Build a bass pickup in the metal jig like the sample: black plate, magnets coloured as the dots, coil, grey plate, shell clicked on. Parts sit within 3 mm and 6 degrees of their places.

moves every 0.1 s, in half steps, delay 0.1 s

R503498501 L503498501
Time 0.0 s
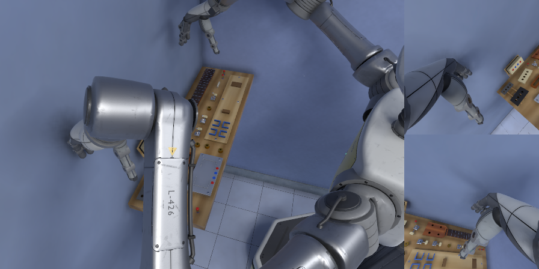C548 R494612444500600500418500558104t509490633i525612635m507613635r489613631e582593475 L450608333500600500582500442104t509510633i525388635m506387635r489387631e489613252

B496503500
B486509500
B474518500
B462525500
B455531500
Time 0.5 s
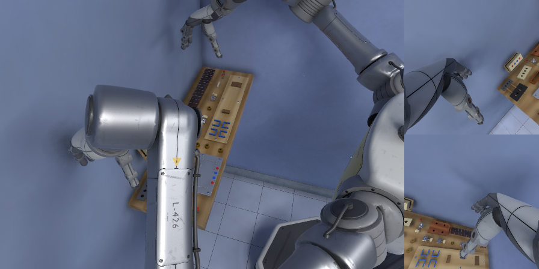C548 R497613437500600499418501558104t509490633i525612635m507613635r489613631e584593469 L453608326500600499582499442104t509510633i525388635m506387635r489387631e492613246

L505498493 B452532500
B454531500
B460527500
B470520500
B483511501
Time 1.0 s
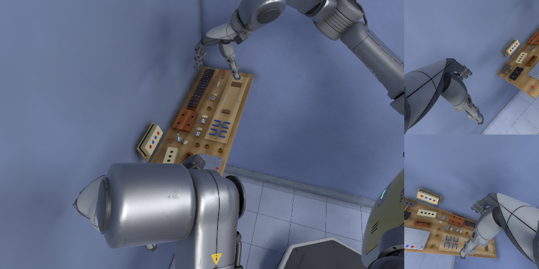C548 R507612409500600500418500558104t509490633i525612635m507613635r489613631e594593442 L464608298500600500582500442104t509510633i525388635m506387635r489387631e501613220

hold
hold
hold
hold
hold
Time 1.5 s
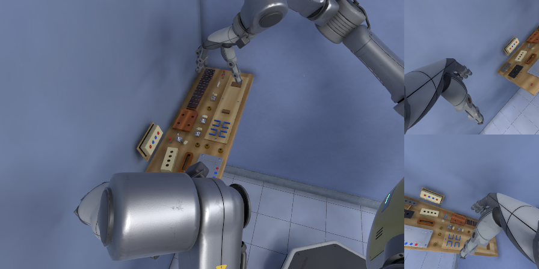C548 R507613408500600500418501558104t509490633i525612635m507613635r489613631e596593438 L464608297501600500582499442104t509510633i525388635m506387635r489387631e503613215

hold
hold
hold
R504500502
hold
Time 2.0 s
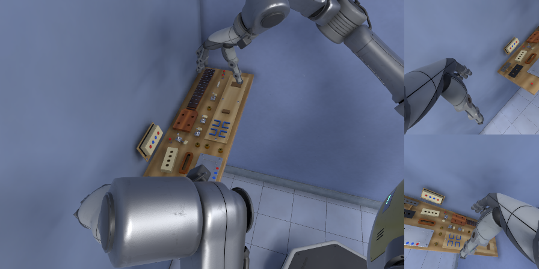C548 R508613407500600500418500558104t509490633i525612635m507613635r489613631e596593438 L464608296500600500582500442104t509510633i525388635m506387635r489387631e503613215

hold
Li499500500m500507500r500502500
Li496500500m499528494r499521500
Li493500500m499554474r499555485
Li493500500m500556451r500563458
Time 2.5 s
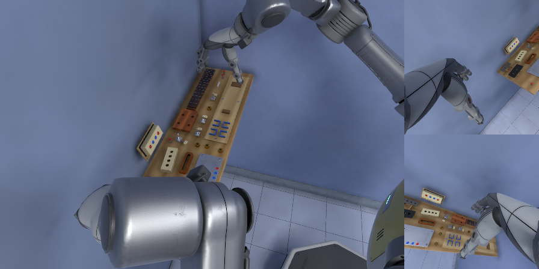C548 R508612407500600500418500558104t509490633i525612635m507613635r489613631e596593438 L464608296500600500582500442097t509510633i522387635m506406633r488400632e504613215

R503498501 Lm501534457r501545444
Lm501512475r502517456
Lm501503492
Lm500501494
Lr500500498
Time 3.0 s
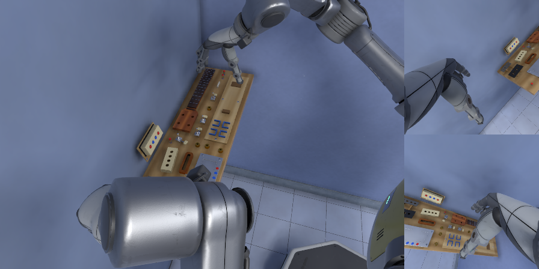C548 R508612407500600500418500558104t509490633i525612635m507613635r489613631e596593438 L464608296500600500582500442073t509510633i517388634m507453584r489457573e504613215

hold
hold
Ri498500500m499491500r500498500
Ri496500500m498468493r499474500
Ri493500500m499444471r499442481
Ri493500499m501448453r500436454
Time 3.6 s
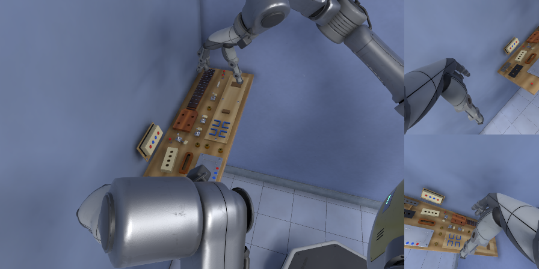C548 R508612407500600500418500558095t509490633i522612635m505591632r488597632e596593438 L464608296500600500582500442074t509510633i517388634m506453580r489457571e504613215

Rm502468454r501460446
Rr502486463
hold
Rm500500497r501499493
Rm500500499r500501495
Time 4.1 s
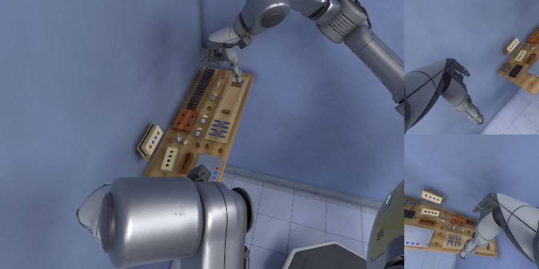C548 R508612407500600500418500558071t509490633i516608636m507547581r489542576e596593438 L464608296500600500582500442074t509510633i517388634m506453580r489457571e504613215

hold
Rt500503501i500501500 Lt500497501i499506502
R504506511500502500500t501507501i500498500 L503506510500498500500t501493501i499510502
R507514524500504500500t501510501i500495500 L504520519500496500500t502490501i500512501
R508530546501506502500t502511500i500491500 L504540539500494500500t502489500i500511500
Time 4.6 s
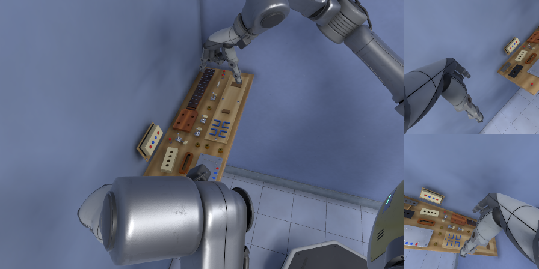C548 R508613408500600500419500558065t509495634i516606636m507547580r489544572e596593438 L465609297500600500582500443065t509505634i516396636m506453580r489457571e503613215

R509544568501510502500t502509500i500490500 L504560555503490501500t501491499i500508499
R511556584501512502500t502509500i500490500 L505574569503488501500t501491500i500509500
R514562591501514502500t502509500i500490500 L506580575503488501500t501491500i500510500
R513562594501514502500t502510500i500490500 L505584576501488502500t502490500i500510500
R513562594501514502500t502509500i500490500 L505584576501486502500t501491500i500504500
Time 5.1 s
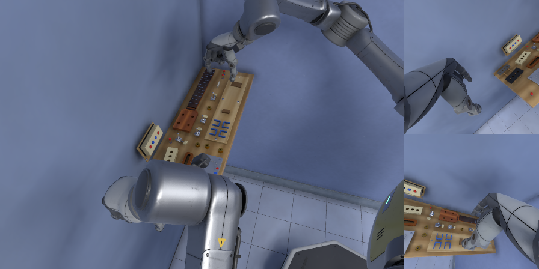C548 R510627427499600501425499566043t512510634i516591636m507547580r489544572e604600446 L465627313500600502587501451042t512490634i516411636m506453580r489457571e497621222

R512562592504514502500t502509500i500490500 L505584576503486501500t500497500i500503500
R513562591504514502500t501509500i500490500 L506584578503486501500t500498500
R513562591501514502500t501508500i500489500 L504584576503486501500t500499500
R513562594501514502500t501507500 L505584576503486501500t500498500
R513562594504514502500t501508500i500493499 L504584574503486501500t500496499i501507499m500500499
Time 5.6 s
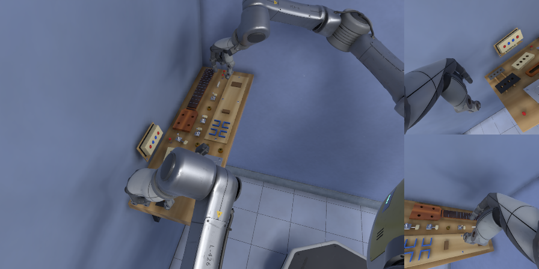C548 R512644452499600502434498575022t514523634i516575636m507547580r489544572e613610452 L465650333500600503593501463033t513484634i516415636m506453580r489457571e490635239

R512562592504514502500 L505584576503488501500t500501500i500501500m501500500
R514562591501514502500t501511497i502485496m500500499r500500499 L505584573503488501500t500500501i500499500m501500500
R512562592501514502500t500499500i500499500m500501500r500499500 L504582571504486502500t500501500m500500501
R512562592504514502500t500501501i499500501m500501500r500499500 L503568561502488503500
R513562590504514502500t500505499i500497499m500500499r500500499 L504552546501492502500
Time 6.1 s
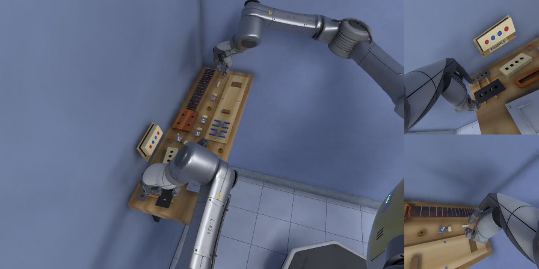C548 R515661477498600504444496583008t516532633i517565634m507547580r489543571e618618456 L466672353499600505597502475032t513483634i516416635m507453580r489457571e487650257

R512560588504514502500t503528490i505474489m500500497r500501497 L503532529
R510560586504514502500t500501500i500502500m500499500r500501500 L502518515
R510550573504512502500r500500501
R507538556501510502500m500500502
R504520535501506502500
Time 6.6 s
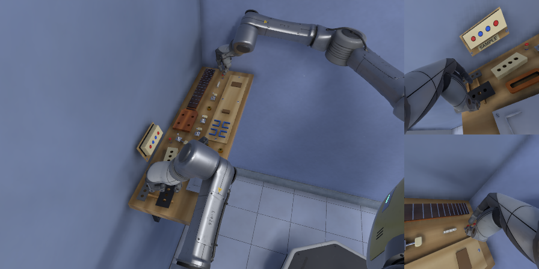C548 R517676499498600506454494589004t516536634i517565634m507547580r489544571e617626456 L466679359498600505597503477032t513483634i516416635m507453581r489457571e488656265

R502510515 L501498497500498500500
R502502503
hold
hold
hold
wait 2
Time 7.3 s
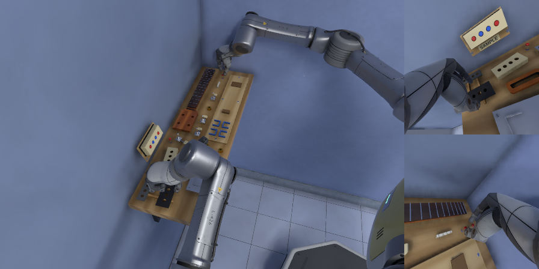C548 R518679503497600506456493589008t516533634i517568635m507547580r489544571e616628456 L466679359498600505597503478032t513483634i516416635m507453581r489457571e488656265

R501494495 L502496496
hold
hold
hold
L504500495
L506502494502500499500
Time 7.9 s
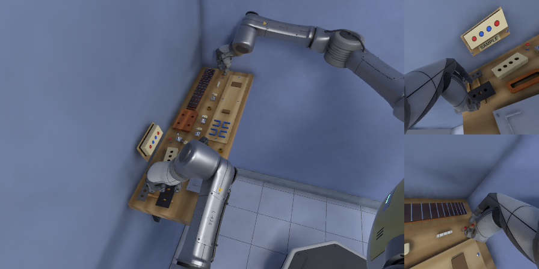C548 R518678503497600506456493589008t516533634i517568635m507547580r489543571e617628456 L466678359498600505597503478032t513483634i516416635m507453581r489457571e488655265

L504508495
L501512497
L500518500
L500518500
L502512499
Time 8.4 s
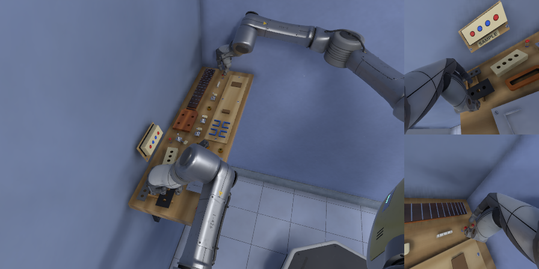C548 R518678503497600506456493589008t516533634i517568635m507547580r489543571e617628456 L466682358499600506597502478032t513483634i516416635m507453581r489457571e488657264

hold
hold
hold
L501502497t501497501i500504500
L501504497t501495501i500505500
Li500505500
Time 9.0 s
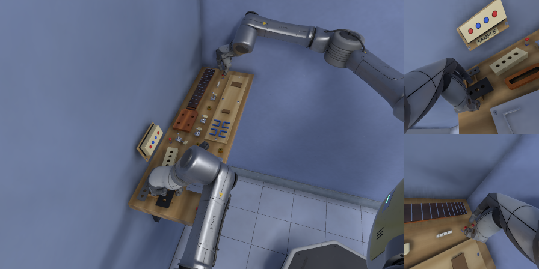C548 R518678503497600506456493589008t516533634i517568635m507547580r489543571e617628456 L466683358499600506597502478031t513482634i516417635m507453581r489457571e489658263

Lt501496500i500505500
L502498499t501495500i500505500
Li500505500
Lt500497499i500503499m500500499
Lt501491498i501510498m500500497r500499498
Lt500493498i500507498m500500496r500500497
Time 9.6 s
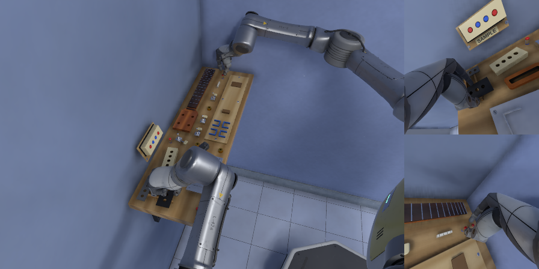C548 R518678503497600506456493589008t516533634i517568635m507547580r489543571e617628456 L466683358499600506597502478022t514476635i516423636m507453580r489457571e489659263

Lt500493499i500507499r500500497
Lt500493499m500500497r500500497
Lt500494499i501506499
Lt500493499i501506499r500499498
hold
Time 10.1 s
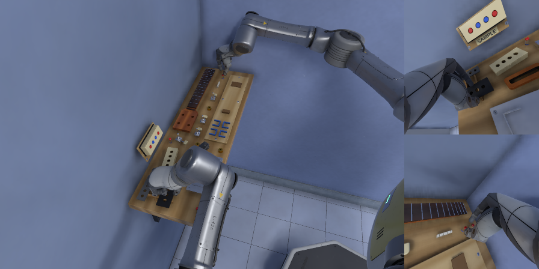C548 R518678503497600506456493589008t516533634i517568635m507547580r489543571e616628456 L466683358499600506597503478019t514474634i516426635m507453575r489456567e489659263

hold
Lt500494499i500505499m500500499
Lt500493499i500506499r500500499
Lt501492498i501507498m500499498
L502502499t500491498i501508498m500499498r500499498
L504494500t500490498i501509498m500499498e498492504
L511484503t500492498i501510498m500500498r500499498
L530476515503502501500t500490498i501511498m500500498
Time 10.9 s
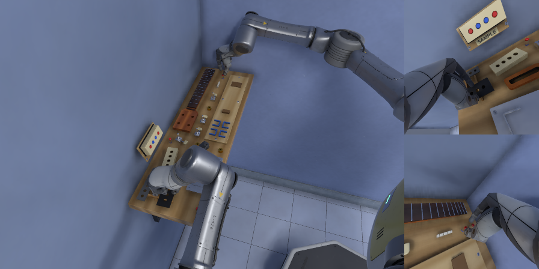C548 R518678503497600506456493589008t516533634i517568635m507547580r489543571e616628456 L467683358499600506597502478013t515470633i517429634m507452572r489455564e488658264

L553474527506504499500t500489497i501512497m500500498r500499498
L573478539506504499500t501487496i502512496m500499498e500502544
L583484544508504498500t501487496i502513496m500499498r500499498e495476547
L586490545508504498500t501487496e490454543
L581494541507504496500t501487496m500500499e491452540
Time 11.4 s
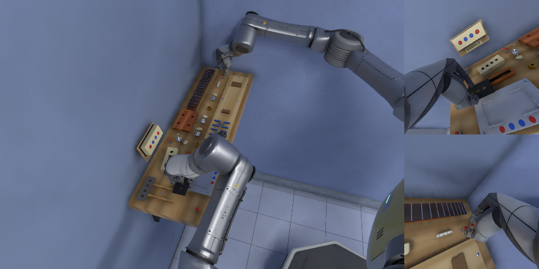C548 R518678503497600506456493589008t516533634i517568635m507547580r489543571e617628456 L481678367500599510597503475013t515470633i517430635m507451569r489454562e488656272

L566498534505504497500t501487496m500500499r500500499e495464535
Re492510498 L545502522503504498500t501487497e499484526
L524506509t501487497e501500513
R501498497 L508508502t501487497
L502504499502500499500t501487496
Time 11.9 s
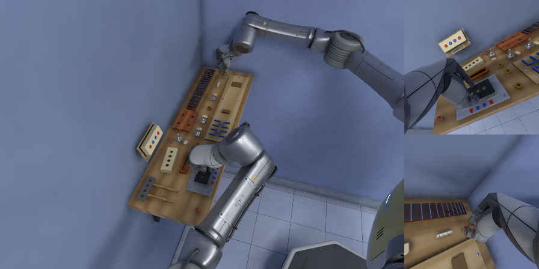C548 R518678503497600506456493589008t516533634i517568635m507547580r489543571e616629456 L495678375501599514596503473013t515470633i517430635m507451568r489453560e487648279

Lt501487496
Lt501487496
Lt501487496
Lt501487496
Lt501487496
Lt501487497
Lt501487497
Lt501487497
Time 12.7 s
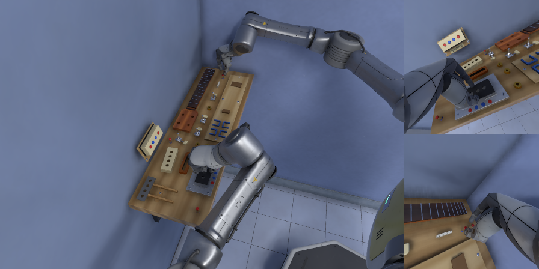C548 R518678503497600506456493589008t516533634i517568635m507547580r489543571e616629456 L496679375502599515596502473013t515470633i517430635m507451568r489453560e487649279

L501504497t501487496
L498510497499500498500t501487496
Lt501487496
Lt501487496
Lt501487496
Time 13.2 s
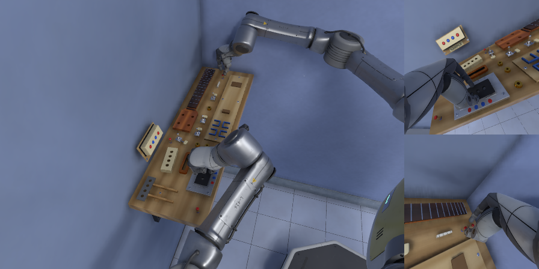C548 R518678503497600506456493589008t516533634i517568635m507547580r489543571e616629456 L495680375503599514596501473013t515470633i517430635m507451568r489453560e487650279

Lt501487496
Lt501487497
Lt501487497
Lt501487497
Lt501487496
L501500497t501487496
R501500495 L501502497t501487496
R502502492 L501504497t501487496
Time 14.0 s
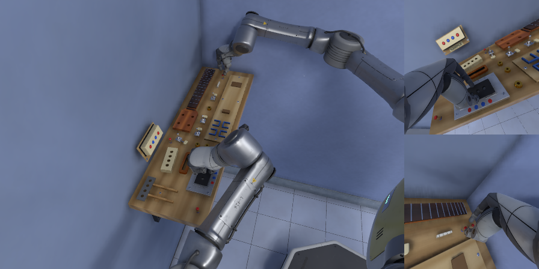C548 R518678503497600506456493589008t516533634i517568635m507547580r489543571e616629456 L495680375503599514596501473013t515470633i517430635m507451568r489453560e487650279

R502508492 L502504499t501487496
R500512496 L502504499t501487496
R499518498 Lt501487497
R500520500 L501500497t501487497
R502512499 Lt501487497
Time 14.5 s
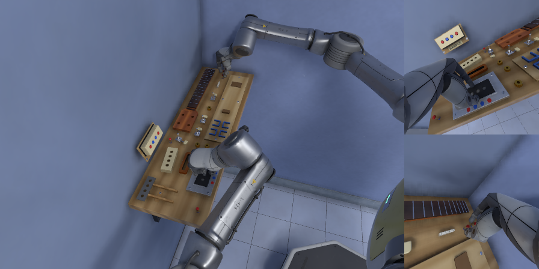C548 R518681502497600506456493589008t516533634i517568635m507547580r489543571e616630456 L495682375503599514596501473013t515470633i517430635m507451568r489453560e487651279

Lt501487496
Lt501487496
Lt501487496
R501498497t500502500 Lt501487496i502512496
R502500499t501505500i500497500 L501500497t500493498i501506498m500501503r500501502
Lt499504500i500495500m500501506r500501506
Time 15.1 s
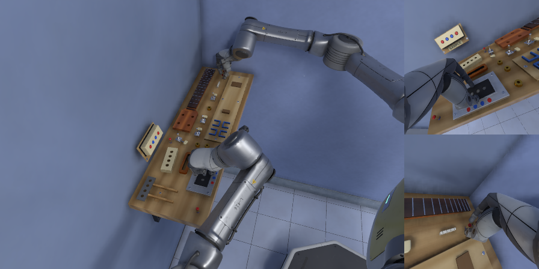C548 R518683502497600506456493589008t516533634i517568635m507547580r489543571e616631456 L495682375503599514596501473013t515470633i517430635m507451568r489453560e487651279

Rt501504500 Lt498511501i499487501m500501510r500504508
R501498497t500504500i500497500 L501496497t498513501i499485501m500502508r500502508
Ri500497500 Lt498511501i499490501m500500506
Rt500504500 L502494499t499504500r500500503
Rt500501500i500500501 L502494499
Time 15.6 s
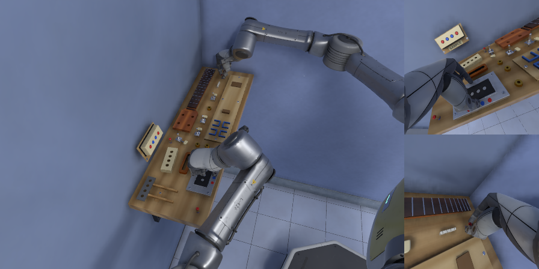C548 R518684502497600506456493589000t517540634i517564635m507547580r489543571e616631456 L495682374503599514596501473031t513482634i516416636m507454579r489457570e487651278

Rt500504499i500497499m500500499 L501490497
Rt500507497i501492497m500500496r500500497 L500484496503500498500
R502496496t501509497i502490496 L500476496510500497500
R501484495t501509497m500500497r500500497 L498470492522500490500
R500472488498502501500t500509497m500500497r500500497 L496468486535498480500
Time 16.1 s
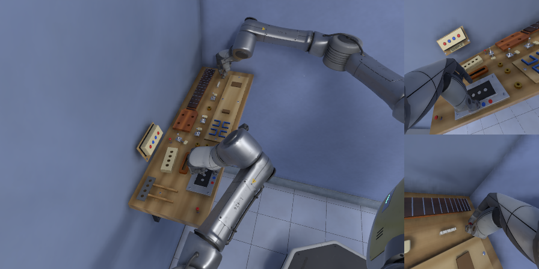C548 R518684502497600506456493589000t517541634i517562635m507547577r489544569e617631456 L495679374504598517596501473032t513483634i516415636m507453580r489457571e487650277

R495460464487506501500t500509497m500500497r500500497 L493468481547498473500e508534414
R491456436475510501500t501509497m500500497r500500497 L492472479553496472500e516544403
R488462415466514501500t501509497m500500497r500501497 L492474479555496471500
R488474403460516502500 L493476481555496471500
R487482397457516502500t501509497m500500497r500501497 L494478482555496471500
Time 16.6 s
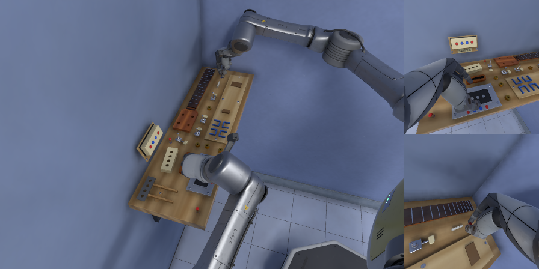C548 R516675491496600491462507592000t517542634i518562635m507548573r489544564e615627455 L494670372523581554596490473032t513483634i516415636m507453580r489457571e489659256

R486482395454518501500t500509498m500500497 L496478486555496471500
R487482394454518501500 L496478486555496471500
R488484396455518503500t501509497m500501497r500501499 L496480486555496471500
R487486394455516503500 L497480488555496471500
R488486396454516501500 L499482491553496472500
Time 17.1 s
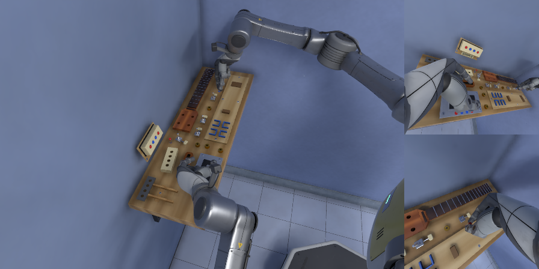C548 R512670462489589455476541588000t517542634i518563635m507548569r489545561e610629454 L494663370537539584593479469032t513483634i516415636m507453580r489457571e502678239

R487484394454516501500t500508497i501491497r500501499 L504486502543498478500
R487486394454518501500 L509490511532498484500
R489488393455518503500e482548489 L511494515517498490500
R489488393455518503500 L509498511
R489488393455516503500 L504498507502500499500
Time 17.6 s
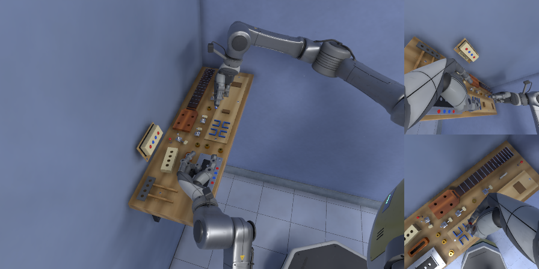C548 R508666434478565427487572568000t517542634i517563635m507549568r489547560e607637452 L494658371539503592589474463032t513483634i516415636m507453580r489457571e515697241

R488488391454516501500
R490486390454518501500
R490486390455518503500
R490488390455518503500
R488488396455516503500
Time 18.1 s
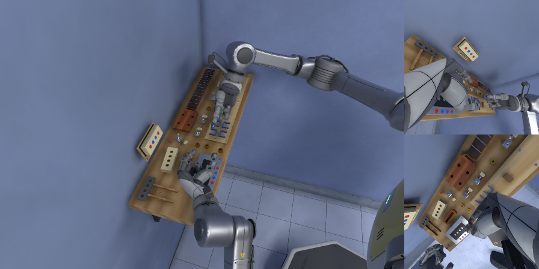C548 R504661405465534413494592538000t517542634i517563635m507549568r489547560e605650449 L495658372539502592589474463032t513483634i516415636m507453580r489457571e515697242

R491490413464512502500
R494492434473510502500
R499494459483506503500
R501498478
hold
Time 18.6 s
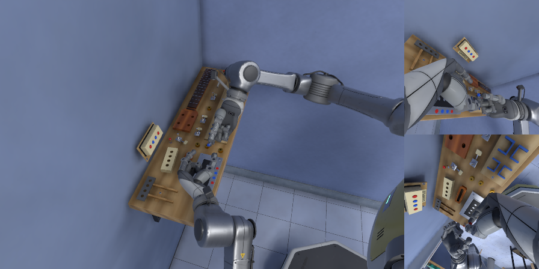C548 R501658385455508411496599511000t517542634i517563635m507549568r489547560e603661444 L495658372539502592589474463032t513483634i516415636m507453580r489457571e515697242

R501498497
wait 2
R503498501
hold
R504498502 L504498500
R504500502
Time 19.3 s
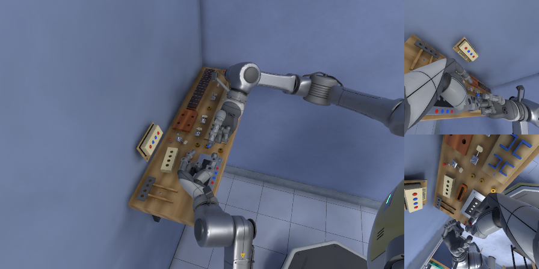C548 R501658384455507411495599511000t517542634i517563635m507549568r489547560e603662444 L495658372539502592589474463032t513483634i516415636m507453580r489457571e515697242

hold
hold
hold
Rt500508497 L505500509502500499500
Rt500508497 L510502517503500498500e502512520
Rt500508497 L515504526505500497500
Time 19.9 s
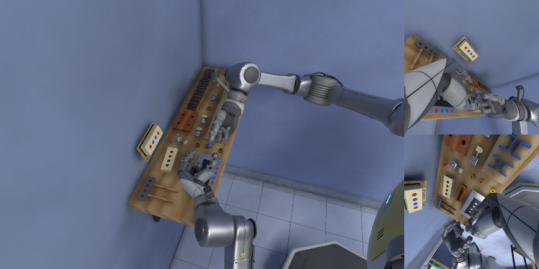C548 R501658385455507411495599511000t517542634i517563635m507549568r489547560e603662444 L495658372539501592589474463032t513483634i516415636m507453580r489457571e515698243

Rt500508498 L518502531506500499500
Rt500508498 L516500528
Rt500508498 L514498520
Rt500509497 L508498509
Rt500509497
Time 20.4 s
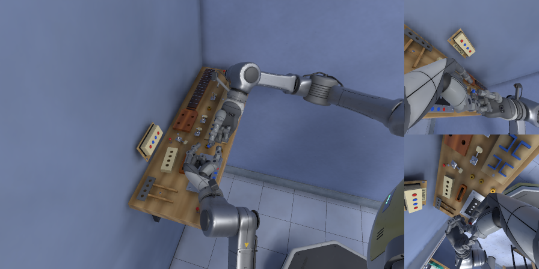C548 R501658385455507411495599511000t517542634i517562635m507549568r489547560e603662444 L498659379539498592589474462032t513483634i516415636m507453580r489457571e518703251

Rt500508497
Rt500508497
Rt500508497 Lt500497500i500503500
Rt500508497 Lt501494500i500506500
Rt500508498
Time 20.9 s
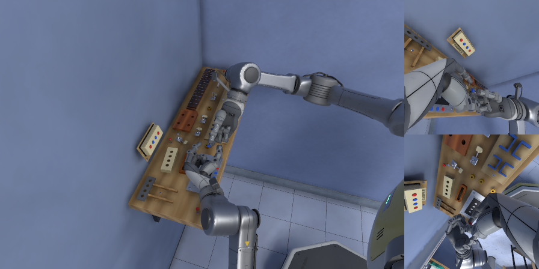C548 R501658385455507411495599511000t517542634i517563635m507549568r489547560e603662444 L499659379539498592589474462032t513482634i516416636m507453580r489457571e518703251

Rt500508498 Lt501496500i500506499
Rt500508498 Lt501497500i500507499
Rt500509497 Lt501497500i500506500
Rt500509497 Lt501497500
Rt500508497 Lt501496500i500504500
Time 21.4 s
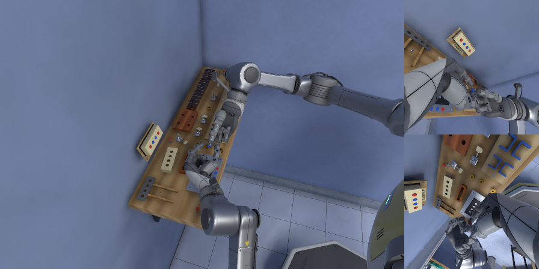C548 R501659385455507411495599511000t517542634i517562635m507549568r489547560e603662444 L499659379539498592589474462020t514475634i516426635m507453580r489457571e518703251

Rt500508497 Lt501496500i500506500
Rt500508497 Lt501496500
Rt500508497 Lt500496500i500505500
Rt500508497 Lt501496500i501506500
Rt500508498 Lt501496500i501506500
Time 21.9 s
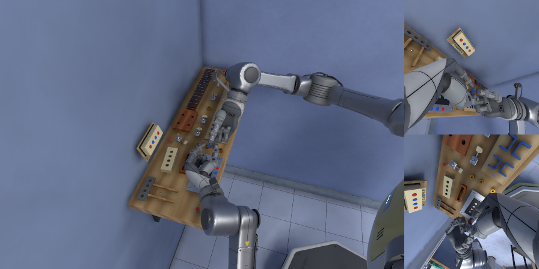C548 R501658385455507411495599511000t517542634i517562635m507549568r489547560e603662444 L499659379539498592589474462011t515470634i517432636m507453580r489457571e518703251

Rt500508498 Lt501496500i501506500
Rt500508498 Lt500496500i500506500
Rt500509497 Lt500496500i500506500
Rt500509497 Lt501496500i500500499
Rt500509497 Lt501496500
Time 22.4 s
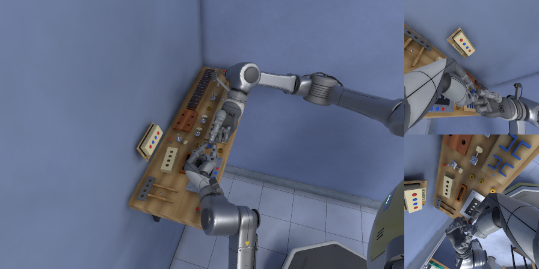C548 R501658385455507411495599511000t517542634i517562635m507549568r489547560e603662444 L498659379539498592589474462002t516464634i517440636m507453580r489457571e518703251

Rt500508497 Lt501496500i500499499
Rt500508497 Lt500498499i501508498
Rt500508497 Lt500495498i502514497m500500497r500499497
Rt500508497 Lt500496498i502512497r500500497
Rt500508497 Lt500497499i501506499m500500496r500500497
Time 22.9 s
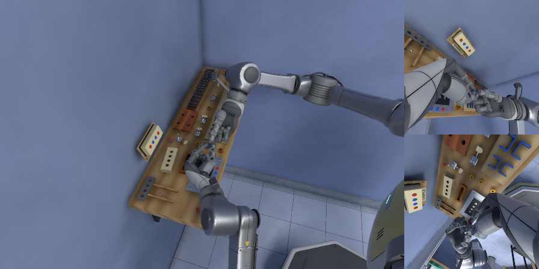C548 R501658385455507411495599511000t517542634i517562635m507549568r489547560e603662444 L498659379539498592589474462000t516462634i517441636m507453579r489457571e518703251

Rt500508498 Lt500495498i501506498m500500497r500500497
Rt500509498 Lt500493498i501507498m500500497r500500497
Rt500509498 Lt500495499i501506498m500500497r500500497
Rt500509497 Lt500494499i501507498m500500497r500499498
Rt500509497 Lt500493498i501509497m500500497r500499498
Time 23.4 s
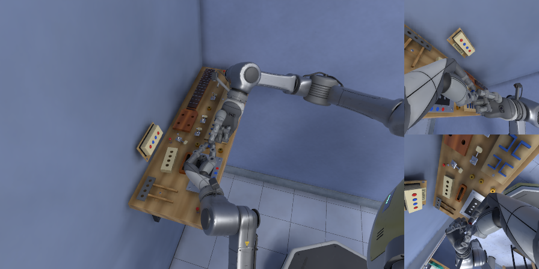C548 R501658385455507411495599511000t517541634i517562635m507549568r489547560e603662444 L498659379539498592589474462000t516462634i518442636m507452574r489456565e518703251

Rt500509497 Lt501492498i502510497m500500497r500499498
Rt500508497 Lt501491497i502511496m500500497r500499497
Rt500508497 Lt501491497m500499497
Rt500509497 Lt501491497r500499498
Rt500509497 Lt501491497r500499499
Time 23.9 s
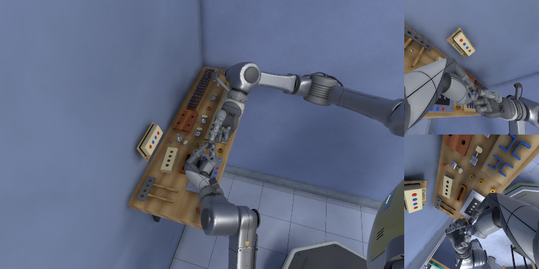C548 R501658385455507411495599511000t517541634i517562635m507549568r489547560e603662444 L498659379539498592589474462000t517462634i518442636m507452569r489455562e518703251

Rt500507498i501493498
Rt500502499i500498499
R501498497t500499500i500501500
hold
R502498499t500499500i500501500 Lt501494498i501507497
R504498502t500499500i500501500 Lt500496499i500504499m500500501r500500501
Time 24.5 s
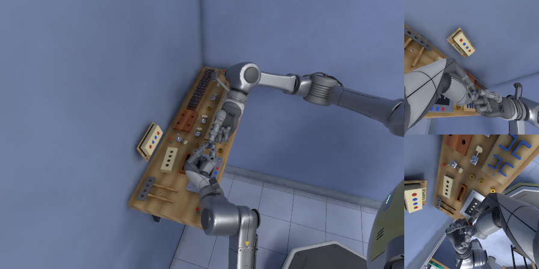C548 R501658384455507411495599511000t517540634i517564635m507549568r489547560e603662444 L499659379539498592589474462000t517462634i518442636m507451568r489454561e518703251

Rt500497500i500503500 L501498497m500501503r500501502
R505498504 L496500489m500501504r500501503
R506498506t499495500i499503500m500500502r500499503 L492500479497502502500r500501503
R510498513m500497505r500498506 L490502475484504512500
R512498525502500499500m500499506r500497507 L491506480470508524500
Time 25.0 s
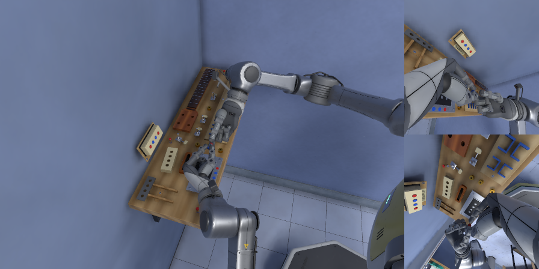C548 R502658386455507411495599511005t516537634i517567635m507549568r489546561e604662444 L498659377540499592589474461000t516462634i517442636m507452572r489455564e517702248

R517500553512492497500t500498500m500497506r500498507 L494508490459510533500
R517504578525482495500m500500507r500499505 L497508495452510537500e422384485
R514506596535474493500 L499508498450510538500e427382501
R509508603544470493500m499501504r500500502 L500508500450512538500i501506498m500500501
R508510606549468493500 L502508499450512538500i501505498
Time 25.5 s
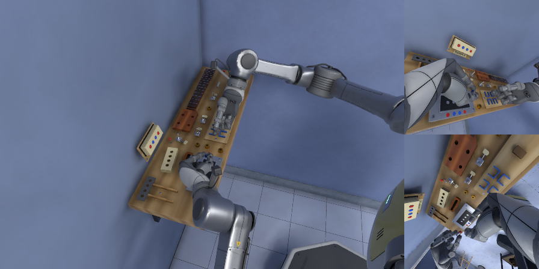C548 R505660401465522409496597525007t516533634i516568635m507546578r489543570e605654448 L496663374541541581591486462000t516463634i517442636m507452572r489455564e500677242

R510510605548466491500m500501502 L503508501452512537500
R510510605548466491500m500501501 L504510502452512537500
R510510605551466492500 L504510502450512538500
R509510603551468492500 L505512501450512538500
R509512603551468492500 L506512503452510537500
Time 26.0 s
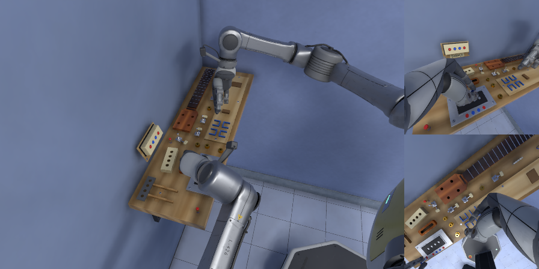C548 R508665430494560420489579560008t516533634i516568635m507547580r489543571e599635448 L495668373526583550590498455000t516463634i518442636m507452573r489455564e489655253

R511514602551466492500 L506514503452510537500
R510514601551466492500 L505516504454510536500t501495499
R510514601551466492500 L505518504462510531500e494464561
R511514600552466493500 L505518501474508522500
R510516598552466493500 L504514500484504512500
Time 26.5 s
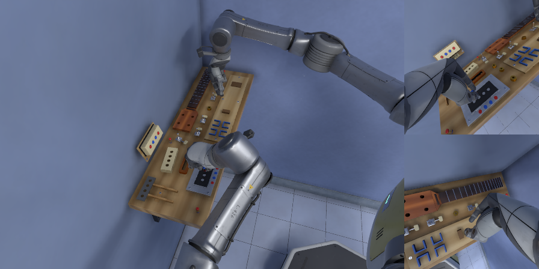C548 R512670458520587454472549582008t516533634i516568635m507547580r489543571e595623445 L495674373499599511584506446000t516462634i518442636m507452573r489455564e485642271

R510516598551466492500 L504510500
R510518598551466492500 L502506499
R513518599550466494500
R514520596550466494500
R513520594547468494500
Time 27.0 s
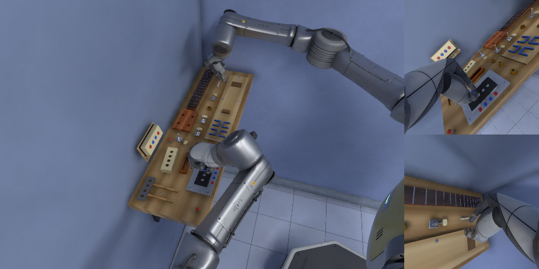C548 R515675486533594502449516584008t516533634i516568635m507547580r489543571e598621447 L495677373494600504583507444000t516462634i518442636m507452573r489455564e485642274

R510516577538472494500
R507512556530478496500
R506508534520486498500
R506504518
R503500505
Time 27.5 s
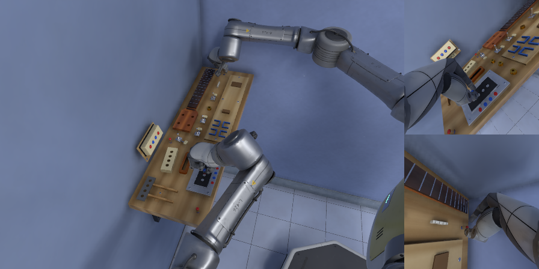C548 R517679506533587537432495573008t516533634i516568635m507547580r489543571e603622450 L495677373494600504583507444000t516462634i518442636m507452573r489455564e485642274

hold
hold
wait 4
R500496496 L501498497
hold
R500498496
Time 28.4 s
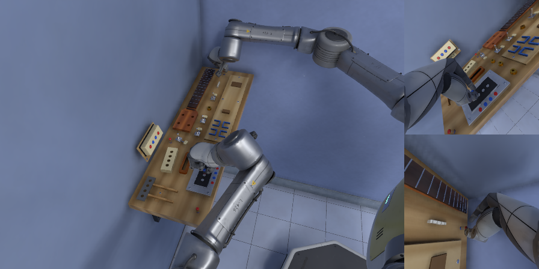C548 R517679507533586538431494572008t516533634i516568635m507547580r489543571e603623450 L495677373494600504583507444000t516462634i518442636m507452573r489455564e485642274

hold
R502498496
hold
L499502498
L500506500
L500510500
L500508500
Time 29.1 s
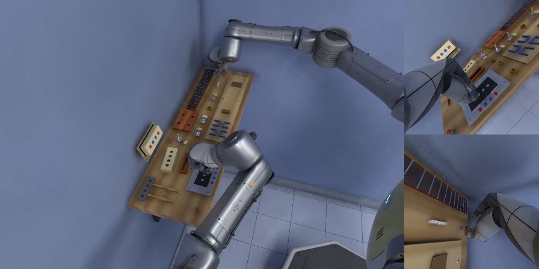C548 R517679507533586538431494573008t516533634i516568635m507547580r489543571e603623450 L495677373495600504583507444000t516462634i518442636m507452573r489455564e485642274

hold
L502500499
hold
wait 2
R505506501
R510514506e498520501 L502500499
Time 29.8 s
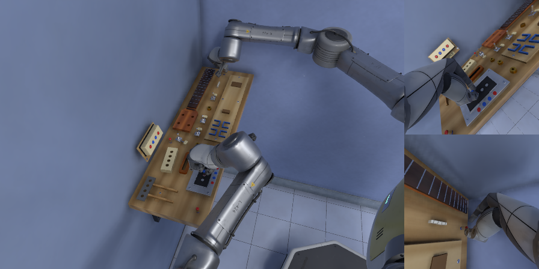C548 R517679507533586538431494573008t516533634i516568635m507547580r489543571e603623450 L495679373494600504583507444000t516462634i518442636m507452573r489455564e485643274

R514520508 L502502499
R512520509 L502504499
R507512505 L502504496
L502506496
hold
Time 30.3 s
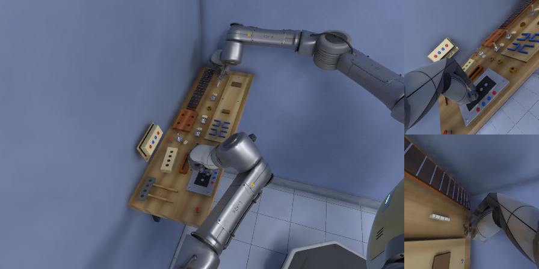C548 R519684509533587538431494573008t516533634i516568635m507547580r489543571e604626451 L495680373494600504583507444000t516462634i518442636m507452573r489455564e486644274

hold
hold
hold
hold
Rt500502500i500498500 Lt500498499i500502499
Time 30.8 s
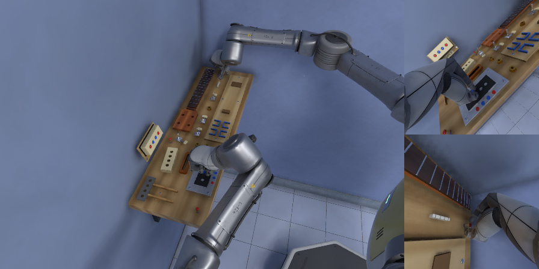C548 R519684509533586538431494573008t516533634i516568635m507547580r489543571e604626451 L495680373494600504583507444000t516462634i518442636m507452573r489455564e486644274

R500496496t500504500i500497500 L502502499t500501500i500501500
L502500499i500499500
Rt500504500i500497500 Lt500501500
Rt500503500i500497500 L501496497t500501500i500499500
Rt500503500i500497500 L501494497t500501500i500498500
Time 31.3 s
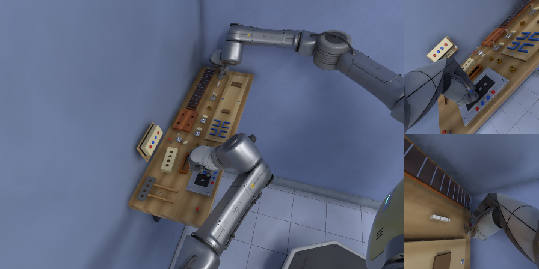C548 R519684509533586538431494573002t516538634i517565635m507547580r489543571e604626451 L495680373495600504583507444001t516464634i518441636m507452573r489455564e486644274

Rt500503500i500497500 L501492497t499505500i499495500
Rt500503500i500496500 L501490497i499491500m500500502r500501503
Rt500501500i500499500 L500484493501504502500r500501505
R502496499t500504498i501496498m500500499r500500499 L498478485501510502500t500501500i499495500m500499504r500501505
R502484496t501509497i502492497m500500496r500500497 L494478462500526500500t500499500m500500502r500501504
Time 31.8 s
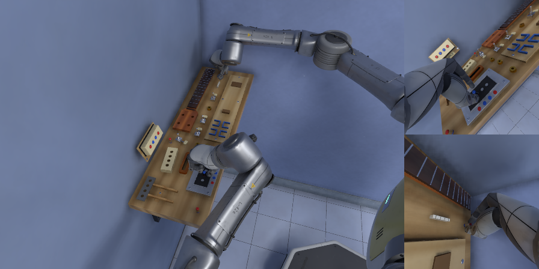C548 R519684509533587538431494573000t517539635i517562636m507547580r489543571e604626451 L495678372494600504582507443010t515469634i517432636m507452575r489456568e485643273

R501470490t501509497 L490482439500542500500m500500502
R496452465502494499500t501509497m500500497r500500497 L486488420500554500500m499500502
R492446438502490499500t501508497i501492497m500500497r500500497 L487490413502560499500t500499500
R489458412500486500500t501508497m500500497r500500497 L486492411502562499500m500500502e534450358
R486478395500484500500t501508498m500500497r500500497 L486496416501560497500
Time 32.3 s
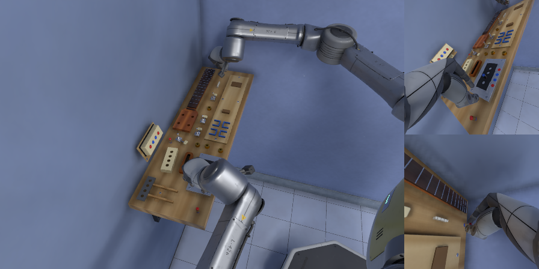C548 R518674500531586540428494569000t517541633i518562635m507547575r489543567e606621451 L492675355496600506551507414009t516467634i516431636m506452578r489457571e487637246

R483490387500482500500t501508498m500500497r500501497 L487506434501550497500m500501501
R484496384500480500500 L491514452502536499500m500501501
R485496386497480499500m500500497r500501497 L496514472500520500500
R485494386497482499500e482502492 L500510488
R484494384499482498500m500500497r500501498e474500487 L501506497
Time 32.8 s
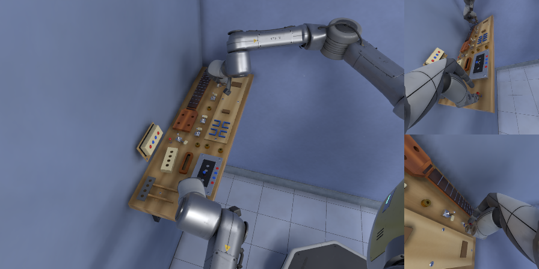C548 R513672471523586545417493556000t517540634i518561635m507548571r489544562e608616452 L489677342498600507519507402009t516467634i516431636m507453580r489457571e496628225

R484496384499482498500e470500485
R484492384499482498500e466494481
R484492384498482501500m500501499r500502499
R485494386498480501500
R485494386499480498500
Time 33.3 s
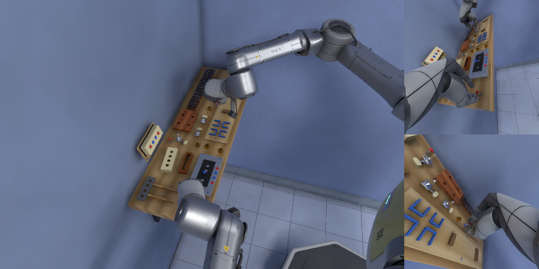C548 R508671441515586548409493541000t517541634i518561635m507548568r489546561e601615448 L489678342499600507520507402009t516467634i516431636m507453580r489457571e496628225

R486494388499482498500
R483492387500482500500
R485492386498482501500
R485492386498480501500e450504462
R486494388499480498500
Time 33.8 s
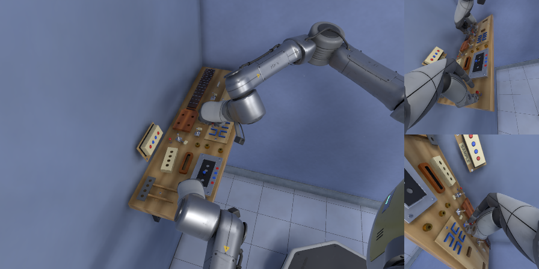C548 R503669411507586550403493525000t517541634i518561635m507549568r489547560e589613439 L489678342499600507520507402009t516467634i516431636m507453580r489457571e496628225

R487496390499482498500
R485502391500482500500
R488512399498482501500
R493530428498488501500
R498542460498492501500
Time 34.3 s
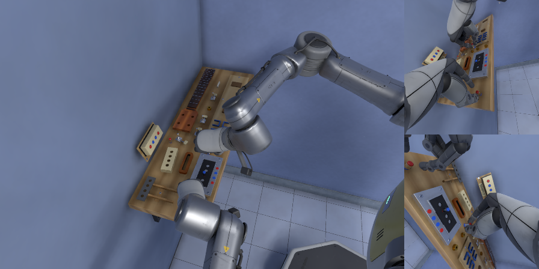C548 R498671383499586551401494508000t517541634i518561635m507549568r489547560e576613427 L489678342499600507520507402009t516467634i516431636m507453580r489457571e496628225

R500536484e489530493 L504498502
R502520496e494524497
R503506501
hold
hold
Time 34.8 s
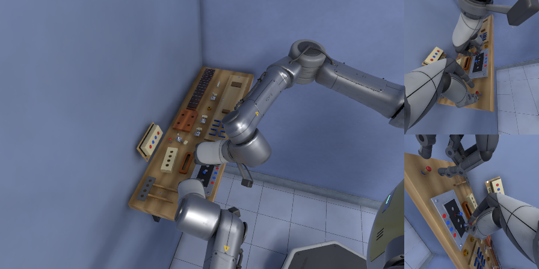C548 R498677380498586550400494506000t517541634i518561635m507549568r489547560e573618424 L489678342499600507520507402009t516467634i516431636m507453580r489457571e495628225

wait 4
R504498502 L504498502
hold
Rt502509497i500493498
hold
hold
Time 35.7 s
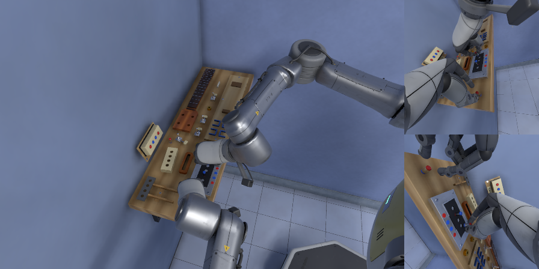C548 R498677381498587550400494506000t517541634i518561635m507549568r489547560e573618425 L489678342499600507520507402009t516467634i516431636m507453580r489457571e495628225

R503502501
R504506502
R504508502
R504508502
hold
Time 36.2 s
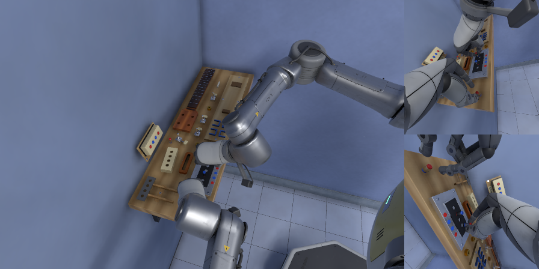C548 R498679381498587550400494506000t517541634i517562635m507549568r489547560e573618425 L489678342499600507520507402009t516467634i516431636m507453580r489457571e495628225

hold
hold
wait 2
R503500501 L503506501
R503500498 L504516502
R503502498 L502524503
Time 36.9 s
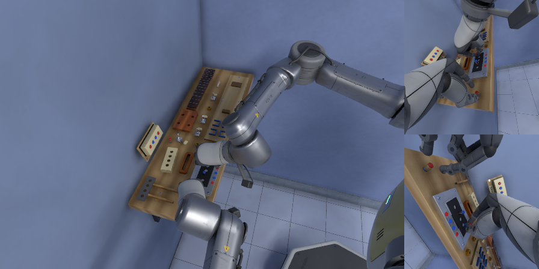C548 R498680381498587550400494506000t517541634i517562635m507549568r489547560e573619425 L489679342499600507520507402009t516467634i516431636m507453580r489457571e495628225

R502504499 L502524503
R503504501 L503516501
R503504501
L503498501
hold
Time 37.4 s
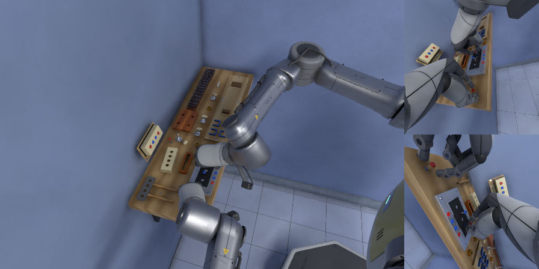C548 R498681381498587550400494506000t517541634i517562635m507549568r489547560e573619425 L489683342499600507520507402009t516467634i516431636m507453580r489457571e495632225

hold
hold
R503500501t501504499i501496499 Lt501497500i501505500
Rt500501500i500499500 Lt501496500i501506500
Rt500499500i500501500 Lt501496500i501506500
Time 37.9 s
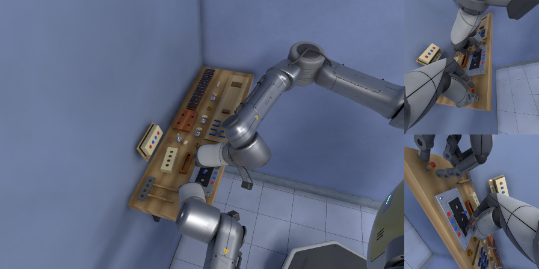C548 R498681381498587550400494506000t517541634i517562635m507549568r489547560e573620425 L489683342499600507520507402006t516466634i517433636m507453580r489457571e495632226

Lt501496500i501506499
R503498501t500499500i500501500 Lt501496500i501506500
R503494501t500499500i500501500 Li500505500
R503492501t499496500i499504500 Lt500498499i500503499
R503490501 Lt500494498i501507497m500500497r500499498
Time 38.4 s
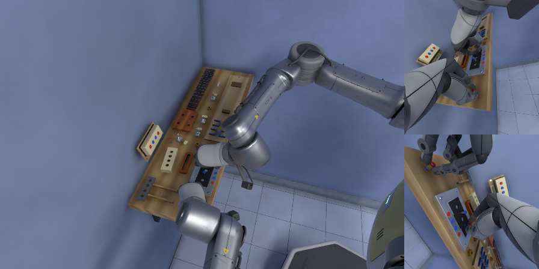C548 R498681381498587550400494506001t517539634i517564635m507549568r489547560e573619425 L489683343499600507520507402000t516462635i517440637m507453580r489457571e495632226

R503484501497504499500t499496500m500499503r500498503 Lt501490497i502509496r500500497
R503476501492508498500i500501500m500498505r500497507 L503496501t501490497m500500496r500500497
R501472502482518497500t500498500m500499508r500497507 L503488501501498497500t501489497i501509497m500500497r500500497
R500472504469528495500m500500507r500498507 L502476503505496493500t501490497i501510497m500500497r500500497
R501476506459536493500t500498500 L501470509511488482500t500490497m500500497r500500497
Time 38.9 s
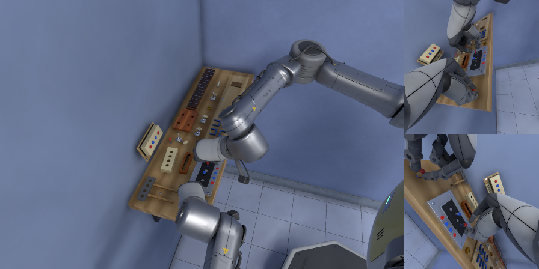C548 R498676381504591542401497516007t516534634i517568635m507547574r489544567e573618425 L489682343500600508521507402000t517461634i517440636m507453575r489456567e495631226

R502480508456540491500r500500503 L499470514517480469500t501491497m500500497r500499497
R501482509455542489500m500500502 L501472518523474459500
R501482509453542490500m500500502r500500501 L501474518525472455500t501491497i502510496m500500497r500499497
R502482508454542492500m500500502e511536515 L499476519527470454500t501490497m500500497r500499497
R505484509454542492500m499500502 L499478519527470454500t501490497m500500497
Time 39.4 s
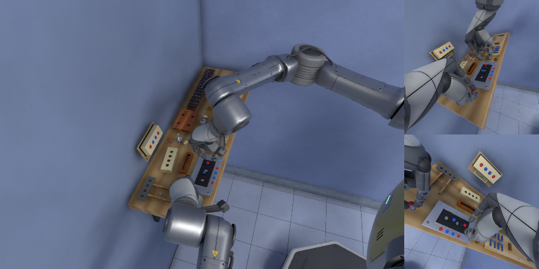C548 R498671381519598497414518548008t516533634i517568635m507547579r489543571e575623428 L490675347527592528543514411000t517461634i518441636m507453571r489455563e497631223

R505486509456542491500 L502480520527470454500
R505486509456542491500 L504480519527470454500t500490497m500499498r500499499
R506486506456540491500 L504480519529470453500
R507488508454540492500 L505480520529472453500
R507488508454542492500 L506482522527472454500
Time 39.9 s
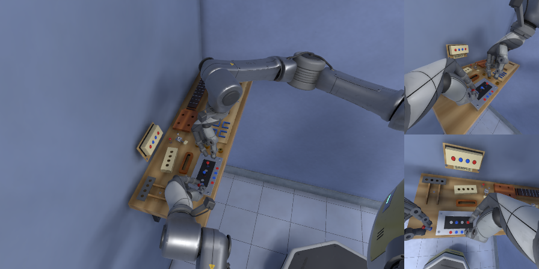C548 R499667380517586451438548563008t516533634i517568635m506547580r489543571e579631432 L491668354550564558571509430000t517461634i518441635m507452568r489454560e499639219

R507488508453542490500 L508482521527470454500
R508488507453542490500 L509482520527470454500
R509490504456540491500 L509482520527470454500
R511490503456540491500 L510482522527470454500
R511490503454542492500 L510484522526472457500
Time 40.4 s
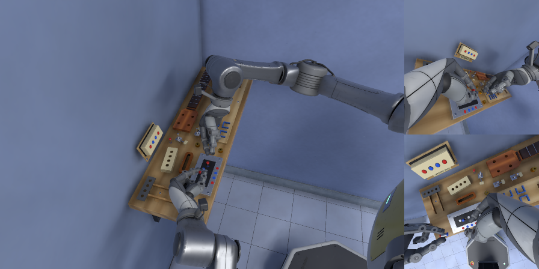C548 R500664380498557418467577555008t516533634i517568635m506547580r489543571e586643437 L492662360550526583587490451000t517461634i518441635m507452568r489454560e505667221

R511490503453542490500e534566511 L509486520521476465500
R510490501453540490500 L509488516516482472500
R510490497454540492500 L506490510510490485500
R509490495457538493500 L504492507506496494500
R505492488464532493500 L505494504
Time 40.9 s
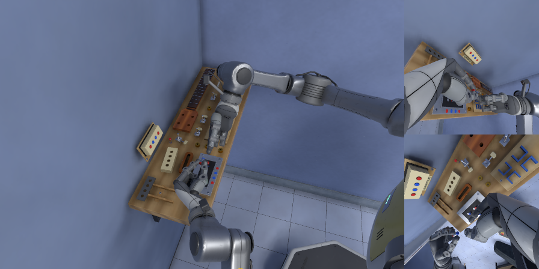C548 R500660380467521408490596526008t516533634i517568635m506547580r489543571e595658440 L492658364539502592589474463000t517461634i518441635m507452568r489454560e515693232

R500494484474524494500 L504496502500500500500
R497496483485512497500 L503498501
R496498486
hold
hold
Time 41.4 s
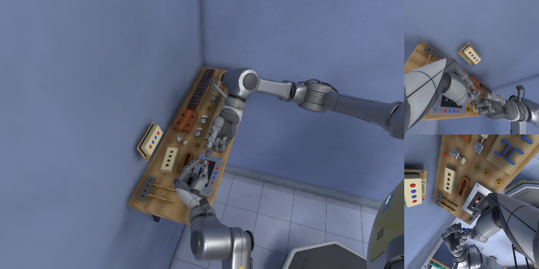C548 R499658377454508411496599511008t516533634i517568635m506547580r489543571e598666439 L492658364539502592589474463000t517461634i518441635m507452568r489454560e515693233

hold
R499498494
R493500488498496501500
R488500479498494501500
R485500474498496501500
R489498474
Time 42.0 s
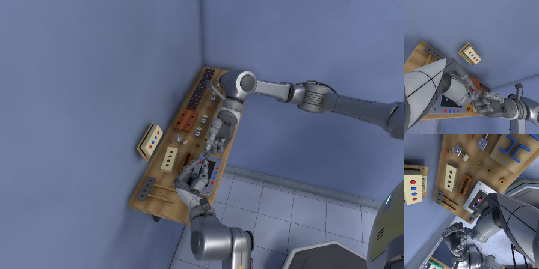C548 R497659374456507410495599510008t516533634i517568635m506547580r489543571e596666437 L492658365539502592589474463000t517461634i518441635m507452568r489454560e515693233

R494496482
R499496491
hold
R503500501
hold
hold
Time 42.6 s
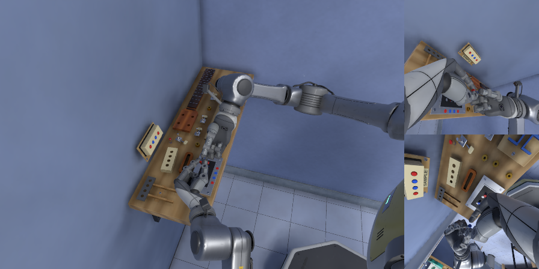C548 R495659370457506410495599509008t516533634i517568635m506547580r489543571e593666436 L492658364539502592589474463000t517461634i518441635m507452568r489454560e515693233

hold
Rt500502501i500497500
Rt500503501i500495500
Rt500504500i500495500
Rt501506500i501495500
Rt501506500i501495500
Rt500501500i501495500
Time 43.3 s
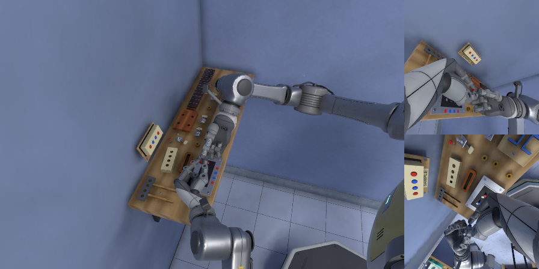C548 R495659370457506410495599509001t516537635i517562636m506547580r489543571e593666436 L492658364539502592589474463000t517461634i518441635m507452568r489454560e515693233

Rt500499500i500494500
Rt501506498i500496498
Rt502512497i501494497m501500497r500501498
Rt502515496i502492496r500500497
Rt501513496m500500496r500500497
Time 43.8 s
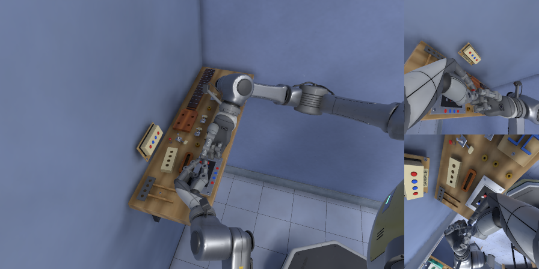C548 R495659370457506410495599509000t517538635i518559635m507547579r489544570e593666436 L492658364539502592589474463000t517461634i518441635m507452568r489454560e515693233

Rt501511497m500500497r500500497
Rt501511497m500500497r500500497
Rt501511497m500500497r500500497
Rt501511497m500500497r500500497
hold
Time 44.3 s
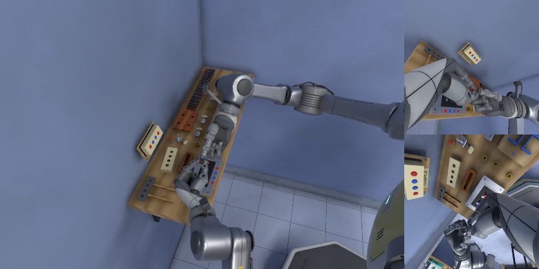C548 R495659370457506410495599509000t517539635i518560636m507547574r489544565e593666436 L492658365539502592589474463000t517461634i518441635m507452568r489454560e515693233

Rt501511496m500500497r500501497
hold
Rt501511496m500500497r500501498
hold
Rt501511497m500501498r500501499
Lt501495499i501505499
Lt500501500i500501500
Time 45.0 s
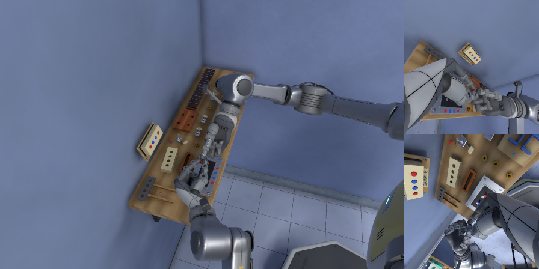C548 R495659370457506410495599509000t517539634i518560636m507548569r489545561e593666436 L492658365539502592589474463000t517461634i518441635m507452568r489454560e515693233

Rt501511497m500501499r500501499 Li500499500
Lt500501500
Lt500501500
L502498499i500499500
R506498506 L502498496t499505500i499495500m500500501r500500501
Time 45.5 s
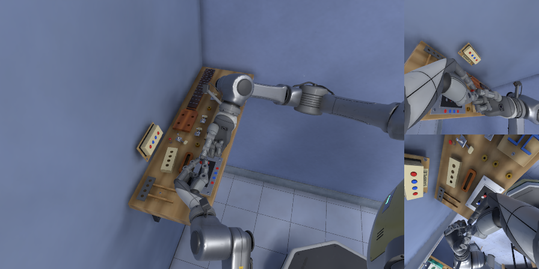C548 R495659370457506410495599509000t517540635i518560636m507549568r489546560e593666436 L492658364539502592589474463001t516463634i518439636m507452568r489454560e515693233

R509498516501498502500 L501498495i499493500m500502504r500502505
R513498523507492505500 L498498489t500503500m500501508r500501506
R510502522520482511500 L493498481i499497500m500500505r500501506
R503504517532472519500 L485498478492504507500m500500503r500501506e479450464
R499506510538466522500 L473498481479510519500m500500502e451400455
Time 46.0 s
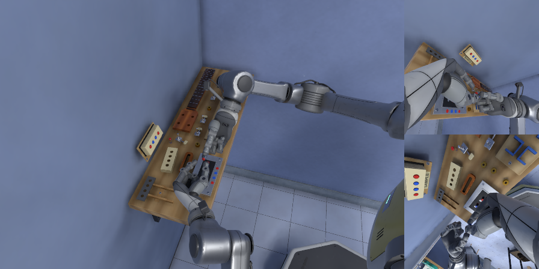C548 R497659374462511408490598516000t517540635i518560636m507549568r489546560e594664437 L492658362539502592589474463008t516467634i517432636m507453574r489455566e515692230

R498508504541464523500 L464498490469516530500r500501503e432362463
R497508502543464522500 L465500499461520536500m500500502
R498508501544464523500 L466498506458520540500m499500502r500500501
R498506501544462523500 L466496508457520541500m499500502
R499506498543462522500 L467498510457520541500m500500502
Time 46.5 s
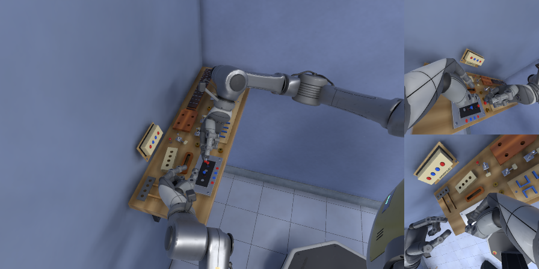C548 R497663376487540409462583542000t517540635i518560636m507549568r489546560e589654437 L483660360546537581588486455008t516467634i516432636m507453577r489457571e501660223

R499506498541464523500 L469498511457520541500m500500503
R499508498542464524500 L472500512457520541500
R501508497542464524500 L473500513457520541500
R501506497541464523500 L473500513457520538500
R501508497541464523500e490484494 L473500513457520538500
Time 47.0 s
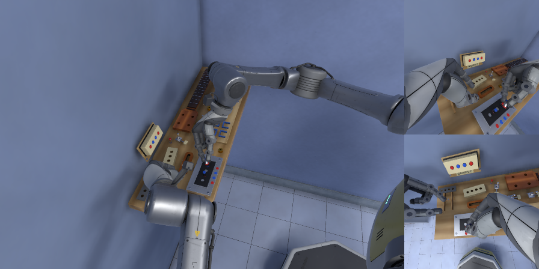C548 R496667376504571429431553550000t517540635i518560636m507549568r489546560e586645437 L474662362537578550582498442008t516467634i516432636m507453580r489456571e492639234

R502508496542464524500 L477502513463518535500
R504510495542464524500 L483500510470514529500
R504510495541464523500 L490500506481510520500
R504510495541464523500 L495500503492504509500
R504510495541464523500 L498502501
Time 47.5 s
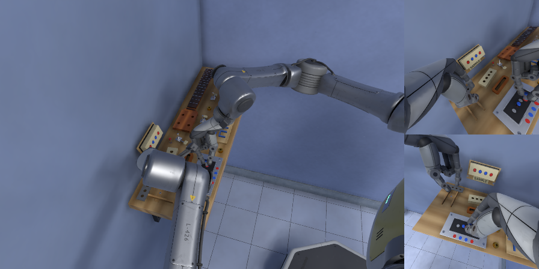C548 R496671377505593463409520536000t517540635i518560636m507549568r489546560e585640437 L467664363519596520572500431008t516467634i516432636m507453580r489456571e487632247

R504512495541464523500
R504514495537468520500 L501498502
R505516497528476516500
R504514500517484509500
R504512500507492505500
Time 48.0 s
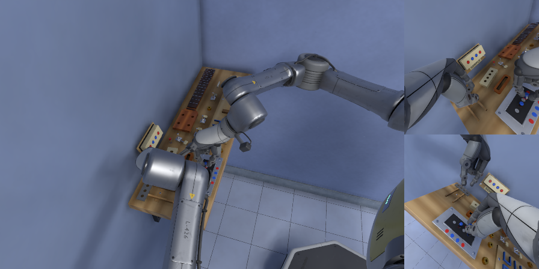C548 R496675377493600496401494510000t517540635i518560636m507549568r489546560e586637438 L466664363518597519572500431008t516467634i516432636m507453580r489456571e487632248

R502508499
hold
hold
hold
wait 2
R504502500
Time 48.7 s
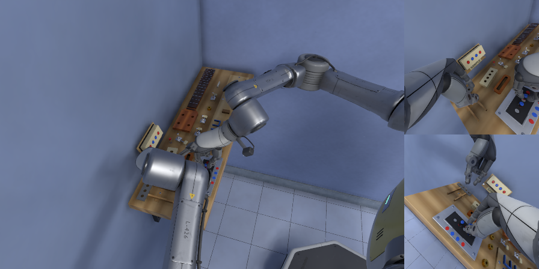C548 R496677377491600499401491506000t517540635i518560636m507549568r489546560e586638439 L466664363518597519572500431008t516467634i516432636m507453580r489456571e487632248

R504508500
R504508500
R504506500
R504506500
R503508501
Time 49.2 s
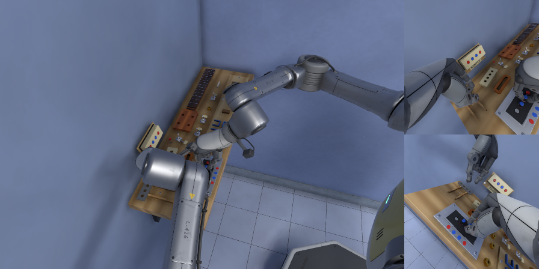C548 R496679377491600499401491506000t517540635i518560636m507549568r489546560e587639439 L466664363518597519572500431008t516467634i516432636m507453580r489456571e487632248

hold
hold
hold
R502500499t501505498i500495498
Rt500501500i500499500
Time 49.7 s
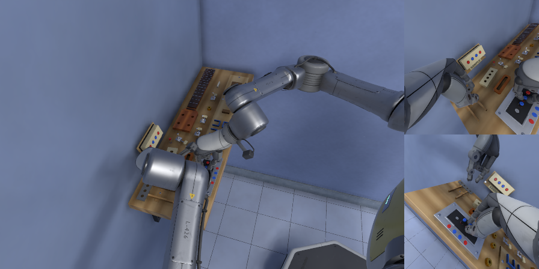C548 R496680377491600499401491506000t517540635i518560636m507549568r489546560e587639439 L466664363518597519572500431008t516467634i516432636m507453580r489456571e487632248

Rt500499500i500501500
hold
R503498501t500499500i500501500
R503496501t500499500i500501500
R503492501t499495500i499505500m500500501r500500501
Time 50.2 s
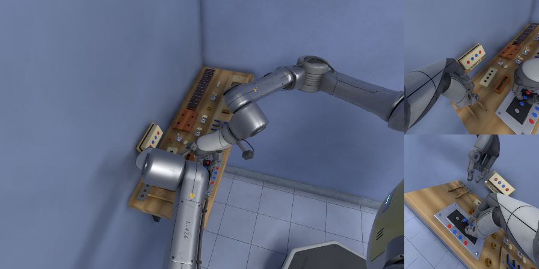C548 R496680377491600499401491506001t516538635i518562636m507549568r489546560e587639439 L466664363518597519572500431008t516467634i516432636m507453580r489456571e487632248

R504490500t499493500i499508500m500501504r500498505
R505484501503498501500t499490500i499511500m500499505r500497507
R509476504506492503500t498490500i499511500m500498508r500497507 L504496500
R518474511514478508500t498489500i499512500m500499505r500499506e518492515 L506486499
R525478516520466514500t498489499i499511499m500501504r500500504 L514478496499502503500
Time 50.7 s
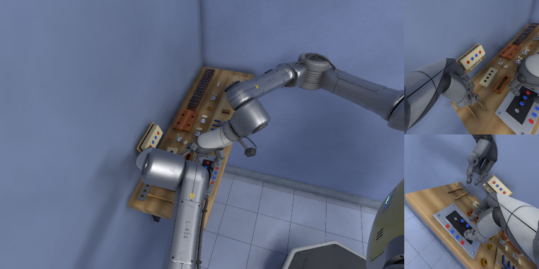C548 R497677377490599502401490501018t515527635i517574636m507548575r489543567e587637439 L466664363518597519572500431008t516467634i516432636m507453580r489456571e487632248

R533484520525458516500t498489499i499511499m500500502 L539474496498504504500
R536486523529452518500t498489499i500511500m500499504 L562478499498508508500
R537488525530450520500t498489500i500511501r500500501 L559492526495520519500
R536490526529452518500t498489500i500511500e560480537 L542506557490534531500
R529494522524460514500t498489500i500511500e548462528 L525512567488534532500
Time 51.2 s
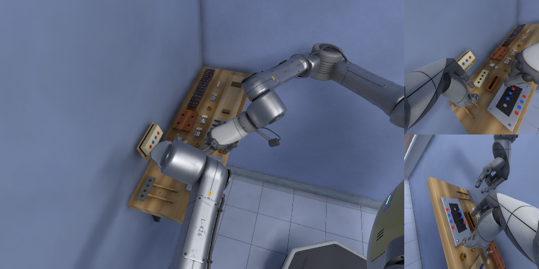C548 R505672383470594518411479458044t512510634i516592636m507547580r489543571e599634448 L477660366509598515564506424008t516467634i516432636m507453580r489456571e487630249

R524494518520466511500t498489500i500511500e539438519 L513510559492528526500
R523494512518468511500t498491500i500509500e535384508 L508512551493526525500
R523490512519468512500t499495500e527332487 L508508551494528526500
R526490517521466513500e520312463 L511512556494530529500
R529490522524462514500e513330446 L512512565492534530500
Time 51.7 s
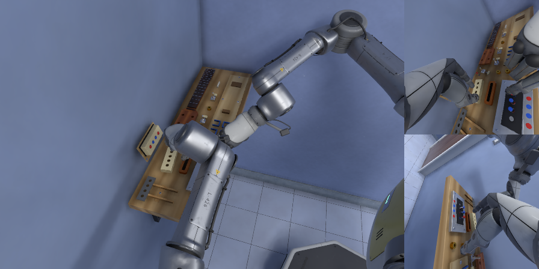C548 R510671388452585523432481429065t510496634i516606635m507547580r489543571e610610451 L478664381487599507539512409008t516467634i516432636m507453580r489456571e485631265

R534490527524458514500e513358442 L511518575490538536500
R534492527526458513500 L509520580490540538500
R531494521523464512500 L507522584490542538500
R524496514517472509500 L494520582491540537500
R514496508509484504500 L466524566493528527500
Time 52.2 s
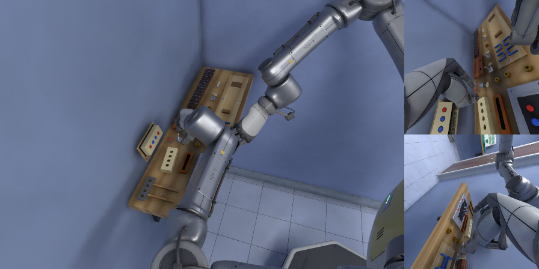C548 R517668394434572520463492407065t510496634i516606635m507547580r489543571e615579440 L479669401459591507501509400008t516467634i516432636m507453580r489456571e485632283

R507496505505494501500 L445528548497516515500e509504539
Re495498496 L449536525e506516522
L470538508
L488528500
R502500496 L499518498
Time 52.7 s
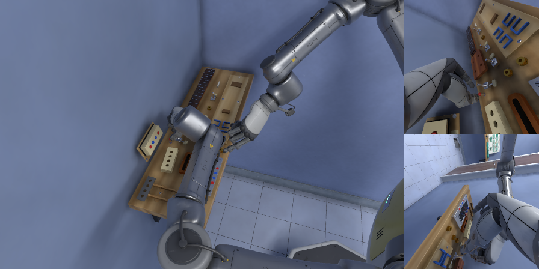C548 R518668396432570519468495406065t510496634i516606635m507547580r489543571e616575439 L469677411451587510490506401008t516467634i516432636m507453580r489456571e487634293

hold
hold
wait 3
R501500497 L498498497
hold
hold
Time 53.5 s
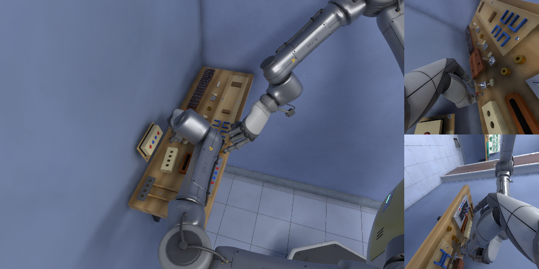C548 R518668395432570519468495406065t510496634i516606635m507547580r489543571e616576439 L468679411451586510490506401008t516467634i516432636m507453580r489456571e487636292

R501498497
hold
L501500497
L496506498
L492514498
L490522499
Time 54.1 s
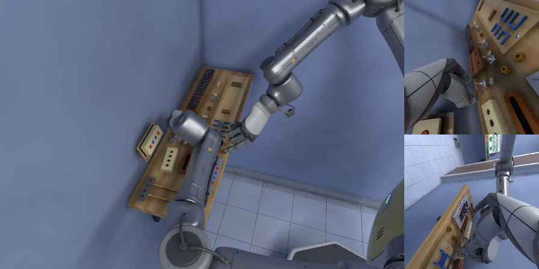C548 R518668395432570519468495406065t510496634i516606635m507547580r489543571e616576439 L467680410451586510490506401008t516467634i516432636m507453580r489456571e487637292

L489522502
L494514501
hold
hold
hold
hold
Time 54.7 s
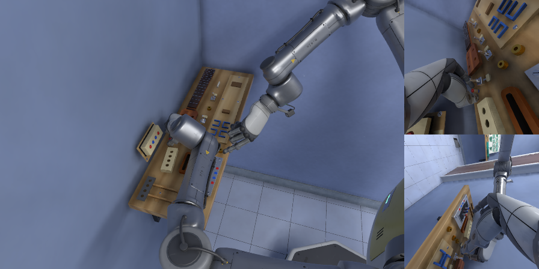C548 R518668395432570519468495406065t510496634i516606635m507547580r489543571e616576439 L465684411451587510490506401008t516467634i516432636m507453580r489456571e488639292

R496498505499500498500 Lt500499500i500503500
R490498515498500497500e482484480 L500496500t501495500i501506500
R479496531499500494500e473476469 Li501506500
R469494546499500491500e463470459 Lt501496500i501506500
R460494555497502488500e453472451 Lt501496500i501506500
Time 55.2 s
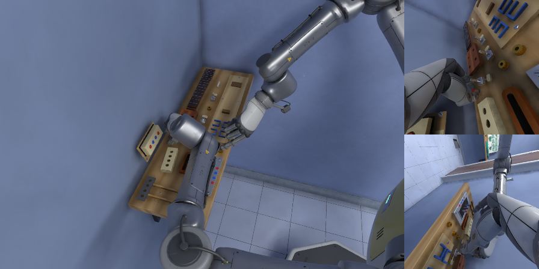C548 R514668400434573518468494406065t510496634i516606635m507547580r489543571e614573436 L465683411451587510490506401001t516463634i517437636m507453580r489456571e488639293

R458494559497502488500e450480453 Lt501496500i501506500
R465494548497502490500e456492463 Lt500498500i500503499
R476494535499502494500 Lt501494498i501507497m500500498r500500499
R489496520 Lt501490496i502511495m500500496r500500497
R494498510 L502496499t501488496i501508496
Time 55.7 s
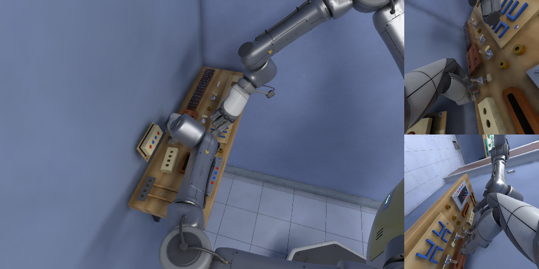C548 R506667412441579517466495406065t510496634i516606635m507547580r489543571e604568426 L465683411451587510490506401000t516463635i518443636m507453579r489456571e488639293

L503486498t501488496m500500496r500500497
R500498500 L504470495501498502500t501490497m500500497r500500497
L512448484501490502500t501491497m500500497r500500497
L521434469500480500500t501491497m500500497r500500497
L539444448500466500500e495472487
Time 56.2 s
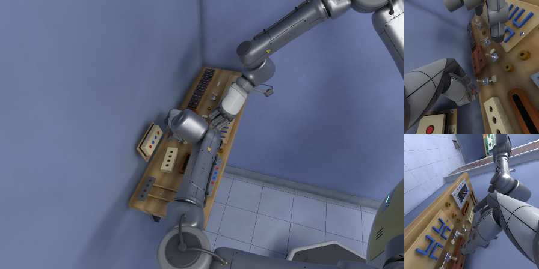C548 R505667413441579517466495406065t510496634i516606635m507547580r489543571e603568425 L467676409450586509495507400000t517461634i517441636m507453574r489456566e487637292

L553462428498454501500t501491497m500500497r500499497
L559480415498446501500
L562490411499444498500t501491497m500500497r500499497
L562494411499444498500
L563496413497442499500t501491498m500499498r500499498e503496517
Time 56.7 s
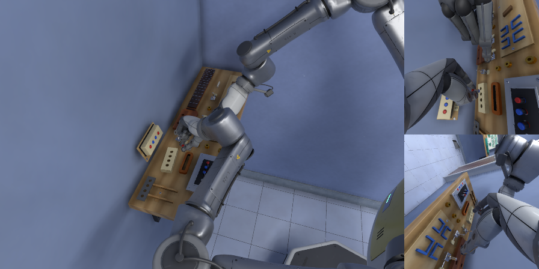C548 R505667413441579517466495406065t510496634i516606635m507547580r489543571e603568426 L480669388451587488536507407000t517461634i517441636m507453570r489455562e486633287

L559504415496444500500e504496523
Re496506500 L555514422496448500500t501491498m500499498r500498499e503482521
L539530443497462499500t501491497e502474515
L523540468497478499500e500478512
L511534487e500486507
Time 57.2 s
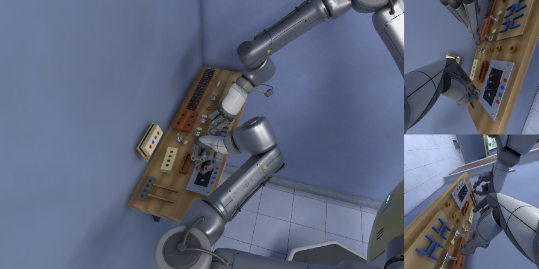C548 R505667413441579517466495406065t510496634i516606635m507547580r489543571e603568426 L493673369460587469570507429000t517461634i517441636m507452568r489453560e486630289

L504520495t501491497e500490504
Re494502501 L501508497t501491497e502492503
Lt501491497
Lt500491497
Lt500491497
L502498499t500491497
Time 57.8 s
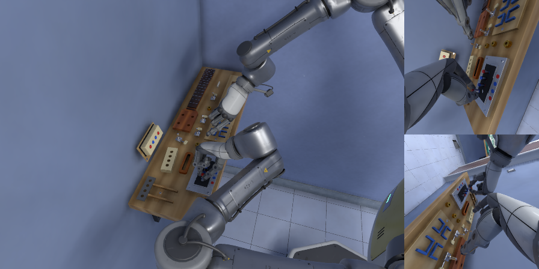C548 R505667413441579517466495406065t510496634i516606635m507547580r489543571e603568426 L494677368461586467572506431000t517461634i517441636m507452567r489453560e487627290

Lt500491498
Lt500491498
Lt500491497
Lt500491497
L502502499t500491497e501496502
L501506497t500491497e500492500
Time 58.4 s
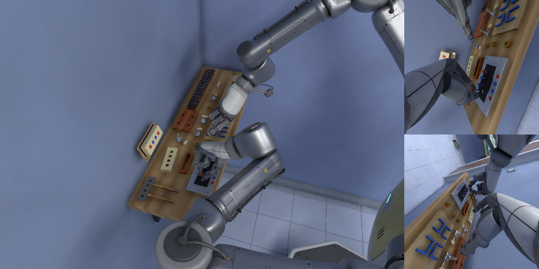C548 R505667413441579517466495406065t510496634i516606635m507547580r489543571e603568426 L494677368462586467572506431000t517461634i517441636m507452567r489453560e487627290

L501508497t500491497e500486500
L501506497t500491497e504484502
Re494506494 Lt500491497e502492503
L502500499t500491497
Lt500491497
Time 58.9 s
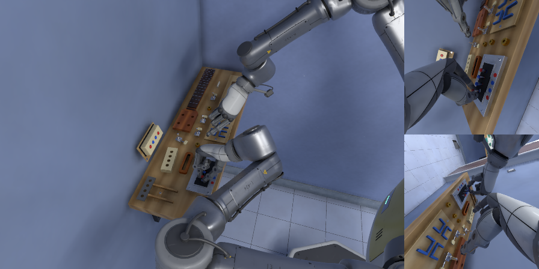C548 R505667413441579517466495406065t510496634i516606635m507547580r489543571e603568425 L493679368461586467572506431000t517461634i517441636m507452567r489453560e487624290

Lt500491498
Lt500491498
Lt500491498
Lt500491497
Lt500491497
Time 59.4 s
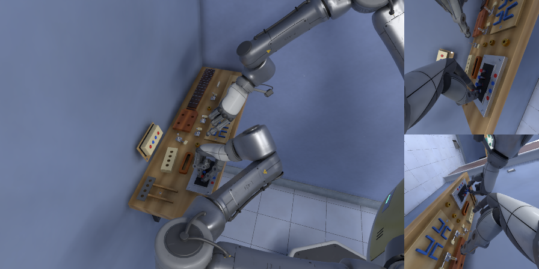C548 R505667413441579517466495406065t510496634i516606635m507547580r489543571e603568425 L493679368462586467572506431000t517461634i517441636m507452567r489453560e487624290

Lt500491497
L502502499t500491497
L502504499t500491497
L502506499t500491497
L502506499t500491497
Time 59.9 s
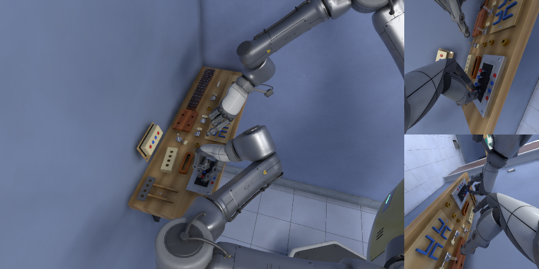C548 R505667413441579517466495406065t510496634i516606635m507547580r489543571e603568425 L493680368461586467572506431000t517461634i517441636m507452567r489453560e487625290

Lt500491497
Lt500491497
Lt500491497
Lt500491497
Lt500493498i501507497
Lt500498499i500502499
L501500497t500501500i500499500
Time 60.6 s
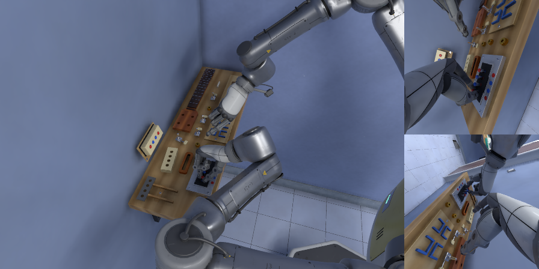C548 R505667413441579517466495406065t510496634i516606635m507547580r489543571e603568425 L493681368462586467572506431000t517461634i517441635m507452567r489453560e487625290

hold
L502498499t500501500i500499500
L502496499t500501500i500499500
L502494499t499503500i499497500
L502492499t499506500i499492500m500501503r500501503
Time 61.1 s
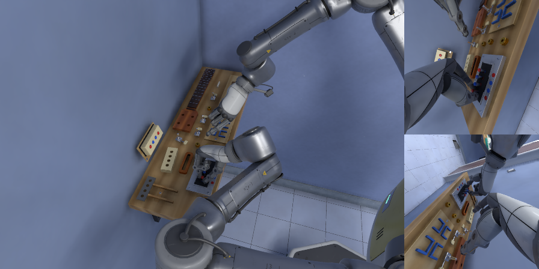C548 R505667413441579517466495406065t510496634i516606635m507547580r489543571e603568425 L493681368462586467572506431002t516464634i517439636m507452567r489453560e487625290

R501498497 L502490499t499510500i499488500m500501505r500503506
R497502490499500498500 L496486498500504500500t498511500i499487500m500503506r500503507
R489508481 L488480495500512500500t498512500i499488500m500501507r500502507
R475514464500500496500 L466484489500528500500t498512500i500489500m500500505r500501505
R464520449499500494500 L447492484500542500500t498512500i500489500m500499505r500500504
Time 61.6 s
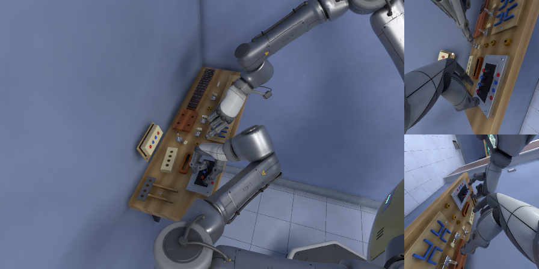C548 R503669411442579517466495406065t510496634i516606635m507547580r489543571e601568424 L491677368460586470567506426023t514478634i516422636m507454575r489456568e486623288

R457524437498498492500 L435500480500550500500t498511500i500489500m500499504e493492396
R455526434498498492500 L435504480500554500500t498511500i500489500e498492393
R457526437498498492500 L436504481500556500500t498511500i500489500
R459526441498498492500 L436504481502554499500t498511500i500489500
R464522449496500493500 L436504481502552499500t498511500i500489500
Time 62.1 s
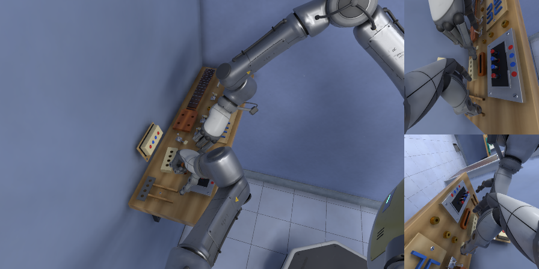C548 R492676395448584515467496406065t510496634i516606635m507547580r489543571e586572413 L474678364450586489528504404050t511495634i516405636m507453580r489456571e485621263

R470518455497500495500 L439504482502552499500t498509500i500491500
R478514466 L441504486500550500500t499504500
R484510477499498498500 L444504486500546500500t500500499
R492506486 L452500489502540499500t500498500
R495502491500500500500 L459500489502532499500
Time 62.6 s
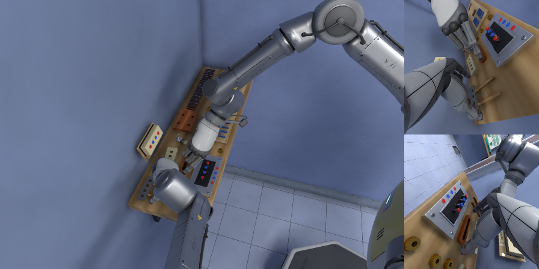C548 R485680385452587513467496406065t510496634i516606635m507547580r489543571e576576404 L459680361451586511484504401065t510504634i516394636m507453580r489456571e488617246

L473498493500520500500
L486496496500508500500
hold
hold
L503498501
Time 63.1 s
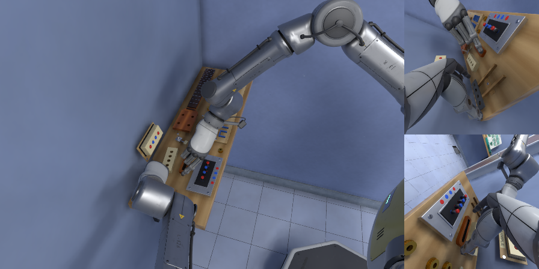C548 R484681385452587513467496406065t510496634i516606635m507547580r489543571e575577403 L453680360453587518472505404064t510504634i516394636m507453580r489456571e489610246

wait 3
R505498501 L505498501
L506500503
R504498502
hold
hold
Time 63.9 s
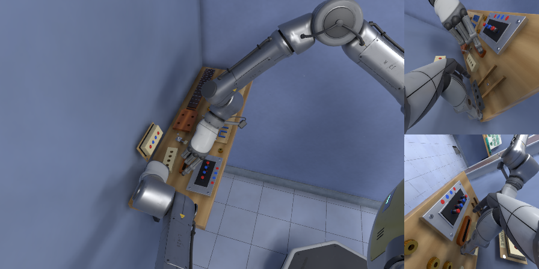C548 R484681385452587513467496406065t510496634i516606635m507547580r489543571e575577403 L453680361453587518472505404064t510504634i516394636m507453580r489456571e489611246

hold
R498506504
R492516507500498500500
R488526507
R487524505 L503498501
R494516501
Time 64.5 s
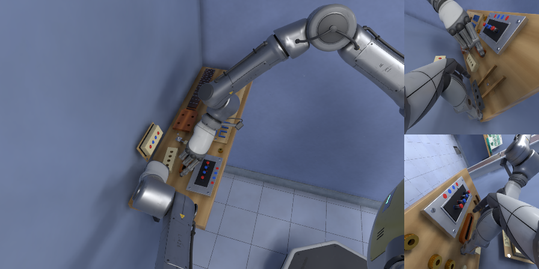C548 R482685386452587512468496405065t510496634i516606635m507547580r489543571e573580404 L453680360453587518472505404064t510504634i516394636m507453580r489456571e489611246

hold
R504498500
hold
Ri500499500
R502498499500502500500t500504500i500495500
R503498498501502502500
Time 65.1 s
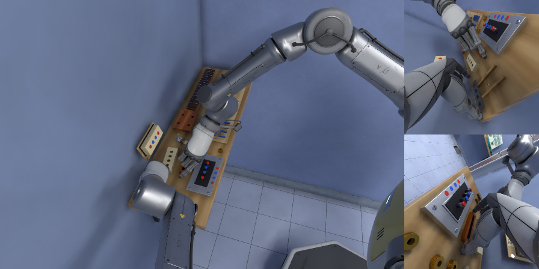C548 R481686386452587512468496405065t510496634i516606636m507547580r489543571e572582404 L453680360453587518472505404064t510504634i516394636m507453580r489456571e489611246

Ri500496500
Rt501504500i500496500
Rt501504500i500496500
Rt501504500i500496500
Ri500498500
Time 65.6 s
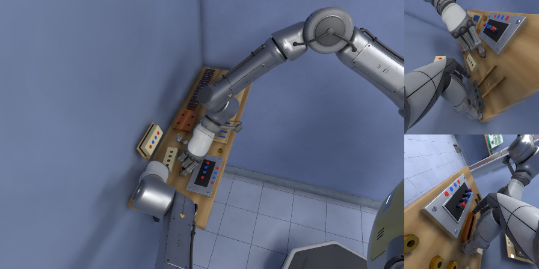C548 R481686386451586514467496406058t510499633i516599635m507547580r489543571e572582404 L453680360453587518472505404064t510504634i516394636m507453580r489456571e489611246

Rt500511501i500492501m500500498r500500498
Rt501517501i501485501m500500496r500500497
Rt500519501i501483500r500500497
R505490497t500520501i501482500m500500497r500500497
R510478494t500519501m500500497r500500497
R527458482500502500500t501519500m500500497r500500497
R545446470t501519500m500500497r500500497
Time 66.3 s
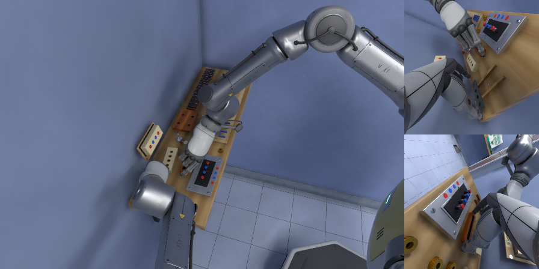C548 R482684385451586513467496406055t510501634i516597636m507547575r489543567e573580404 L453680361453587518472505404064t510504634i516394636m507453580r489456571e489611246

R560442456500502500500t501519500m500500497r500501497
R564450451t501519500m500500497r500501497
R553476460500502500500t501519501m500500497r500501497
R538502474t501519501m500500497r500501498
R520512486t501519501m500501497
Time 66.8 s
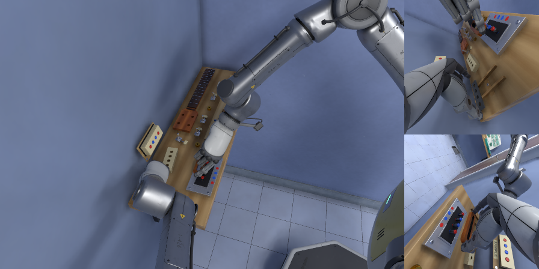C548 R495673375451586515465496406055t510501634i516597636m507547571r489545562e583566402 L454680360453587518472505404064t510504634i516394636m507453580r489456571e489611246

R509512495t501519500r500502499
Rt501519500
Rt501519500
Rt501519500
Rt501519500
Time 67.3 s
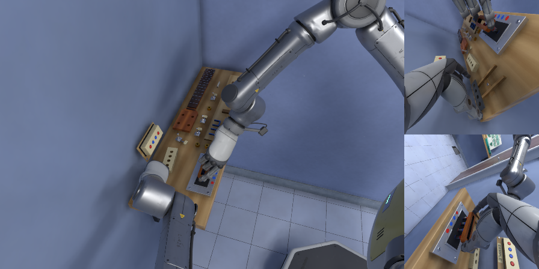C548 R497675373452586515465496406056t510501634i516597636m507548568r489547560e583567404 L453680360453587518472505404064t510504634i516394636m507453580r489456571e489611246

Rt501519501
Rt501519501
R503498501t501519501
Rt501519500
Rt501519500
R503504501500500504500t501519500
R503508501501500506500t501519500
R504506502500500504500t501519501
R503500501t501519501
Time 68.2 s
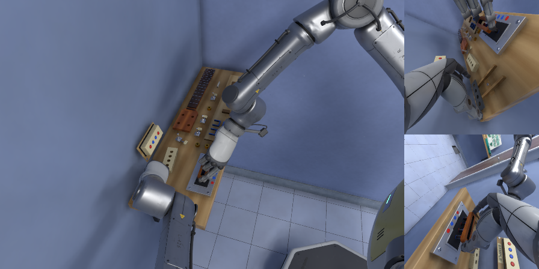C548 R497676374450585515465496406056t510501634i516597636m507548568r489547560e584569407 L453680360453587518472505404064t510504634i516394636m507453580r489456571e489611246

Rt501519501
Rt501519500
Rt501519500
Rt501519500
Rt501519500
Rt501519500
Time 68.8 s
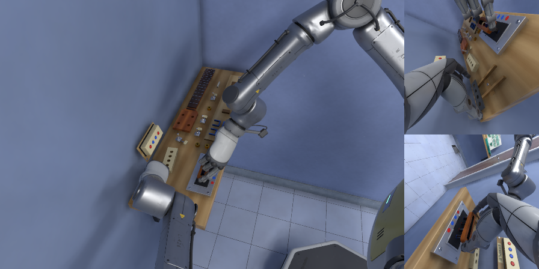C548 R497677374449585515465496406056t510501634i516597636m507548568r489547560e584570408 L453680360453587518472505404064t510504634i516394636m507453580r489456571e489611246

Rt501519501
Rt501519501
Rt501519501 L503500501
R503502501t501519500 L498508504e498500513
R503508501t501519500 L494518506
R503516501t501519500 L491522508
R503520501t501519500 L488524507
R504520500t501519501 L493516504
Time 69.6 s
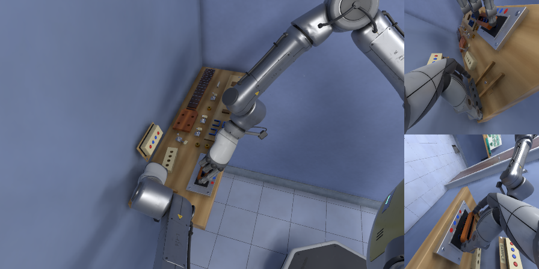C548 R497679374449585515465496406056t510501634i516597636m507548568r489547560e583571408 L451684362453587518472505404064t510504634i516394636m507453580r489456571e489612248

R504514500t501519501
R503504498501500502500t501519501
Rt501519500
R503498501t501519500
Rt501519500
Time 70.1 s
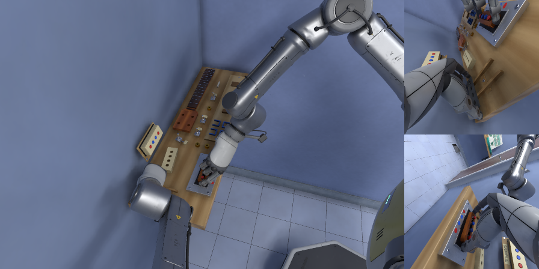C548 R497682373449585515465496406056t510501634i516597636m507548568r489547560e582574411 L451686362453587518472505404064t510504634i516394636m507453580r489456571e488614249

Rt501519500
Rt501519500
Rt500510501i500491501 Lt500498500i500503500
R503500501t500500501i500499500 Lt500497500i500504500
Rt500499500i500501500
Lt500497500i500503500
R504496500t500500499i500501500 Lt500497500i500504500
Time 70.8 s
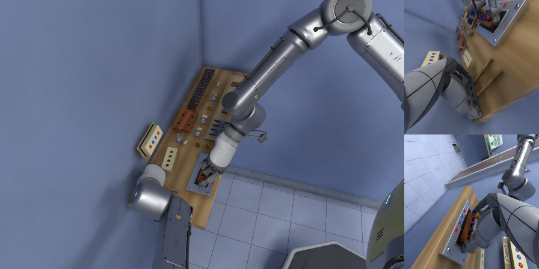C548 R497682374449585515465496406058t510499634i516599636m507548568r489547560e582575411 L451686362453587518472505404059t510501634i516398636m507453580r489456571e488614249

Rt500499500i500501500
R503494501t499495500i500505500m500500501 Lt500501500i500499500
R503492501t499492500i500510500m500499506r500498505 Lt500496501i500503501m500500499r500500499
R501488502t499494500m500498508r500497507 Lt500491501i500508501m500500496r500500497
R498482504t500498500m500498508r500497507 Lt500488501i501512501
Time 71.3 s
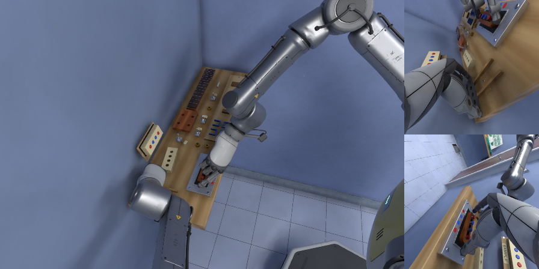C548 R497681374449585515465496406069t509492634i516607635m507548571r489545563e583574411 L450686362453587518472505404057t510499634i516400636m507453580r489456571e488614249

R487474517501498502500m500500506r500499506 Lt500489500m500500497r500500497
R471470538502494503500m500501504 Lt500490500m500500497r500500497
R454470556501492506500m500501503r500500503 L504492500t500490500m500500497r500500497
R442472568500492507500e481518495 L509482499t500490500m500500497r500500497
R437474575501492509500 L529474495t500490501m500500497r500499497
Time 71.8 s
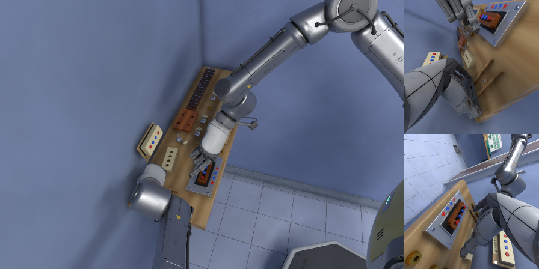C548 R489675382446583514469496405070t509492634i516610635m507547580r489543571e582572408 L451685362453587518472505404055t511498634i517401636m507453574r489456566e488613249

R438476573502490508500 L558472488t500490501m500500497r500499497
R449478564502492508500 L584474493t500490501m500500497r500499497
R461482548502494508500 L601476511t500490501m500500497
R475488533 L607478529t500490501m500499498r500499498
R486492520 L605480541t500489500m500499498
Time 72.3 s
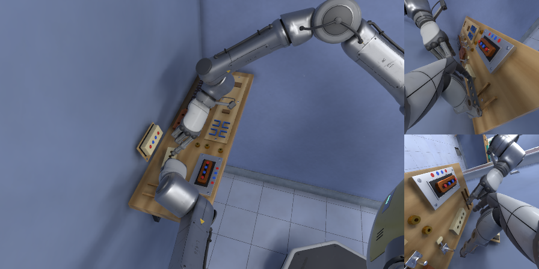C548 R475669398440579510477495403070t509492634i516610635m507547580r489543571e578579409 L469678362453586518473505404055t511498634i517401636m507453569r489455561e489614244

R494494510 L602480545t500489500r500498499
L601482543t500490500e488506560
L591490538t500490501e490504559
L571502531500500500500
L546510520
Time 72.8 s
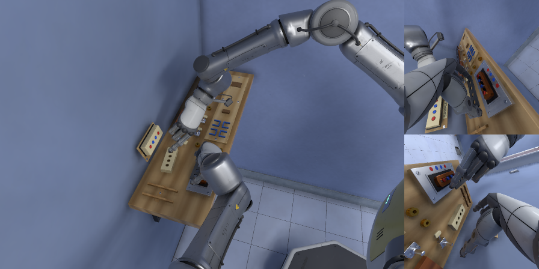C548 R473669400440579511477495403070t509492634i516610635m507547580r489543571e577580409 L494675373453586517473504404056t511498634i517401636m507452568r489453560e487616255

R502498499 L521510509
L506506503
hold
L503500501
hold
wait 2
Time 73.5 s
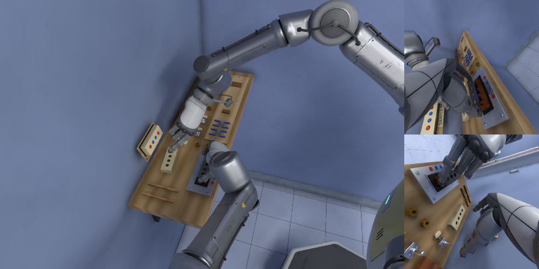C548 R473669400440579511477495403070t509492634i516610635m507547580r489543571e577580409 L497677374453587517473505404056t511498634i517401636m507452568r489453560e486619260

hold
L502498499
hold
L502498499
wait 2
L502502499500498500500
L502506499
L502506499
L502506499502498499500
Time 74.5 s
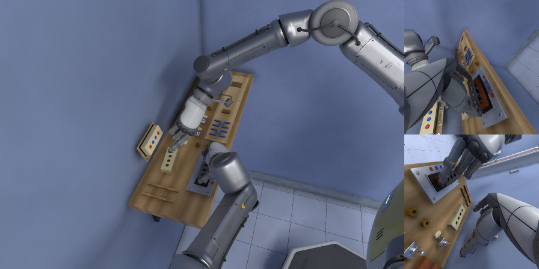C548 R473669400440579511477495403070t509492634i516610635m507547580r489543571e577580409 L497678374453587517474505404056t511498634i517401636m507452568r489453560e486619259

hold
hold
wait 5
Lt502489501i499509500
L502500503
hold
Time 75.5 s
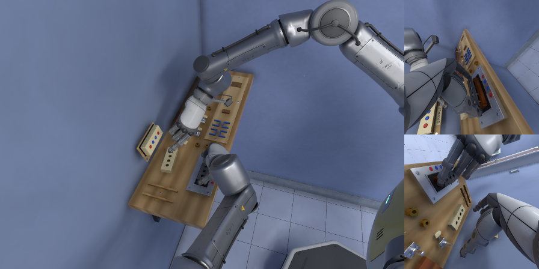C548 R473669400440579511477495403070t509492634i516610635m507547580r489543571e577580409 L497679374453587517474506403056t511498634i517401636m507452568r489453560e486621259

hold
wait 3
L503498498498500501500
L503500498496502500500
L503504498496502500500
L503506501
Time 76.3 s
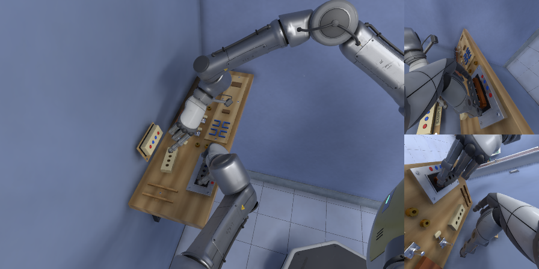C548 R473669400440579511477495403070t509492634i516610635m507547580r489543571e577580409 L497679374453587516474504404055t511498634i516401636m507452568r489453560e486620259

L503508501
L503510501
hold
hold
hold
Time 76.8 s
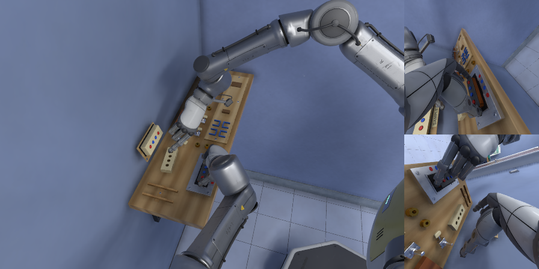C548 R473669400440579511477495403070t509492634i516610635m507547580r489543571e577580409 L497682374453587516474503404056t511498634i515401635m507452568r489453560e485621260

L502502499t501495501i501505501
Lt500499500i500501500
Lt500501500i500499500
L503498501
L503496501t500501500i500499500
L503494501t500501500i500499500
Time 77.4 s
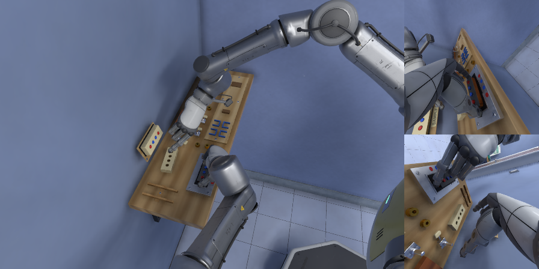C548 R473669400440579511477495403070t509492634i516610635m507547580r489543571e577580409 L497682374453587516474503404058t510500634i515399635m507452568r489453560e485622260

L503494501t500503500i500497500
L502490499
L499482498501496497500i501497500m500501505r500502505
L495474496500490493500t500501500m500502508r500503507
L486470487504478484500m500501509r500503507
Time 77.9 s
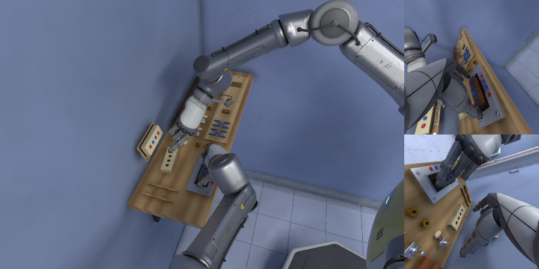C548 R473669400440579511477495403070t509492634i516610635m507547580r489543571e577580409 L496679373454588515476504403063t510503634i516395635m507453570r489454563e486620259

L475470480506466474500m500500507r500501506
L466472473508456465500t500501499
L462474471509452463500m500500503r500500503
L459474468509450463500t500501500e508490465
R503498498 L459474468509450463500e509486467
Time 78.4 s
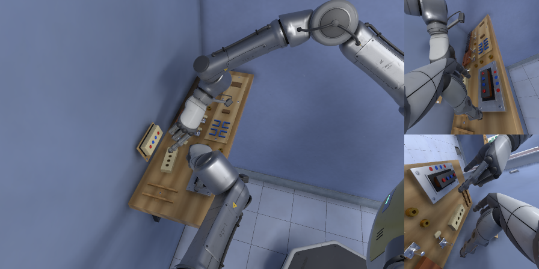C548 R473669400440579511477495403070t509492634i516610635m507547580r489543571e577580409 L489673367476597509512512401064t510504633i516394635m507453580r489456571e487617252

R502504492 L461476469510450462500e510488469
R501512481 L461476469510450462500
R495526464500498500500 L460476467509452463500
R493538451 L463478468508454465500
R495542455 L471482473506460471500
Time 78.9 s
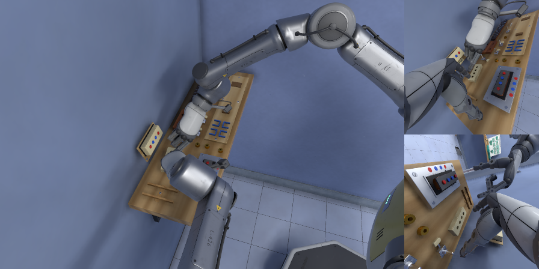C548 R472673395440579510477495403070t509492634i516610635m507547580r489543571e575582408 L479667359506599513557507418064t510504634i516394635m507453580r489456571e490614242

R498538469 L479486480504470479500
R502526483 L489490488502484487500
R504514495498500501500 L494492494501494495500
R504504500 L498494497
hold
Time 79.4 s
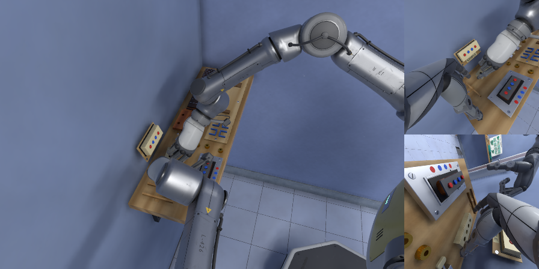C548 R471681389440579510477495403070t509492634i516610635m507547580r489543571e572587407 L475664355518597519572500431064t510504634i516394635m507453580r489456571e492613238

hold
hold
R497508502501500502500
R490518503
R486524504501502502500
R485522502
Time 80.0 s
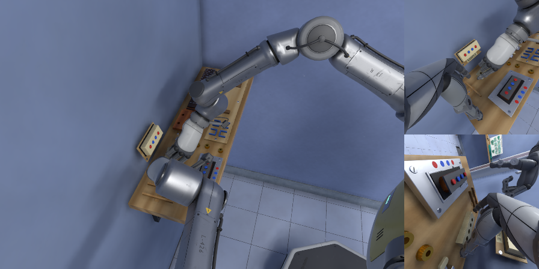C548 R469683389439579510477495403070t509492634i516610635m507547580r489543571e571589407 L475664355518597519572500431064t510504634i516394635m507453580r489456571e492613238

R491512501
hold
hold
hold
R501498502t500502500i500496501 L503494501i500502500
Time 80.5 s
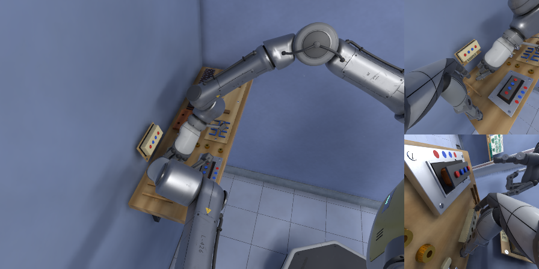C548 R467686389439579511477495403070t509492634i516610635m507547580r489543571e569592406 L475664355518597519572500431064t510504634i516394635m507453580r489456571e492612238

Rt501505500i500493500 L503490501t501496500i500506500
Ri500493500 L503490501
Rt501504500i500496500 Li500505500
Rt500505501i500496501 Lt500497500i500505500
Rt500514502i500487502m500500497r500500497 Lt501496500i500505500
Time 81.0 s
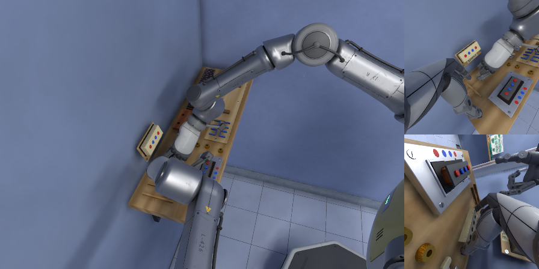C548 R467686389439579511477495403063t510496633i516604635m507547580r489543571e569593406 L475663355518597519572500431057t510500634i516401635m507453580r489456571e492612238

Rt500523502i501477502 Li500505500
Rt500524502i501476502m500500496r500500497 Lt501497500i500505500
Rt500525501i501475501m500500497r500500497 Lt501497500i500505500
R503496501t500525501m500500497r500500497 Lt501496500i500505500
R506488499t500525500i501475500m500500497r500500497 Li500505500
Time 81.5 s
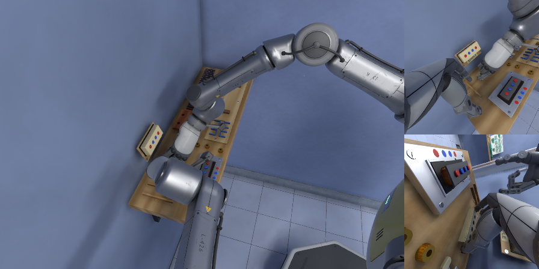C548 R467686389439578511477495403060t510498634i517602636m507547575r489543567e569593406 L475663355518597519572500431047t511495634i516409635m507453580r489456571e492612238

R515478494t500525500m500500497r500501497 Lt501496500i500505500
R537470483500504500500t500525500m500500497r500501497 Lt501496500i500505500
R557464471500506500500t500525501m500500497r500501497 Li500505500
R576462461500508500500t500525501m500500497r500501497 Lt500497500i500505500
R586464457500508500500t500525501m500500497 Lt500497500i500505500
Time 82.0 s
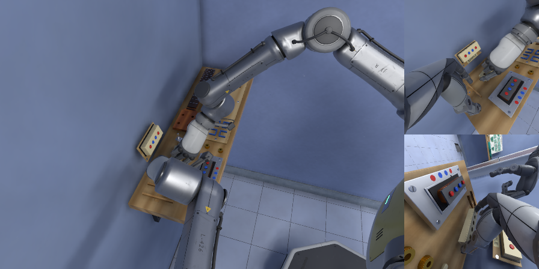C548 R475679385439578513474495404060t510498634i517601636m507547571r489545562e574585408 L475663355518597519572500431038t512489634i516417635m507453580r489456571e492612238

R588468456500508500500t500525501m500501498r500501499 Li500505500
R584474458499508498500t500525501r499502499 Lt500497500i500505500
R570486465499506498500t500525501m500501499 Lt501497500i500505500
R551500475499504498500t500525501 Lt501496500i500505500
R527510487t500525501 Lt501496500i500505500
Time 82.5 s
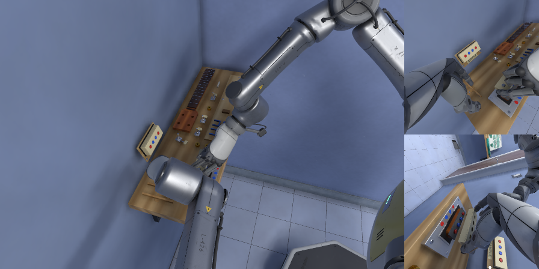C548 R495673375440578518467496406061t510498634i517601636m507549568r489547560e587573415 L475663355518597519572500431030t513485634i516424635m507453580r489456571e492612238

R510510497t500525501 Lt501495500i500505500
Rt500525501 Lt501495500i500505500
Rt500525501 Lt501495500i500505500
Rt500525501 Lt501495500i500505500
Rt500525501 Lt501495500i501505500
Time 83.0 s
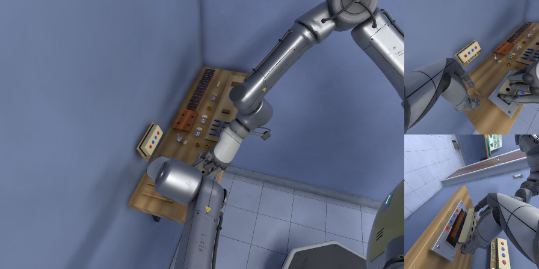C548 R497675374441579518466496406061t510498634i517601636m507549568r488547560e588574418 L475663355518597519572500431020t514478634i517432636m507453580r489456571e492612238

Rt500525501 Lt501495500i501505500
Rt500525501 Lt501495500i501505500
Rt500525501 Lt501495500i500505500
Rt501525501 Lt501495500i500505500
Rt501525501 Lt501495500i500505500
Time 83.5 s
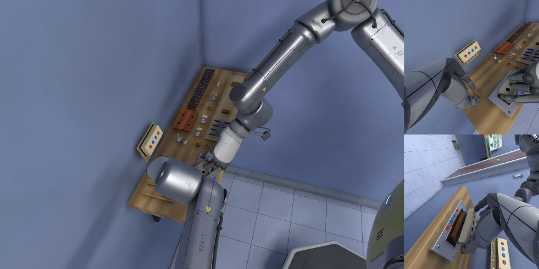C548 R497675374441579518466496406061t510498634i517601636m507549568r488547560e588574417 L475663355518597519572500431009t515471634i517439636m507453580r489456571e492612238

Rt501525501 Lt501495500i501505499
Rt501525501 Lt501496500
Rt501525501 Lt500496500i500502500
Rt501525501 Lt501496500
Rt501525501 Lt501496500i500501500
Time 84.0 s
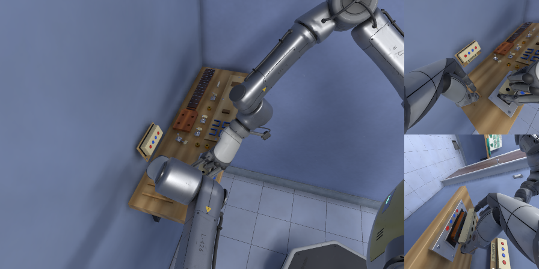C548 R497675374441579518466496406061t510498634i517601636m507549568r488547560e588574417 L475663355518597519572500431000t516464634i518444636m507453580r489456571e492612238

R502500499499502503500t501525501 Lt501496500
R502506499t501525501 Lt501496500
R500512500498502504500t501525501 Lt501496500
R500510500t501525501i500477500 Lt501496500
R501510502t501525501 Lt501496500
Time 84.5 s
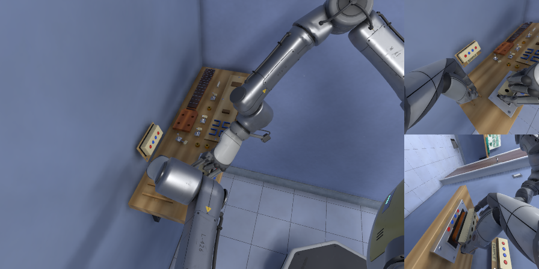C548 R497677374440578517465494406061t510498634i517601636m507549568r488547560e588578421 L475663355518597519572500431000t517459634i518445635m507453580r489456571e492612238

R503514501t501526501 Lt501495500
R502520499t501525501 Lt500496499i500504499
R503518501t501525501i501476501 Lt501496498i501506498m500500497r500500498
R503512501t501525501 Lt500496498r500500497
Rt501525501 Lm500500496r500500497
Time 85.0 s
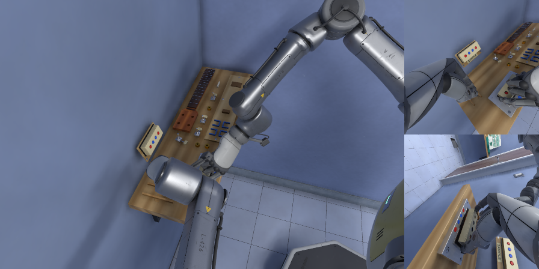C548 R497682374439578517465494406061t510498634i516602636m507549568r488547560e587583424 L475663355518597519572500431000t517457634i518445635m507453579r489456570e492612238

Rt501525501 Lm500500497r500500497
Rt501525501 Lm500500497r500499497
R503500501t501525501
Rt500518501i500483501 Li501504499
R503500501t500505501i500495501
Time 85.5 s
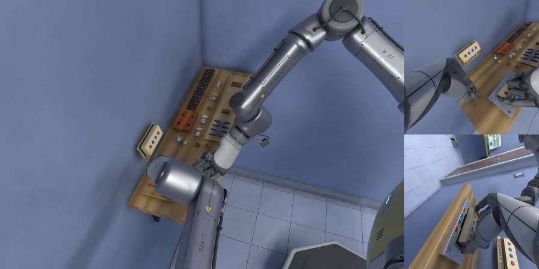C548 R497682374439578517465494406061t510498634i516602636m507549568r488547560e586584424 L475663355518597519572500431000t517458634i518445635m507453574r489455566e492612238

Rt500499500i500501500 Lt501496499
Lm500499499
R503498501
Rt500499500i500500501
R503496501t499497500i500503500 Li500503499
R503494501t499495500i500506500m500499504r500498504
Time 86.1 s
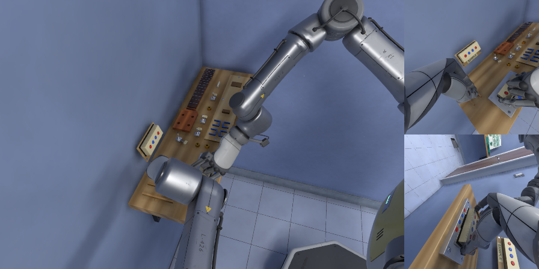C548 R497682374439578517465494406066t509495633i516605636m507549568r488547560e586584424 L475663355518597519572500431000t517458634i519445636m507452573r489455566e492612238

R503490501t499497500i500506499m500498507r501497507
R502482503t500500501i500503499m500499509r501497507
R498472513m500499508r500499506 L505498501498498501500
R491464537m500500505r500499505 L513502511497496502500
R485460562m500500503 L525508523494494506500t501496499
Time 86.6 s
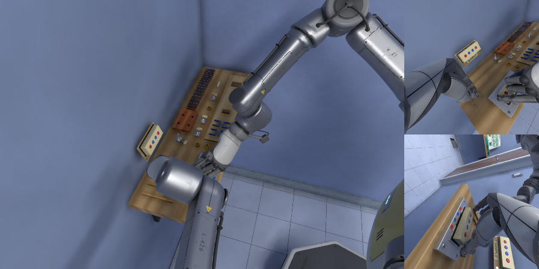C548 R496678376439578517465494406070t509492634i516610635m507547578r489544568e587580423 L475663355517597518573500431000t517458634i518445635m507452573r489455566e492612238

R479460584 L543516542487490510500e479506568
R475460593 L560524560483486514500e475504600
R474462596 L571532572479484516500t501497498e475506630
R476464590e493490483 L574536573479484516500e481510640
R482472573 L561534557485486513500i501502499
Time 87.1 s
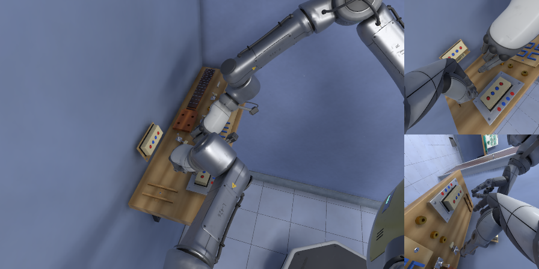C548 R489668398439578517465493406070t509492633i516610635m507547580r489543571e591572418 L488670368506600506580499440000t517458634i518445635m507452573r489455566e487613258

R488478551 L543532538490490510500
R493486527 L522524518494496506500
R496492514 L507514505
L502506499
R502498499
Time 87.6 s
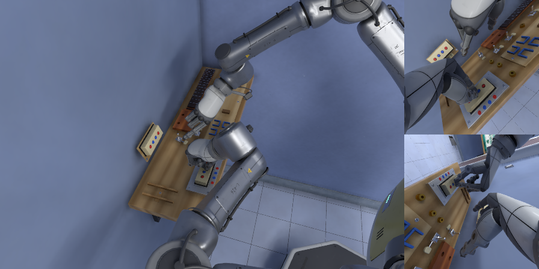C548 R486664408439578517465494406070t509492633i516610635m507547580r489543571e590571417 L495676375499600500583500445000t517460634i519447635m507452573r489455566e486616277

hold
Lt501496499
Li500499500
hold
hold
R501498497
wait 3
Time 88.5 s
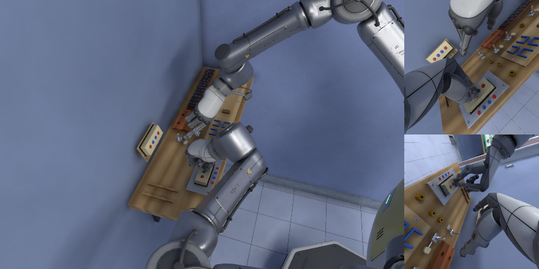C548 R486664408439578517465494406070t509492633i516610635m507547580r489543571e590571417 L495677375500600500583500444000t517460634i519448635m507452573r489455566e486616276

hold
L502504499t501496499i500498500
L502510499
L503514498t501497498i500498500
R503500501 L502520499t502489495i501507496
L503526501t504481492i503515492m500500499r500500498
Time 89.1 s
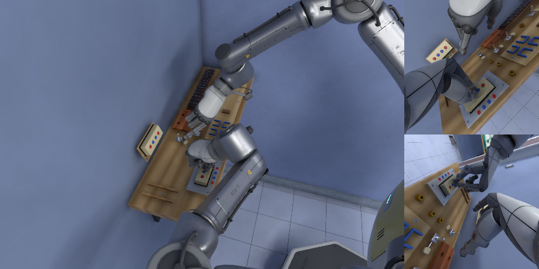C548 R486664408439577517465494406070t509492633i516610635m507547580r489543571e590571417 L495677375499600500583501444000t517459633i519447635m507452573r489455566e486617276

L502528499t504478492i503517491m500500497r500499497
L501534502
L502538499t504478492i504517491m500500497r500499497
L502540499t504478492m500499497
L502542499t504478492i504519491
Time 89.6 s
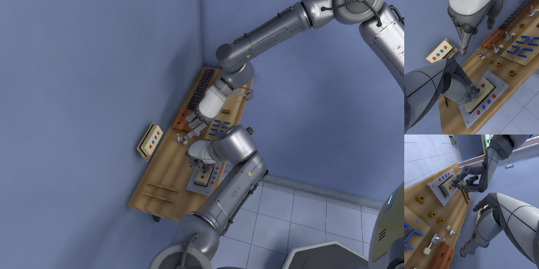C548 R487664407439577517465494406070t509492633i516610635m507547580r489543571e590571417 L495677375499600501583501444000t517458633i519448634m507452570r489454562e485618276

Lt504477492
Lr500499499
hold
Li504520491
Lt503477492
Lt503477492
L501540502t502478492i504519491
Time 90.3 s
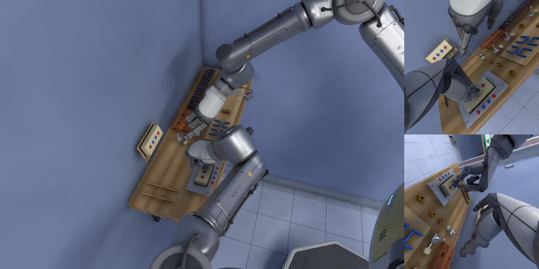C548 R487664408439577517465494406070t509492633i516610635m507547580r489543571e589572417 L495677375499600501583501444000t517457633i518448635m507451568r489453560e485618276

L501530502t501489496i502508496m500501503r500502503
L501518502t498508500i499488501m500502508r500501505
L501498502t497519501i498474501m500501507r500503509
L502474499t496521501i497473501m500500507r500500507
L498444497t497520501i498473500m500500506r500501506
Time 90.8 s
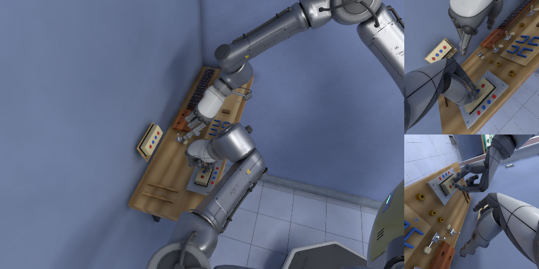C548 R486664408439578517465494407070t509492633i516610635m507547580r489543571e590572417 L494677375500600499583499444008t516467634i517433635m507453575r489456567e486617277

L493426492t499507500i499491499m500501504r500501503
L476432482t500501500i500501500m500500502e507458475
L461446476t500498500
L464466477
L475482484t500499500
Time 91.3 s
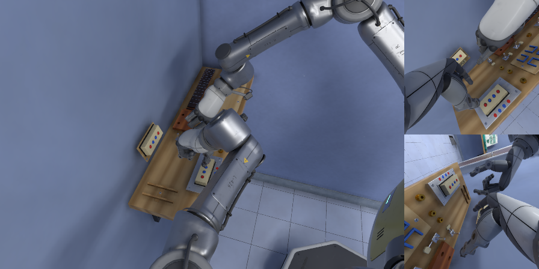C548 R486664408439578517465494406070t509492633i516610635m507547580r489543571e590571417 L488662372500600500583500444025t514478634i516421635m507453580r489457571e487608271

L491492492
hold
L503498501
hold
hold
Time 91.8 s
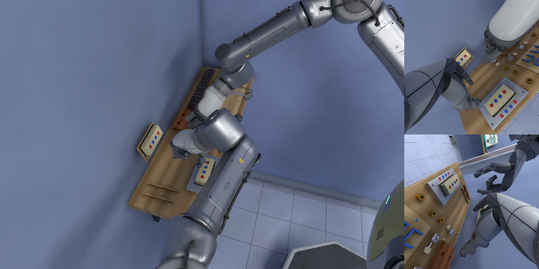C548 R486664408439578517465494406070t509492633i516610635m507547580r489543571e590571417 L486660370500600500583500444025t514478634i516421635m507453580r489457571e487607268

hold
hold
hold
hold
hold
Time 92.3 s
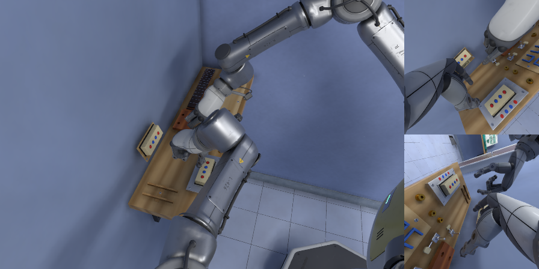C548 R486664408439578517465494406070t509492633i516610635m507547580r489543571e590571417 L486660370500600500583500444025t514478634i516421635m507453580r489457571e487607268

done
